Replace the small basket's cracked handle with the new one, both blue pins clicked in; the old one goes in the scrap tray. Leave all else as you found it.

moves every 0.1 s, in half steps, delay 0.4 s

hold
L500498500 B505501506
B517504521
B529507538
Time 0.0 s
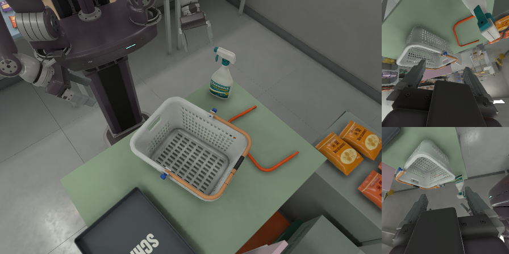C560 R421664375566573517461515591094e379562399 L512676443526573437595471505094e479568478

B536509547
B534508543
B523505528
hold
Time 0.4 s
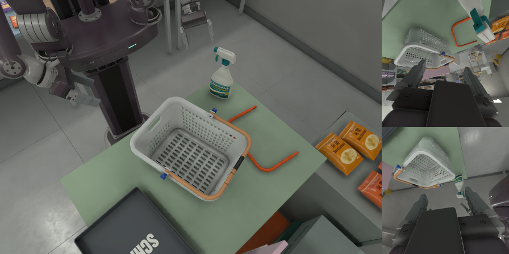C560 R429663372566573520456515588094e387562393 L516676445530573438595470511094e482568477

R480492514
hold
hold
hold
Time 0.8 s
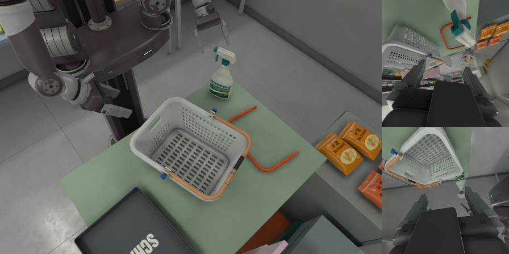C560 R449665365562573527448513584094e401562385 L529677445534574442594471519094e488568477

L511504490
hold
hold
hold
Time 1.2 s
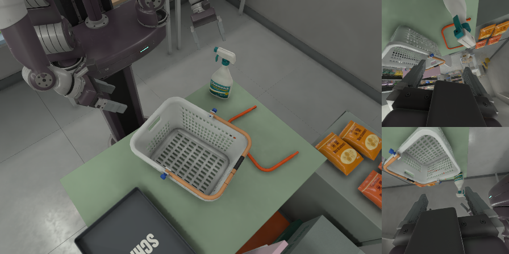C560 R445664367563573526448515584094e400562385 L525676448535573441594470519094e488568477

R496502500499498507460 L493500499504506500460
R501510488495496516460 L493506490510516502460
R508520476491492531460 L493512477520530503460
R512528462487490545475 L489518465530542501478
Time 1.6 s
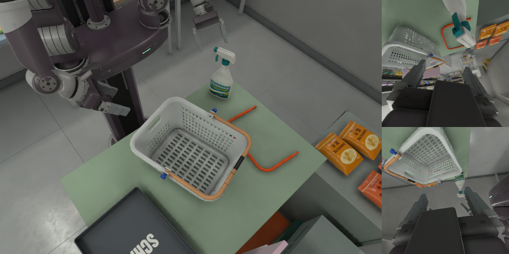C560 R446664366563573526448514584094e401562385 L527676447535573442594471519094e488568477

R518536451482486552500 L484522456537554497500
R521542440476484555500 L477524451539562493500
R527550430470484551500 L475524447539564489500
R534556426465484540500 L475522447537564484500
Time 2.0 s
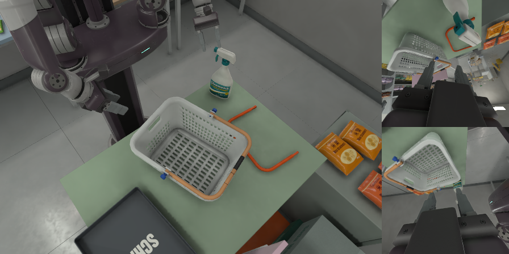C560 R447668362544586525441507581036e405562384 L525679442523581447595471496036e489567472

R540562424460484523500 L472522445534566478500
R541566425458484506500 L470522446532566475500
R538562434459486490500 L468522447529566474500
R534556444462486479500 L470520446526564471500
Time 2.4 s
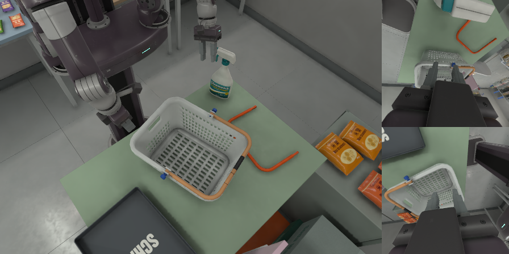C560 R453679348508599509431499573036e420568377 L520684431509593466579473446036e491566461

R526542462471488474500 L475520450521558471500
R518528478480492474500 L479518459516550474500
R516522483484494472500 L482518460513550473500
R518526482482492469500 L484522459513556469500
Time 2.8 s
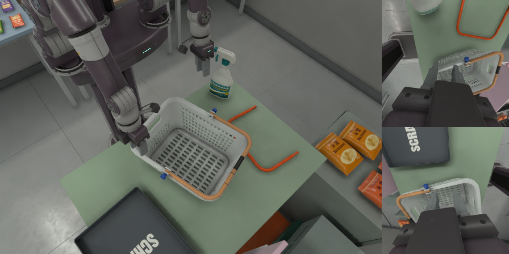C560 R463692333512597481425521562036e430577371 L515690419516597483538478410036e488569447

R519530479479492463500 L488530454512562462500
R520534478481492463500 L494534454509564460500
R518530482483492466500 L501534457502560461500
R512522487488494477500 L506534468498552465500
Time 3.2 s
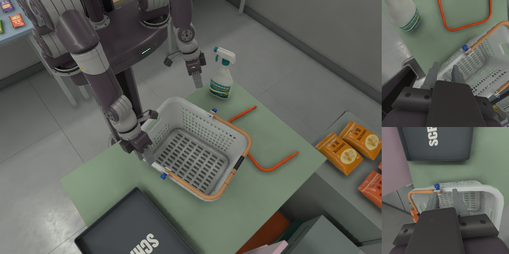C560 R468698328533590470428544553036e429584369 L511694409530594485497486401036e483574438

R506512495494498488500 L508528480495538473500
L508522489496524484500
L507514496496512493500
Re472516532 L504506500
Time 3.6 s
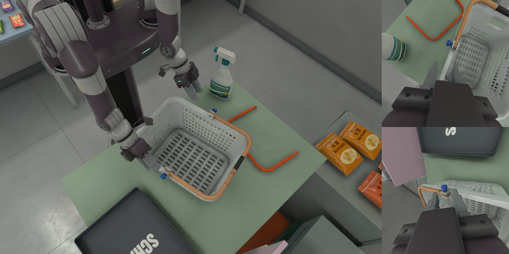C560 R472705324554576463437565543036e429595362 L511702399547584472453497412036e478586432

Re472516532
hold
hold
hold
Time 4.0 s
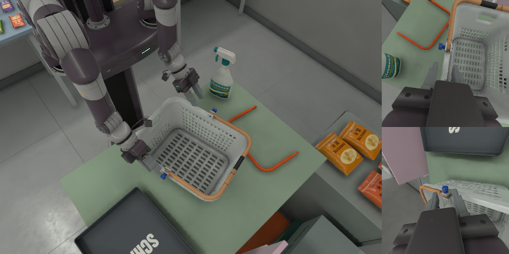C560 R473706324555574462439567542036e429596361 L512705397550579465443500418036e479592430

hold
L500498504
R499496503
L500498504
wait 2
R502502499 L502502499
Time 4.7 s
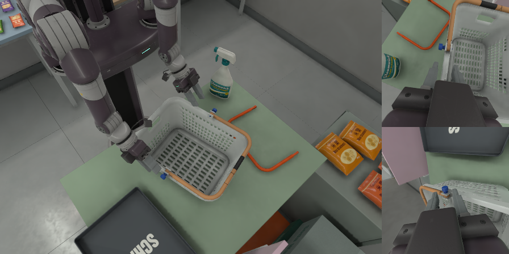C560 R473706324555574462439567542036e429596361 L512705398550579465443499418036e479592430

R504508495 L504510495502500499500
R511516490499500498500 L509520491
R515522486 L515526486
R517524485 L517530485499500498500
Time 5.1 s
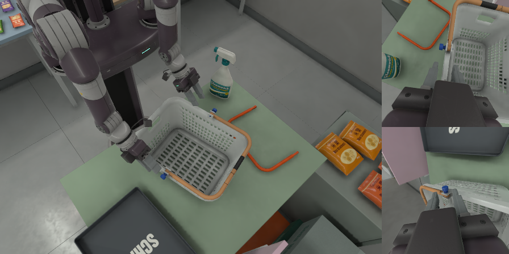C560 R473706324555574462439567542036e430596361 L512705398550579465443499418036e479592430

R518524486 L517530485
R515520490 L514526488
R512516492 L512520494
R507510496 L507512496
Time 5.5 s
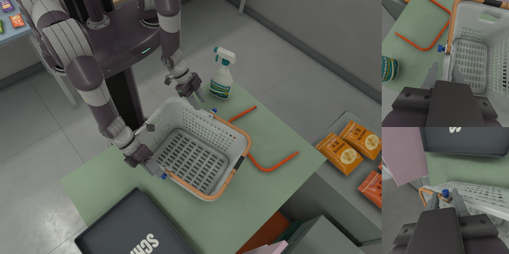C560 R476710321556574462439567542036e432601358 L516711395551579466443501418036e482597426

R503504501 L504506498
R501500502
L501500502
hold
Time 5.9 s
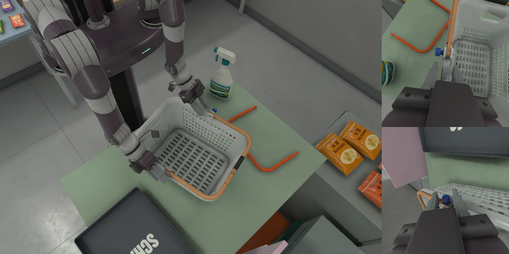C560 R479714319556574462439567542036e434605357 L518716392551579465443501418036e484602424

R498498501500500500464 L499498503500500500464
hold
R499498503
hold
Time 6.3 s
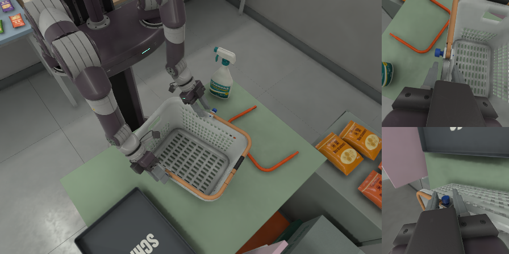C560 R479715319556574462439568542036e434606357 L519716392551579465443501418036e484603424

hold
hold
R497498499500502500500 L500500504
R495498496 L501500506
R493498490 L502500508504500498500
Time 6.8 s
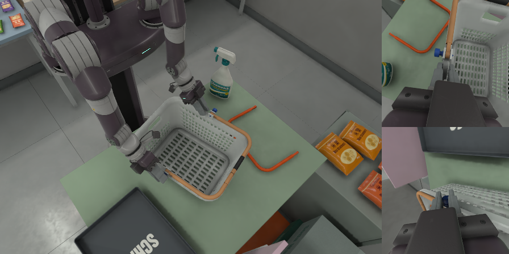C560 R479715319556574462439567542018e434606357 L519716392551579465443500418017e484603424

R490498485498502501500 L503500510
R485498479
R483498475 L500500509
R481498472 L499500507
R483498475500500500500 L497500504504500498500
R486498482
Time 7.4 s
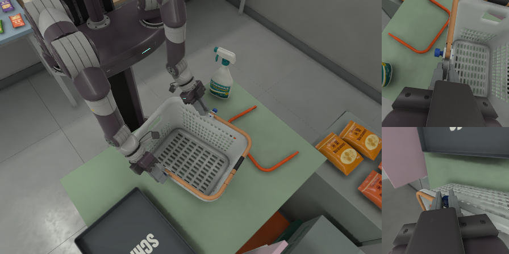C560 R478715317556574463439567542018e433606355 L519716392550579464443499418017e485603424

R487498488
hold
hold
hold
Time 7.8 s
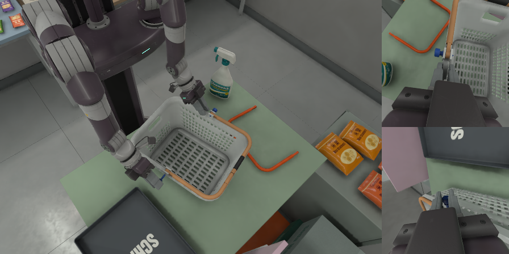C560 R475715312555574462439567542018e430606352 L519716392551579465444499417017e484603424

R493502504497494504500 L499500503502502499519
R485506505494486510500 L499498503
R471514513489472519500 L496492502
R458522519487460527500 L492486506
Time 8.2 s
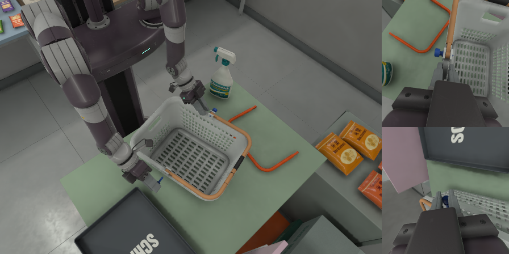C560 R474715311555574462439567542018e429606352 L519716392551579465444499417017e484603424

R446532525483450533500 L488480511496494502500
R438538529481440539500 L487474514491486505500
R434544534481436541500 L490474516483476511500
R435550535482436540500 L497476515477464516500
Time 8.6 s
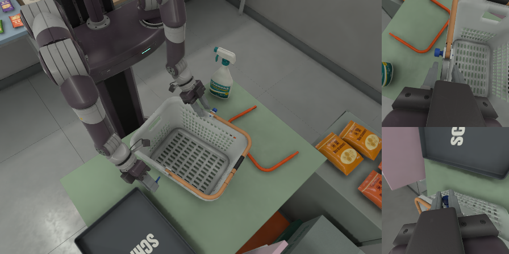C560 R469717312553577466427562528018e427607351 L518716392550579465443500418036e484601424

R435560540483436538500 L508480512468452521500
R438568541485434537500 L516482510464444525500
R441578539487432536500 L520484508462442526500
R449584537488432533500 L522486509464440525500
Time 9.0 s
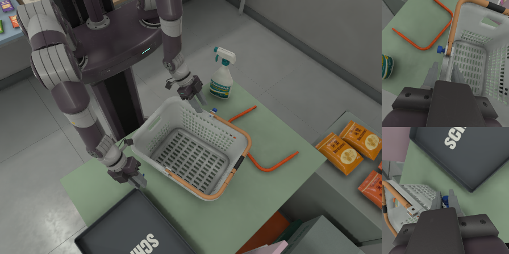C560 R456726318543587476410540484018e423610349 L516711395550579465454490412036e482597428

R462582531490442525500 L521488510464440525500
R473574523492452520500 L520486508463440524500
R485558514493468513500 L517490507463440524500
R493538508496484506500 L514494506463444524500e505500511
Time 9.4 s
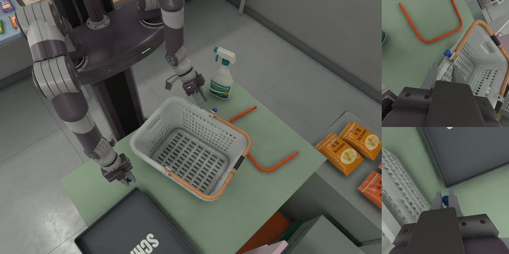C560 R443742326529594484422513438018e420622348 L519707397551578464496460408036e483595434

R497522504 L511500504468452521500
R499510503498498501510 L507506501475462517500
R501504502498500501508 L506508499483476511500
L504506500491488505500
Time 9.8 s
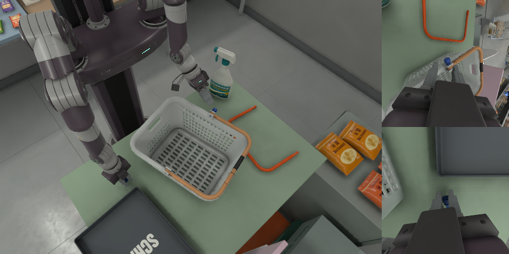C560 R438757329521597487444501417018e420634350 L523705398552578465542441431036e483594438

L503504501496496502500
hold
hold
hold
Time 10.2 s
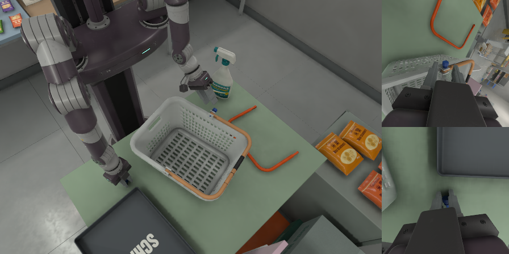C560 R438760330520597487445500416018e420636351 L525707398552578464563437454036e484597439

L499496503500500500500
hold
hold
hold
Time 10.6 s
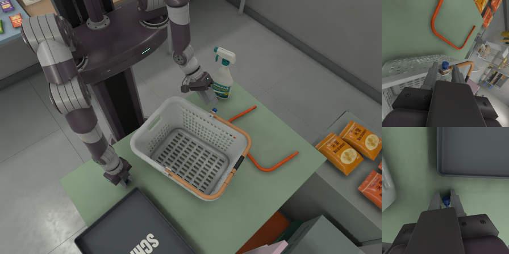C560 R438760330520597487445500416026e421636351 L526707397551578464564437455036e484597439

R498490501500500500510
R500480500499500498500
R505462497498502496500
R511442495497504495500
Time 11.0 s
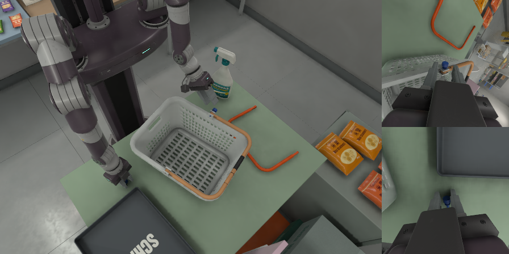C560 R438760330520597486445500417026e420636351 L526707397551578464564437455036e484597439

R522420486494506492500
R530408480492508488500
R539402476491508487500
R548404471491506487500
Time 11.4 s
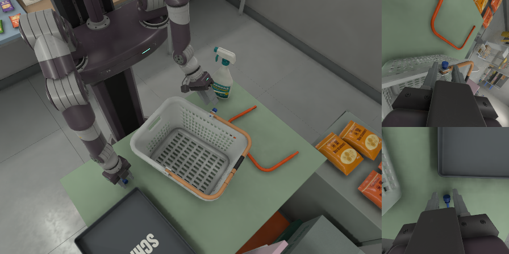C560 R439752329522596485444500417036e420629351 L526707397551578464564437455036e484597439

R558406473491504487500
R563410475491504487500 L498500501
R571414480491502487500
R579418487491500487500
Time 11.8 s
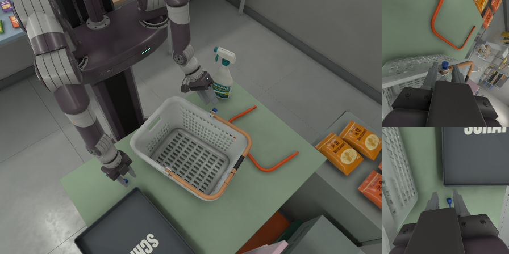C560 R447732323529593477439500420036e421612355 L526707397551578464564437455036e484597439

R584426493491498487500
R590430497489498488500
R594444504489496488500e524488535 Le502500499
R595460506492494488500
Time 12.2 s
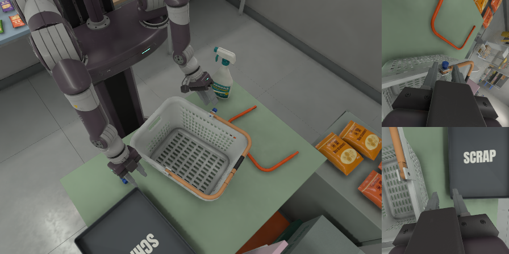C560 R462714319537588471438500422036e425600360 L525707397551578464564437455036e484597438

R585480504495492489500
R570496500495494491500
R546508497496496493500
R523510497
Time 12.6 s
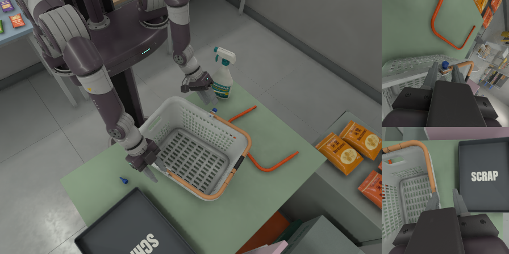C560 R482702319545582466440500420036e431596367 L525707398551578464564437455036e484597438

R508506498499498498500
R501502502499498498500
hold
hold
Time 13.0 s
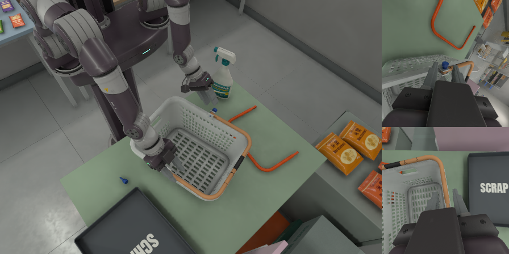C560 R494703318550579465442501418036e436600367 L526707397551578464564437455036e484597438

R502504499 L504502498
R505512497 L507508496
R510522493 L512518492500498500500
R515528490 L517524489
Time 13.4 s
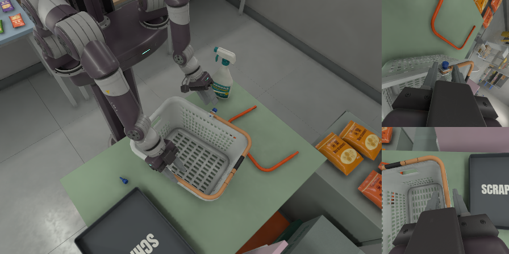C560 R494703318551579466443501418036e436601367 L525707397551578464564437455036e484597438

R517530489498500501500 L517524489
R513526491 L513522491
R509516495 L508514494
R504506498 L504506498
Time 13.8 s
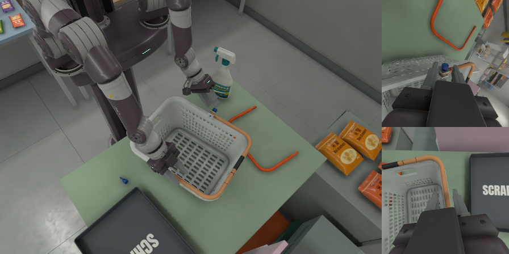C560 R496708317551579466443501418036e438606365 L528711395552578465564438456036e486600436

R500502500
L499500503
hold
R498498501500500500464 L498500501500498500464
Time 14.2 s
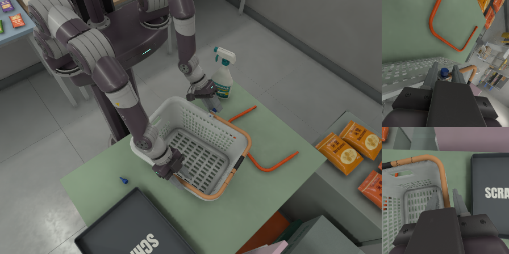C560 R499712315550579465443500418036e440610364 L531714393552578465564437456036e488604434

L498498501
hold
hold
hold
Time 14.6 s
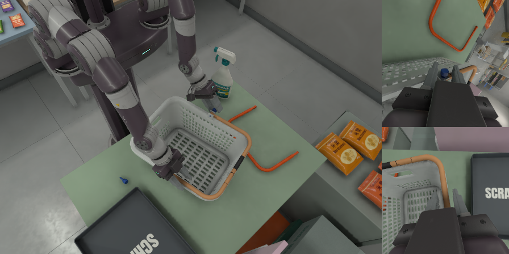C560 R499712315550579465443500418024e440610364 L531715394552578465564437456027e488604434

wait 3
L498496501
hold
hold
R498498501 L499496503
R496498500500502500500 L500496504
R495498498498502501500 L503496510
R494498496 L506498517499498498500
R496498497 L510498524
L514498527
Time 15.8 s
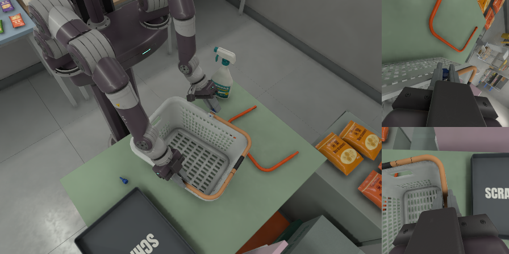C560 R499712315550579465443500418014e440610364 L531715394552578465564438456017e488604434

R499498498499500498500 L515498529500500500500
R500498500 L514500527e518496509
R501498502e499504503 L511500521e520496499
Re497504504 L508498516
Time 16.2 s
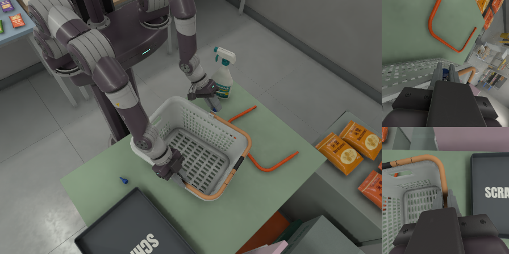C560 R499712315550579465443500418014e440610364 L533714396553578465564437457017e489604436

R499492503
R497484504 L500498504
R499470503
R498460501
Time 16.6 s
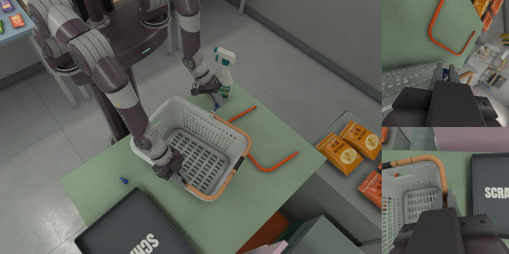C560 R499712315550579465443500418014e440611364 L536714401552578465564437456017e493603437

R499454503
R499456503
R499466503
R498480501
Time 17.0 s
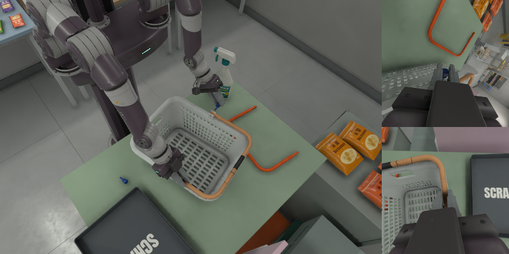C560 R499708315550579464443500418014e439606365 L536714401552578465564437456017e493603437

R498490501
hold
hold
hold
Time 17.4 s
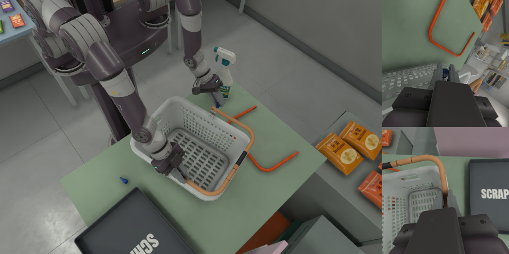C560 R499700315550579464442500418014e438600366 L536714401552578465564437456017e493603437

R486498503502502499500 L499502503504508500500
R470498502502506499500 L500506504512516501500
R443498498499512498500 L500512509522530500500
R419498494500518500500 L500520513530544498500
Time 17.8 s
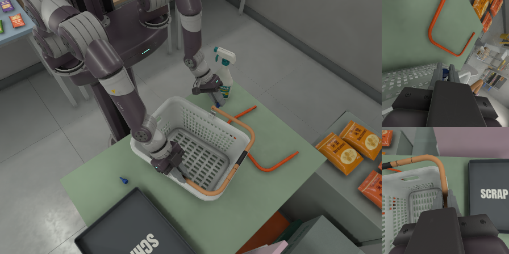C560 R499700315550579464443500418014e438600366 L536714401552578465564437456017e493603437

R400498488500526500500 L500526518538556499500
R393496480500532500500 L500532518540562500500
R401494477500534500500 L501532515538562499500
R416494476500534500500 L500532513531556500500
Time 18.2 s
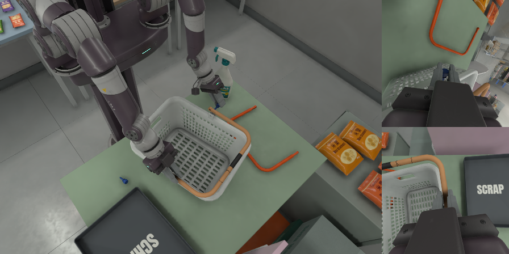C560 R488700314548579461436500423014e431599368 L537718403545583466552445435017e496604438

R426494473500534500500e469506518 L497534513530554501500
R417494466500542500500 L496546513531560500500
R409494459501550502500 L491562513532568502500
R408500455501556502500 L488580508530570502500
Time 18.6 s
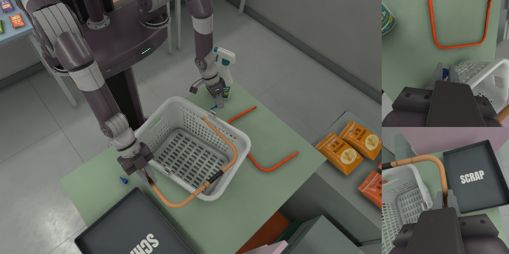C560 R467699309537578450420500441014e420600373 L537725406532591473516467407017e502606436

R415506456501562502500 L488590506527564500500
R425514458501564502500 L487590505521552501500
R434524464499564503500 L486582503513538500500
R447538471498562501500 L492562502508522498500
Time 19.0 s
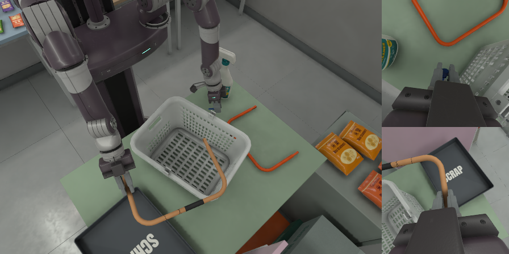C560 R450698301518579441404501471014e419595367 L536738408521596483470489405017e509616432

R460552478498562501500 L495542503504508498500
R472570485498560501500 L496522502500502500500
R486588494500554500500 L498510501500500500510
R496602500499546498500 L500502500500500500509
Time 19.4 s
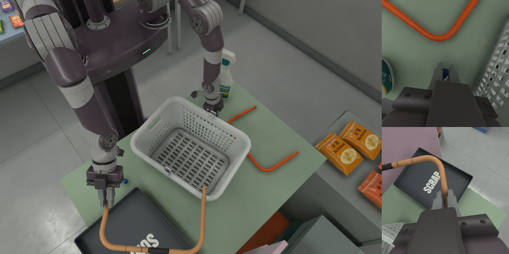C560 R436704292489579440402500518014e425598357 L534756408516598489444500417017e513631425

R503610505497534499500
R506612508497522499500 L499498503
R509606509499512498500
R508594507498506496500
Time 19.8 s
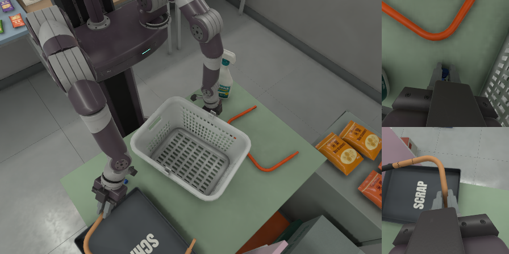C560 R432723290465580451418499557014e433617348 L533760408516598490443501418027e514635424

R505580506
R505560504
R504542503
R503526501
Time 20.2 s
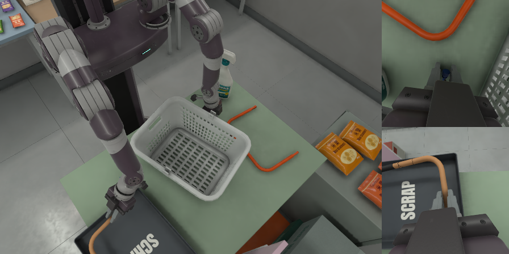C560 R433745291459580455426499567014e437639346 L533760408516598489443501418026e514635424

R499516503501498502510
R499506503501500502507
hold
hold
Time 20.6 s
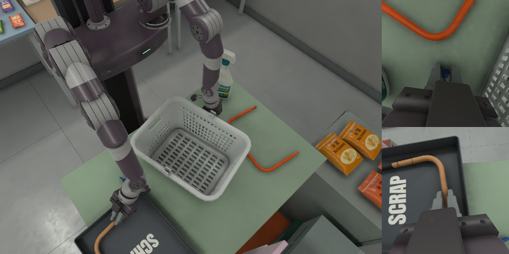C560 R434755291460579454425501567014e437649346 L533760408516598489443501418026e514635424

hold
hold
hold
R498490501 L498490501
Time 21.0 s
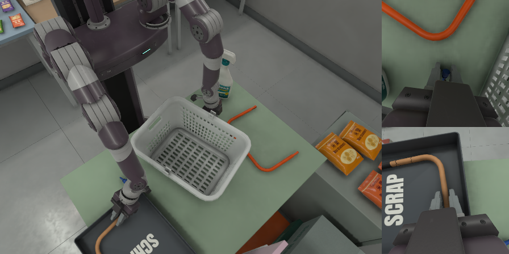C560 R434757291460579455425500567021e437651347 L533760408516598489443501418026e514635424

R498478501 L501482502499498498510
R499462503500496500500 L509470504497486495500
R499450503500492500515 L518460509496474493500
R500450504501480502500 L542456512495456485500
R501460506503466505500 L564460519495440478500
R502476517505448504500 L588468527497428472500
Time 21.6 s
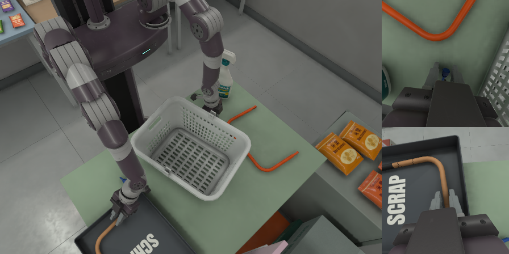C560 R434752291460579454425500566021e437646346 L534756408518598489446501416036e514632424

R504490529509436504500e470470520 L604476532497424468500
R504500547513432503500 L607486538501424466500
R505504563514430502500 L604494537505426466500
R504508579520428499500 L587506534507436470500
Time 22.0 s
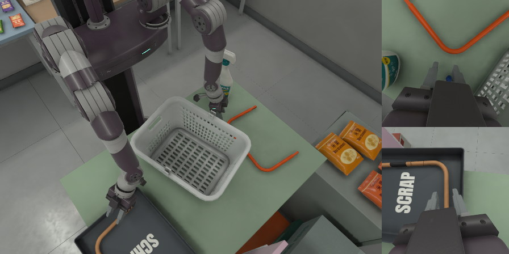C560 R434744293471579447411497545036e435635347 L547748412535594497485502401036e517626423

R504510588522430500500 L567512531508448476500
R502510593526430503500 L543514523505466484500
R502510593527430504500 L522512513502482490500
R503508581528432506500 L507506505
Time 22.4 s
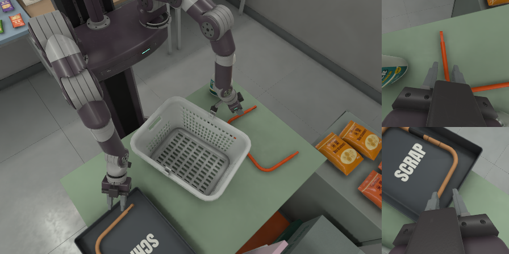C560 R435745305497585447400493495036e427630353 L568747419551584521536502407036e522633421

R501510569528434506500 L501502502501498497500
R501512547523444506500
R502514526517456507500
R504514512509472504500
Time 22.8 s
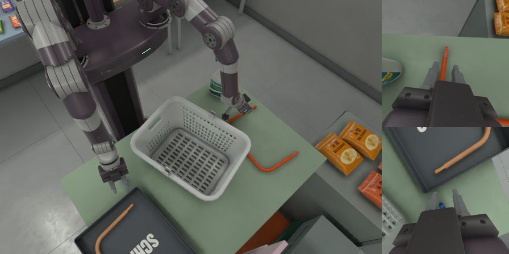C560 R436747324516593467416495446036e419626357 L574750423552579532552500415036e524640421

R503510505505486502500
R502504504
L497498504
hold
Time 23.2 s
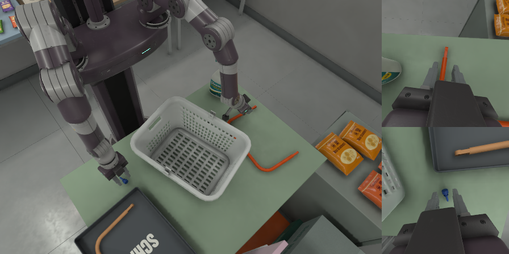C560 R436750330519597485438500421036e419626351 L575750422553579533552500415036e524640420

hold
R500504500 L503504505
R502512499500498500500 L506510508
R504520498 L513518512500498500500
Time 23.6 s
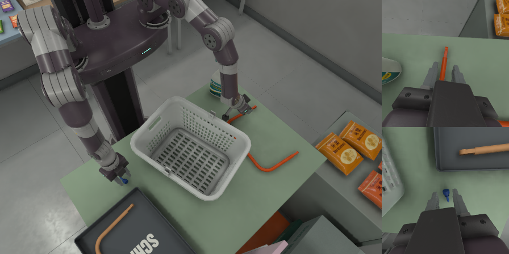C560 R436751331519597487440501420036e420627350 L574750422553579532552500415036e524640420

R504526498 L518524513
R504528495498500501500 L517528516498498501500
R503524496 L514524513
R502516499 L512516510
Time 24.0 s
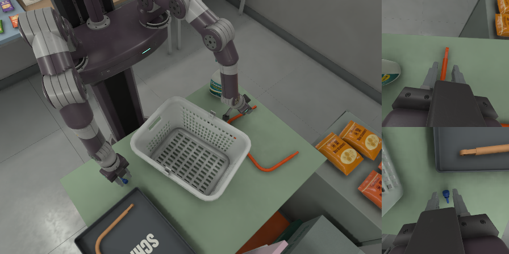C560 R437754330519597487441501420036e420629349 L576752424552579533552501415036e525643422

R500510500 L505508506
R500504500
L499498503
hold
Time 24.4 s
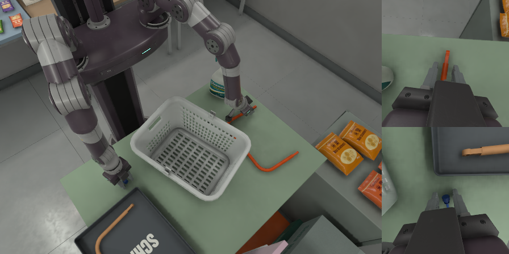C560 R438759329518597487441500420036e421635349 L580758426552579533553500415036e527649424

R498498501500500500464 L498498501500500500464
L498498501
hold
hold
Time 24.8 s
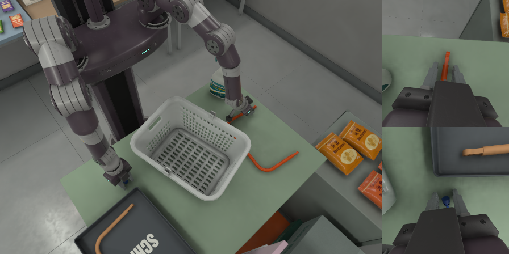C560 R438760329518597486441500420036e421635349 L580758427552579533553500415036e527649425

hold
R499498503
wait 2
R498492501 L498490501
R496480502501504497500 L499480503
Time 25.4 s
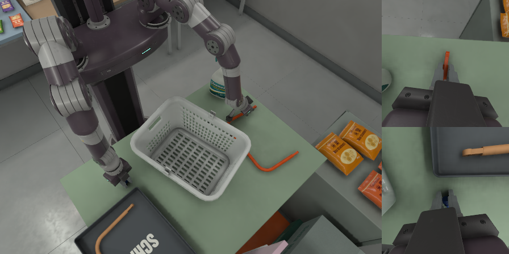C560 R438760329518597486441500420017e421635349 L580758426552579533553500415014e527649425

R499460498501514493500 L503458501
R507442492500524487500 L504434503
R520426483503538479500 L509410504
R533414472504548473500 L514396506
R545414461507554470500 L522390507500500500500
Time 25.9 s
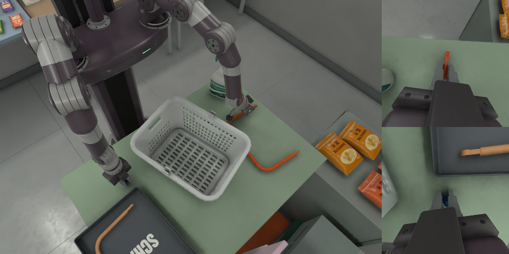C560 R438756329520597486437502422017e421631349 L580754426552579533553501415014e527645424

R555418454507556465500 L524386508500502500500
R563426452509556464500 L524386508500506500500
R569430454510556463500 L523388511499508498500
R569436458513558464500 L522398511499508498500
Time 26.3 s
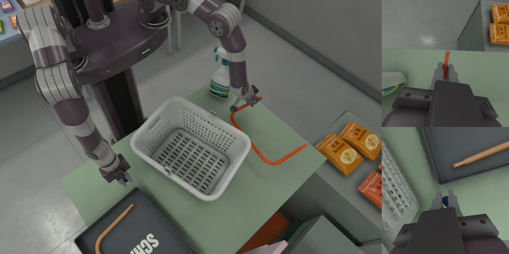C560 R444739323531593480417516447017e420617347 L583733427552579532552500415014e528625426

R567442464517560462500 L518410509500510500500
R562452475520558461500 L513436507500508500500
R554462486522556460500 L509458504
R542472499522550464500
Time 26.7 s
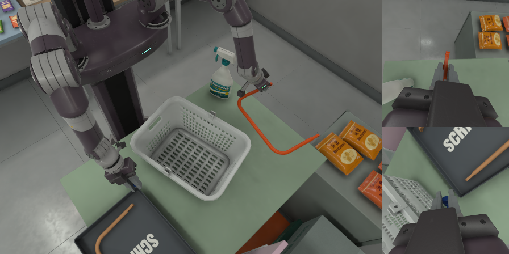C560 R459724313544585470410542487017e424608348 L588711429554579529547500412014e526606432

R531482509519540472500 L500492500498500501500
R519490511512526480500
R510496511506514490500
R504498507503506496500
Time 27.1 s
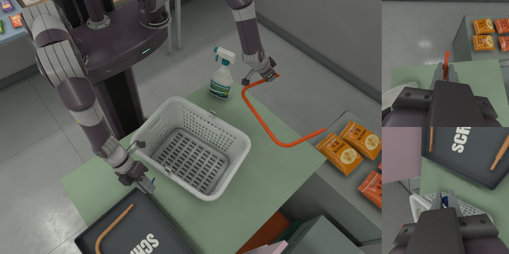C560 R471716310553577463428563529017e428606350 L590701430555579528543501410014e524599435

R499498503501502497500
L496498502497500499500
hold
hold
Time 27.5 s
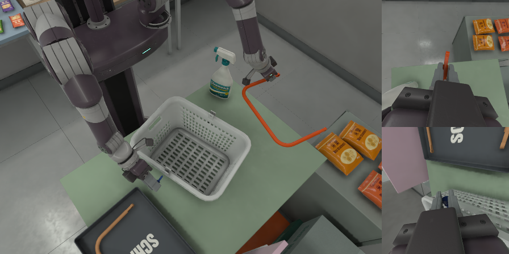C560 R474715311555574461439567543017e430606352 L590701430555579527543501410014e524599435

hold
hold
L487496496498504501500
L470494489498508501500
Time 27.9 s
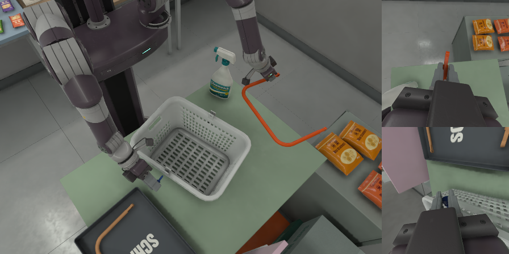C560 R474715311555574461440568543017e430606351 L590701430555579527543500410014e524599435

R498498501 L444494479500514500500
R498498501500502500500 L418494472500520500500
L396494463500528500500
R499498503 L383496459498536501500
L376496460498540501500
R499498503501502502500 L377496462498542501500
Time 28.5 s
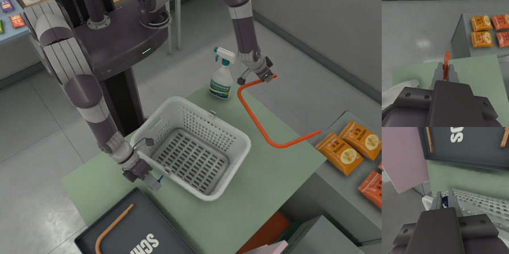C560 R474715311555574461440567543017e430606352 L582701426557579522536501407014e518594433

L378496463501544502500
R498498501498500501500 L377496466501546502500
R498498501 L376496464499548503500
L376500464499548503500
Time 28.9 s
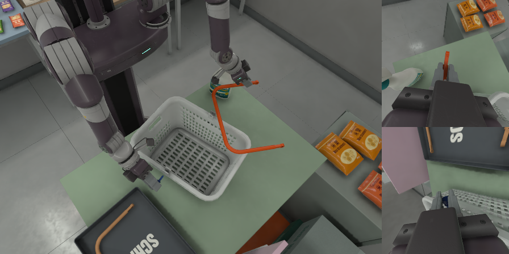C560 R474715311555574461440567544017e431606352 L558700417562578506509500400014e504589430

L386512461498548501500
L400524457498546501500
R501498502 L427536458499538503500
L454540463499530503500
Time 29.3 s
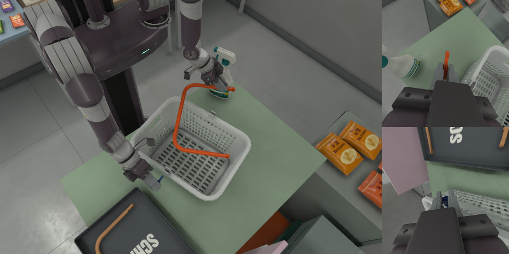C560 R474715311554574460440567544017e431606352 L532699409560579485475501403014e488586428

L478534475499518503500
L494522488498508501500
L500510496
hold
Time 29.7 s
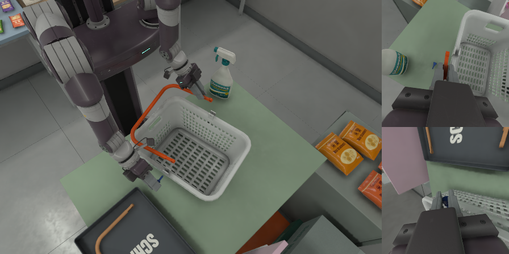C560 R474715311554574460440567544017e431606352 L513705400553578468448501415014e481592422

hold
L500498500501500502500
L500498500
hold
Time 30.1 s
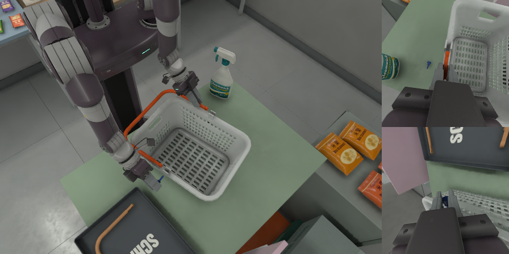C560 R474715311554574460440567544017e431606352 L512709397551578465443501418014e481595420

hold
L500502500
L504504498497500504500
L505506497
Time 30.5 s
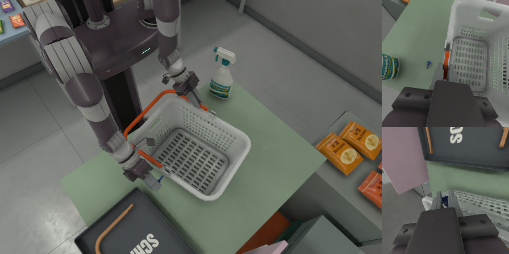C560 R474715311554574460440567544017e431606352 L512709397551579465443501418014e481595420

L505506497
L509504495
L512500492
L517500489
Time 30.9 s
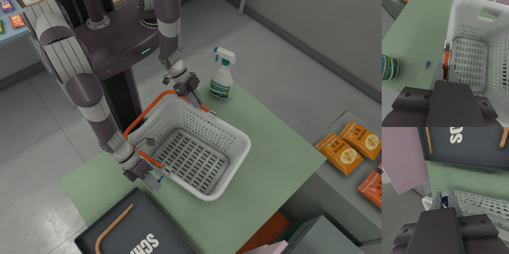C560 R474715311554574460440567544017e431606352 L513710396550579465442500418014e482596420

L519500488
L517502489
L511502495500500500500
L504500498
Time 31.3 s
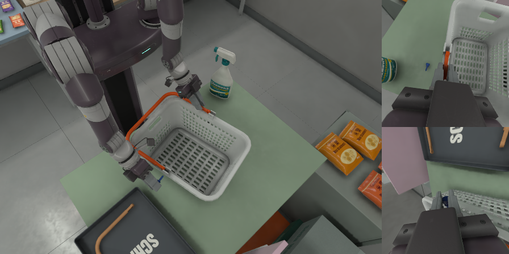C560 R474715311554574460440567544017e431606352 L516711394550579465442500418014e484597420

hold
hold
R500498504 L499500503
R504498507502500499500 L501500502501500497500
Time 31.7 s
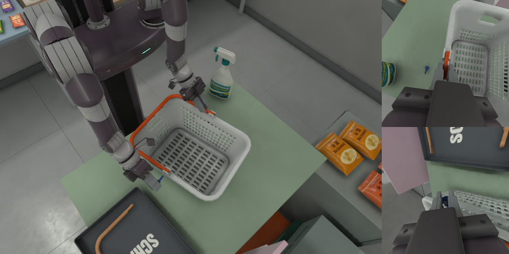C560 R474715311554574460440567544017e431606352 L518712392550579465442500418014e486598419

R505498509
R505498509
R506498512499500498500
R508498516
R510498520 L498500501
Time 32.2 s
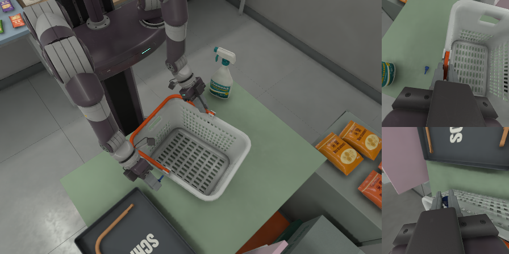C560 R475715312554574461440567544017e431606352 L519712392551579465442500418014e486598419

R510498520 L497498499
R512498519502498499500 L496498497
R513498520 L495498494498502501500
R511498521 L494498492496504502500
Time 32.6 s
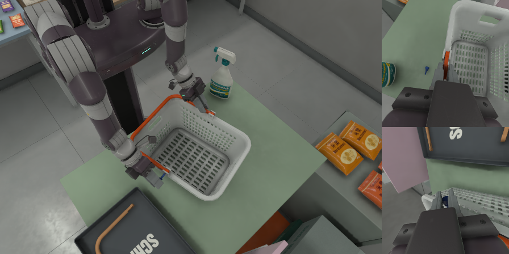C560 R476715315555574461441567544017e433606354 L519712392551579465443501418014e486598419

R512498523504496498500 L492498488
R513498525 L491496487
R511498521 L493496486495504503500
R507498519
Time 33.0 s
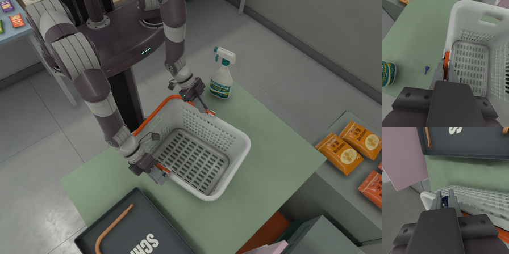C560 R478715317555574461441567544017e435605356 L518712392551579466443501418014e486598419

hold
R501498511 L497496490496504502500
R496498506500498500500 L500496496497504499500
R495498503 L502496499497502499500
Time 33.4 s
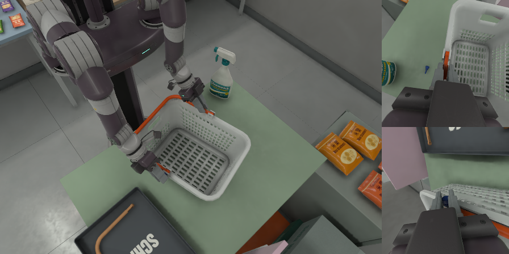C560 R480715319555574461441567544018e436605356 L518713392551579466444501417014e485598418

R496498500498502501500 L504496503
hold
L502498504500498500500
hold
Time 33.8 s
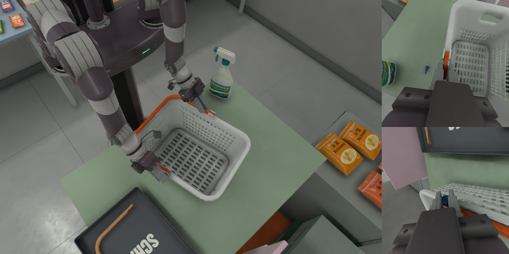C560 R479715319555574461440567544018e435605356 L518712392551579466443501418014e485598419

hold
hold
hold
hold
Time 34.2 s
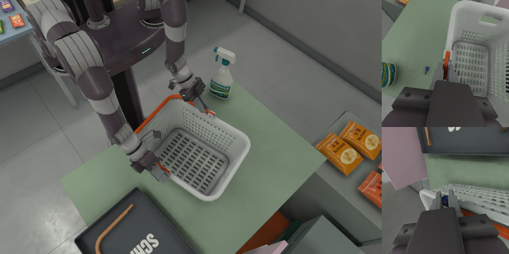C560 R479715319554574461441567544018e436605356 L519712392551579465443501418014e486598419

L499500503
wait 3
L502500504500500500516
hold
L500498504
hold
L496496502502500499506
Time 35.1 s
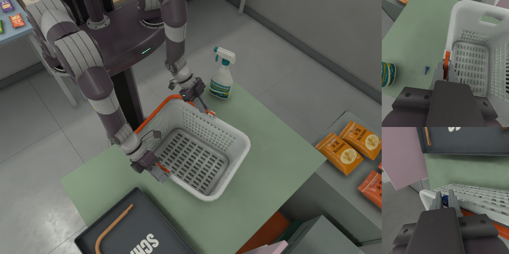C560 R479715319554574461441567544018e436605356 L519713392551579465442501418014e486598419

L493490504
L492480511499498503500
L492468524498494505500
L500470540499490512500
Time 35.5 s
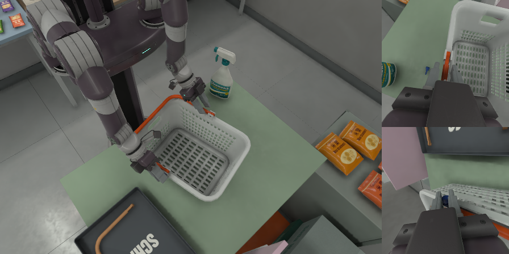C560 R479715319554574461441567544018e436605356 L519712393551579466443501418036e486598419

L514484554503488519500
L530514559507490523500
L540548556509494522500
L540578547513500520500
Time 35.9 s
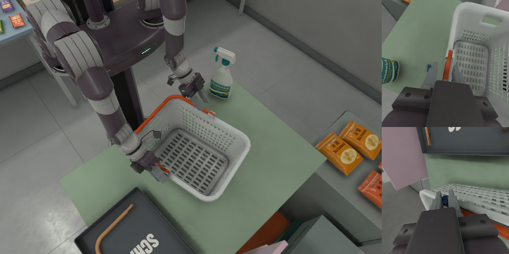C560 R479715319554574460441567544018e436605356 L518707397549581467446498416036e486592424

L531598534515508517500
L522608518514514513500
L514610506513518512500
L509604500512518510500
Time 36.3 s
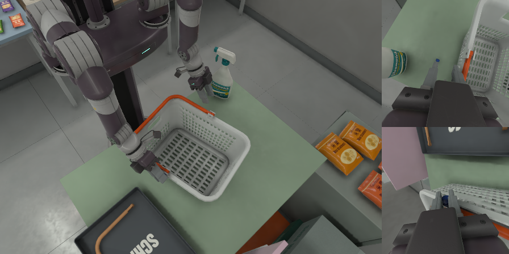C560 R479715319554574460441567544018e435605356 L525716408536590475450496414036e499596429

L509592495510516506500
L506572495506512504500
L502544495504508503500
L501522497
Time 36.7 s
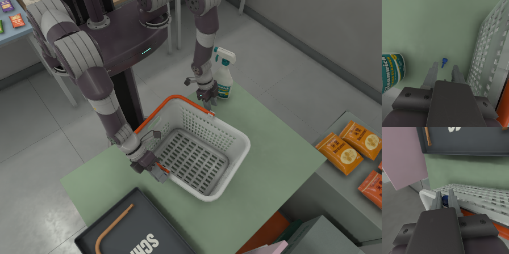C560 R479715319554574461441567544018e435605356 L529740410525595480440499420036e511616426

L500506500500502500500
L500500500
hold
hold
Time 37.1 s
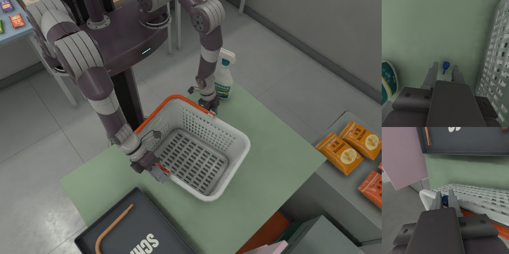C560 R479715319554574461440567544018e435605356 L531751409521596483435500424036e514627424

hold
hold
L497498499
hold
L498498501
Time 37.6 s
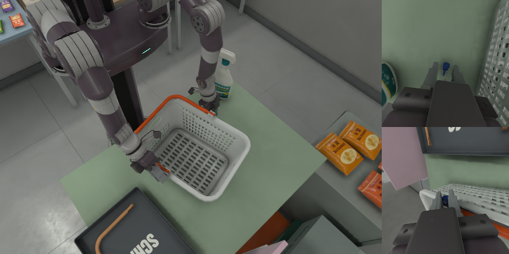C560 R479715319554574460440567544018e436605356 L531751409521596482435500424036e514627424

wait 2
L500504500500502500500
L501510497501506502500
L503518496501508502500
L504524494501508502500
L502528495501506502500
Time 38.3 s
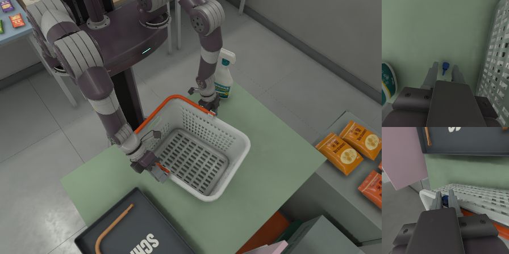C560 R479715319554574460441567544018e436605356 L531752409521596482435500424036e514627423

L503524496
L504518498
L502510499
hold
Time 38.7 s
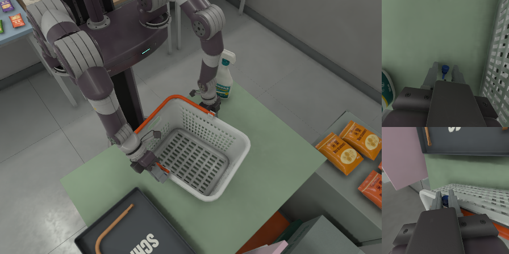C560 R479715319554574460440567544018e435605356 L532757407518597482431500428036e515632423

hold
L498498501500500500464
hold
hold
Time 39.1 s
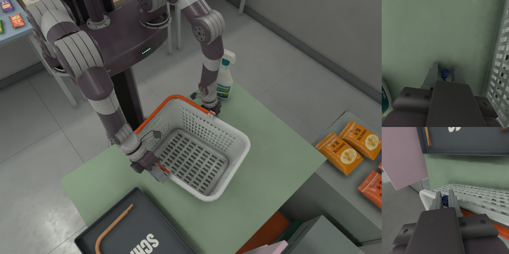C560 R479715319554574460440567544018e436605356 L532760407518597482431500428036e515635423

hold
hold
hold
L499490503
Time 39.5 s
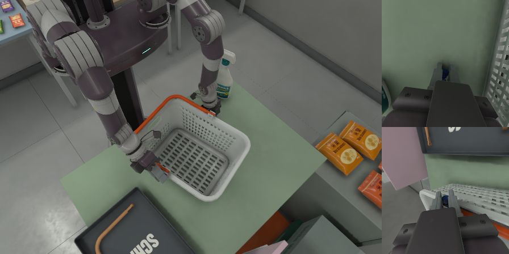C560 R479715319554574460440567544018e436605356 L532760407518597482431500428018e515635423

L497480504498496501500
L498460505494486501500
L501440506489474501500
L506420504483456502500
L512408501477444503500
L514408497471436506500
L517414494470432506500
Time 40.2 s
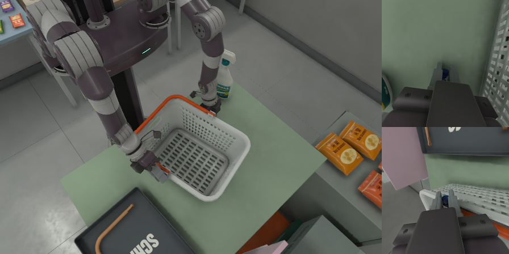C560 R479715319554574460440567544018e436605356 L532754407519596481436497423018e515627424

L518422491467430506500
L515428490467430506500
L510438488465432507500
L507448487465432507500
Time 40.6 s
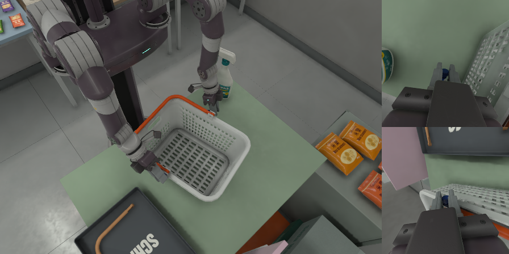C560 R479715319554574460441567544018e436605356 L534735407526593473472480406018e513611429

L502458486463434507500
L499468485463436507500
L494478488468444507500
L492486488473454505500
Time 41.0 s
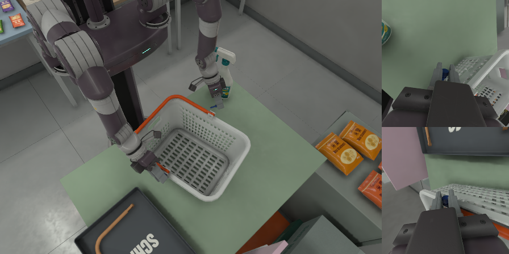C560 R479715319554574460441567544018e436605356 L537721405537586466521457412018e508602431

L493494490481470503500
L495496494489484501500
L495498498494492501500
hold
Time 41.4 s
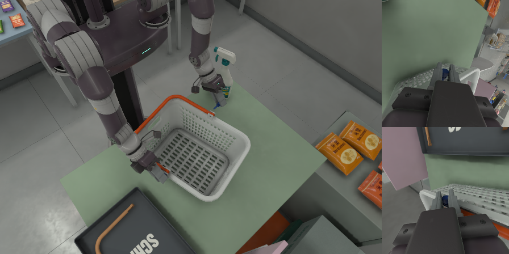C560 R479715319554574460441567544018e436605356 L537715402548580464557441443018e502600429

L499498503500500500500
L499498503
hold
L497500499502500499500
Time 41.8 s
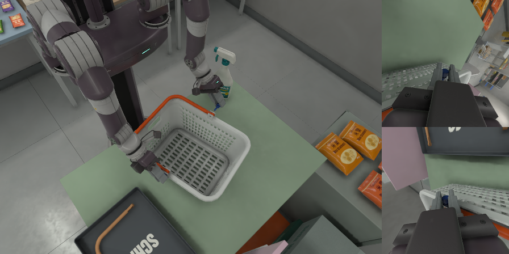C560 R479715319554574460441567544018e436605356 L536714400551578464564437455018e501601428

L495500496504498498500
L495500494503496496500
L495498494503496496500
L493498490
L489498488
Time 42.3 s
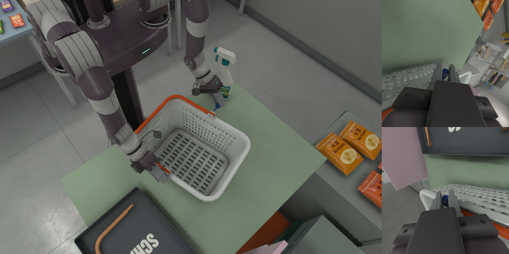C560 R479715319554574460441567544018e436605356 L536715400552578465564438455018e500601427

R499496503500498500500 L488498486
R500496504502498499500 L487498484498502501500
R501496506 L487498484
R505496509502498499500 L487498484498502501500
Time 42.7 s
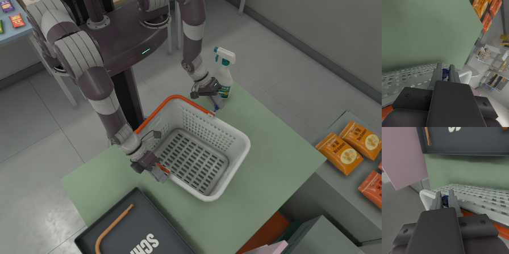C560 R479715319554574460441567544018e436605356 L534715397554578468564437455018e497601424

R505496511 L487498484496502502500
R507496514503496496500 L486498482
R507498514 L487498484496504502500
R507498514 L487498484
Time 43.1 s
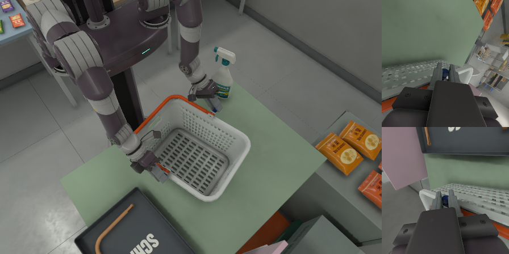C560 R479715319554574461440567544018e436605356 L532715394553578467564437455018e495601422

hold
hold
R503496510502498499500 L497498495498502501500
R499496503500498500500 L500498500500502500500
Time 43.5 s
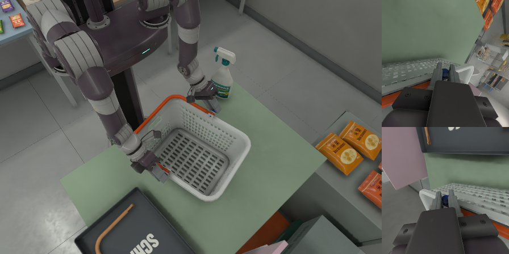C560 R480715319555574461441567544018e436605356 L531715393553578467564437456019e494601421

R496496500498500501500 L502498504502500499500
R494496496 L504498507
hold
hold
R495496496 L502498508
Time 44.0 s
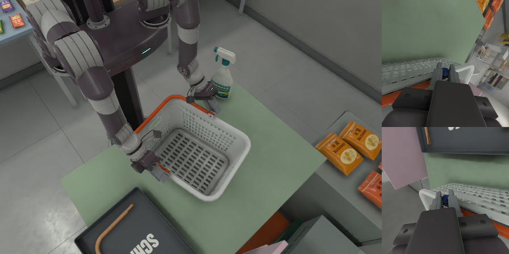C560 R479715319555574461440567544018e436605356 L531715392553578467564437455018e494601421

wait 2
R497496499 L500496504
R501496502499500498500 L498496501497500499500
R504496507501500497500 L495496498496502500500
R505496511504498498500 L493496495
R506496512 L491496491496504502500
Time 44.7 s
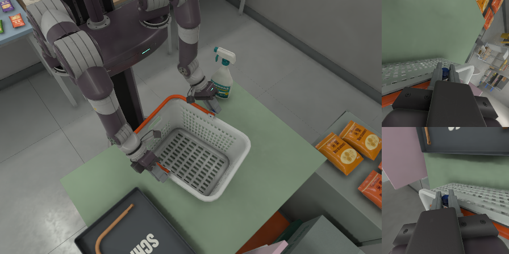C560 R479715319555574462440567544018e436605356 L531715392553578467564437455018e494601421

R506496512 L492496488
R505498513501496497500 L492496488
hold
R500498509502498499500 L497496495498502501500
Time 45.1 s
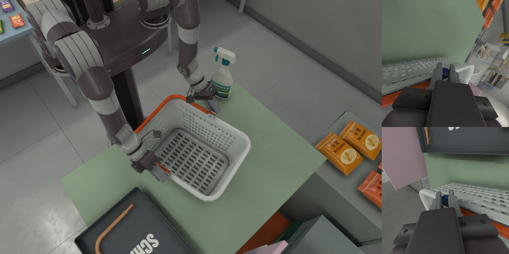C560 R480715319555574462440567544018e436605356 L531715392553578466564437455018e494602421

R497498504500500500500 L500496500500500500500
R496496500498500501500 L503496505501498497500
R494496496498502501500 L505496509
hold
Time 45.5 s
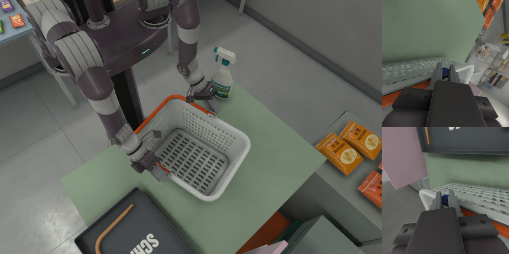C560 R480715319555574461440567544018e436605356 L530715392553578466563437455018e494601421

hold
hold
L501496506502498499510
L501496506502498499506
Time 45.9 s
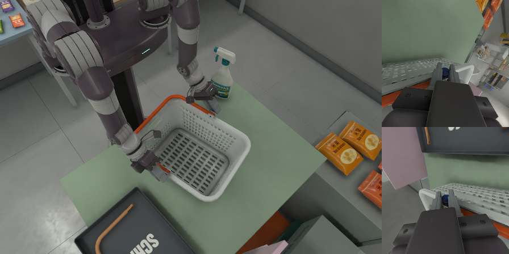C560 R479715319555574461440567544018e435605356 L531715392554577466563437455018e494602421

hold
hold
L500500504
L504500507498500501500
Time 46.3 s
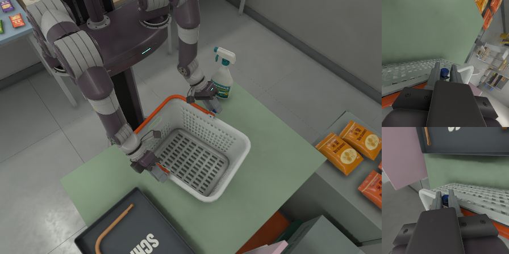C560 R479715319554574461440567544018e435605356 L531714393554578467563437455024e494601421

L506498512496500502500
L511498517496502502500
L509500518
L507498514499500503500
L505498511499500503500
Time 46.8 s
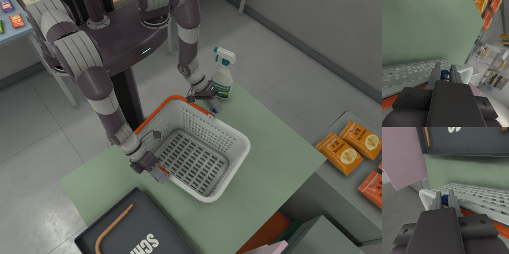C560 R479715318554574461440567544018e435605356 L532715394554577467563437455024e495601422

hold
hold
hold
L498498501499500498476
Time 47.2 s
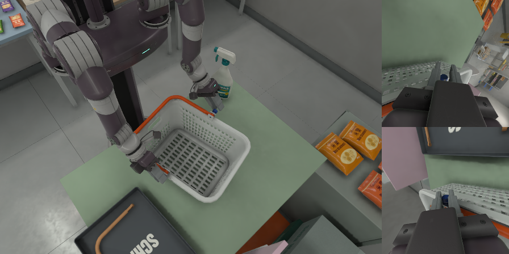C560 R479715318554574460440567544018e435605356 L534715397552578465564437456024e498601425

hold
hold
hold
L497498499
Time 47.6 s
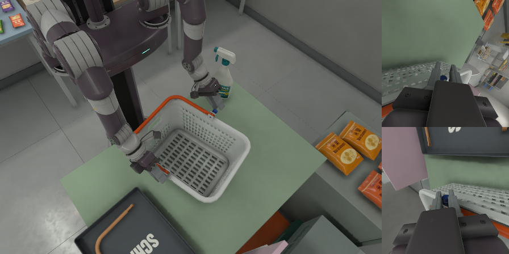C560 R479715318554574460440567544018e435605356 L534715397552578465564437456019e498601425

R500498504 L494498496
R503498505 L492498493498502501500
R505498509502498499500 L492498493
R505498511504496498500 L492498493497502504500
R505498515503496496500 L493498490497504504500
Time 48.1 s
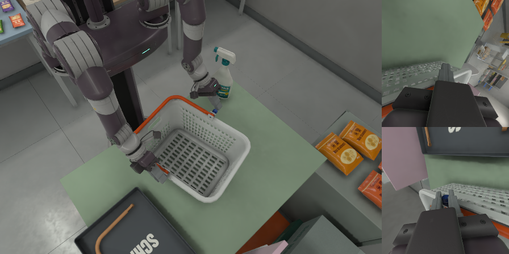C560 R479715318554574460440567544018e435605356 L534715396552578465564437456000e498601425

R506496517503496496500 L492498488496504502500
R508498521 L488498486
R510498520504494498500 L487498484496504502500
hold
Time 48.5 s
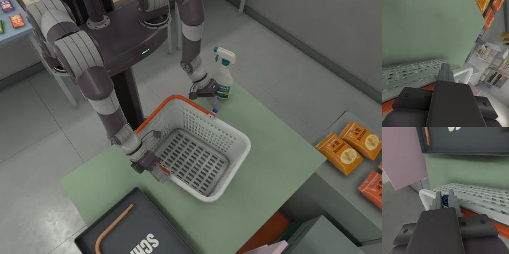C560 R480715319555574462440567544018e436605356 L533715395551578464565438456000e497601425

R505498515 L494498488
R501498511502498499500 L497498495499504498500
R497498504500500500500 L503498501499502498500
R495498498498502501500 L507498510502500499500
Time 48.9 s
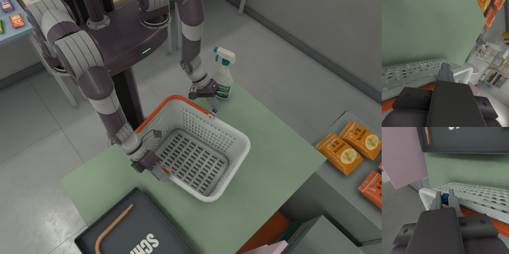C560 R480715319555574461440567544018e436605356 L532715395551578464565438456000e497601424

R493498495 L509498513502498499500
R495498496498502501500
hold
hold
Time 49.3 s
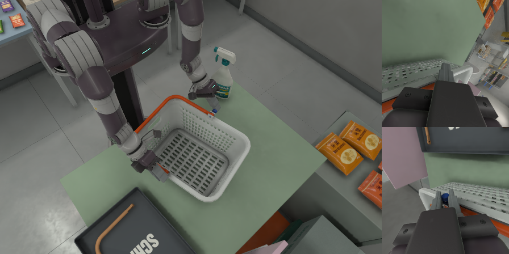C560 R480715319555574461440567544018e436605356 L533715395552578464564437456000e497601424

hold
hold
L498498501500500500530
hold
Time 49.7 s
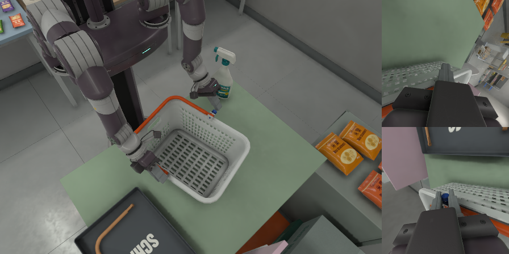C560 R479715319554574460440567544018e436605356 L534715396552578465564437456000e498601425

hold
hold
L497498499
L493498495
L489498488
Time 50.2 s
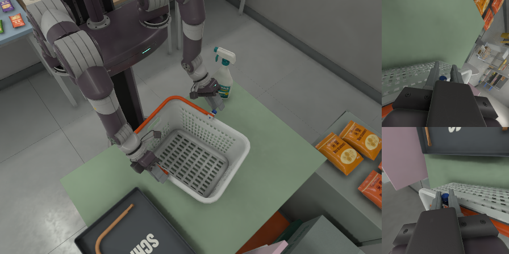C560 R479715319554574460440567544018e435605356 L534715396552578465564437456030e498601425

L485498483498502501500
L484496481
L486496485
L491498491
hold
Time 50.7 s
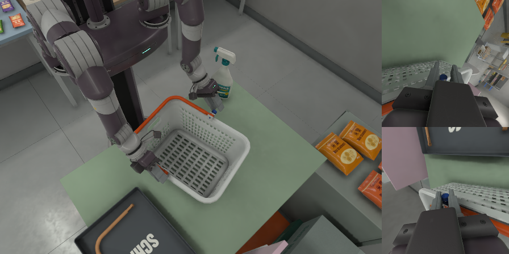C560 R479715319554574460440567544018e435605356 L532715394552578465564437456030e496601423

hold
L499498503500500500470
hold
hold
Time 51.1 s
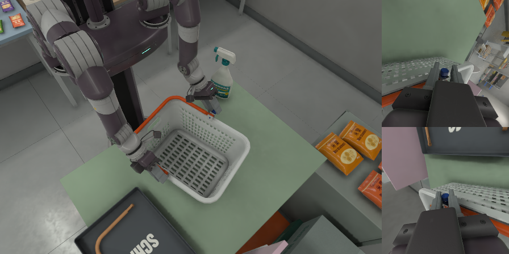C560 R479715319554574460440567544018e436605356 L530714391551578464564437456030e494601422

hold
hold
hold
R497498499
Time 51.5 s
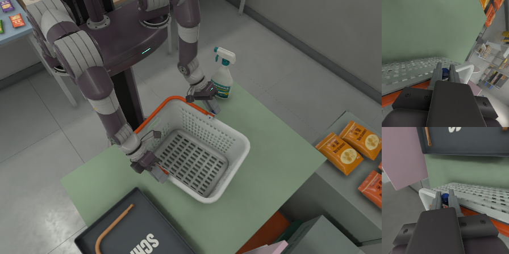C560 R479715318554574460440567544018e435605356 L530714391551578464564437455018e494601422

L499498503
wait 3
R497498499500502500518 L500498504502500499518
hold
L499498503
hold
R496496505 L497496504
R494492505 L494492505
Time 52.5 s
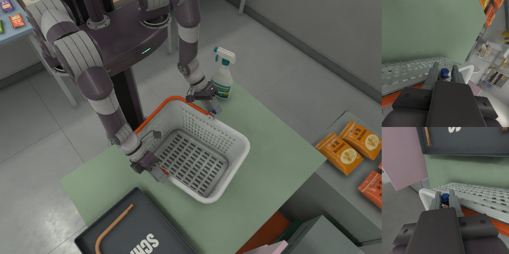C560 R479715318554574460441567545036e435605356 L530714392551578464564437455036e494601422

R489480510 L488480508
R483464515 L482464514
R474448520 L476448519
R472432523 L472430521
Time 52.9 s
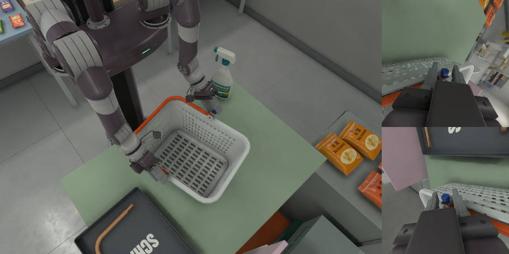C560 R478714318554574460441567545036e435605356 L530714392551578464564437455036e494600422

R473424523 L474424520
R476424519 L477424516
R480442514 L482440514
R488460508 L488460508
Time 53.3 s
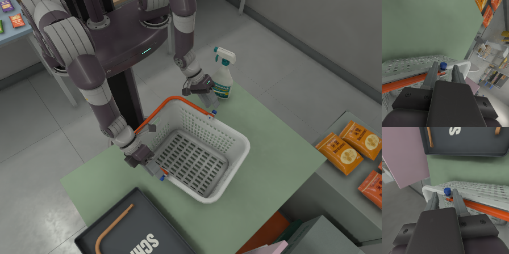C560 R474704322554574460441567544036e431595360 L525703395551578464564437455036e489590427

R496478505 L496478505
L498490501
hold
hold
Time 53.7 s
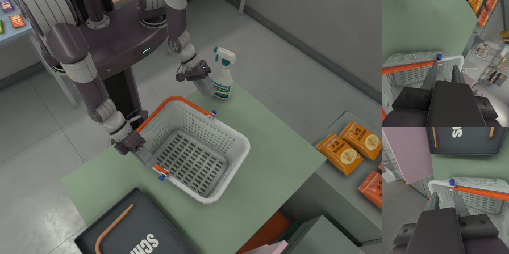C560 R469691325554574460441567544036e425583367 L521691398551578464564437455036e483579435

hold
R497496504
hold
hold
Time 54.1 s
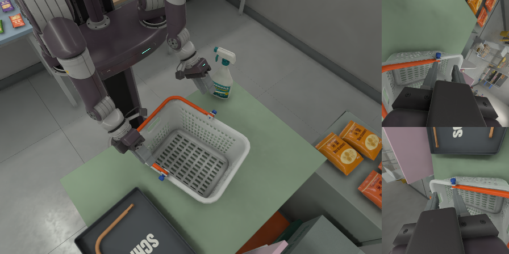C560 R470691325554574460441567545036e424583367 L521690398551578464564438455036e482578436

hold
hold
hold
hold
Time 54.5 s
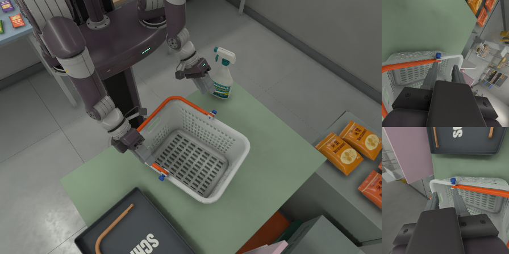C560 R469690325554574460441567545036e424582368 L521690398551578464564437455036e482578436

hold
hold
hold
hold
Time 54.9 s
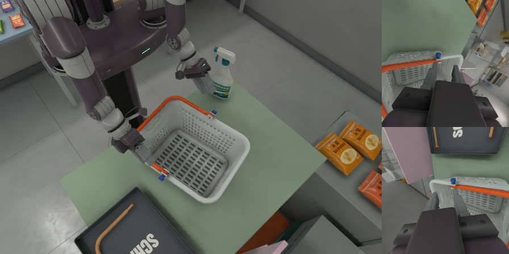C560 R469690325554574460441567545036e424582368 L521690398551578464564437455036e482578436

hold
hold
hold
hold
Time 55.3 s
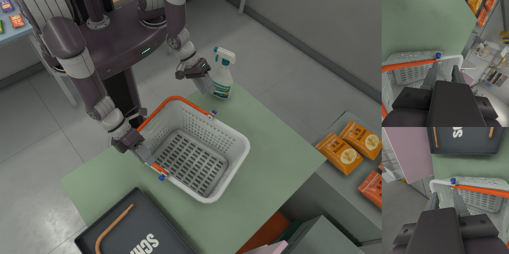C560 R469690325554574460441567545036e424582368 L521690398551578464564437455036e482578436

done
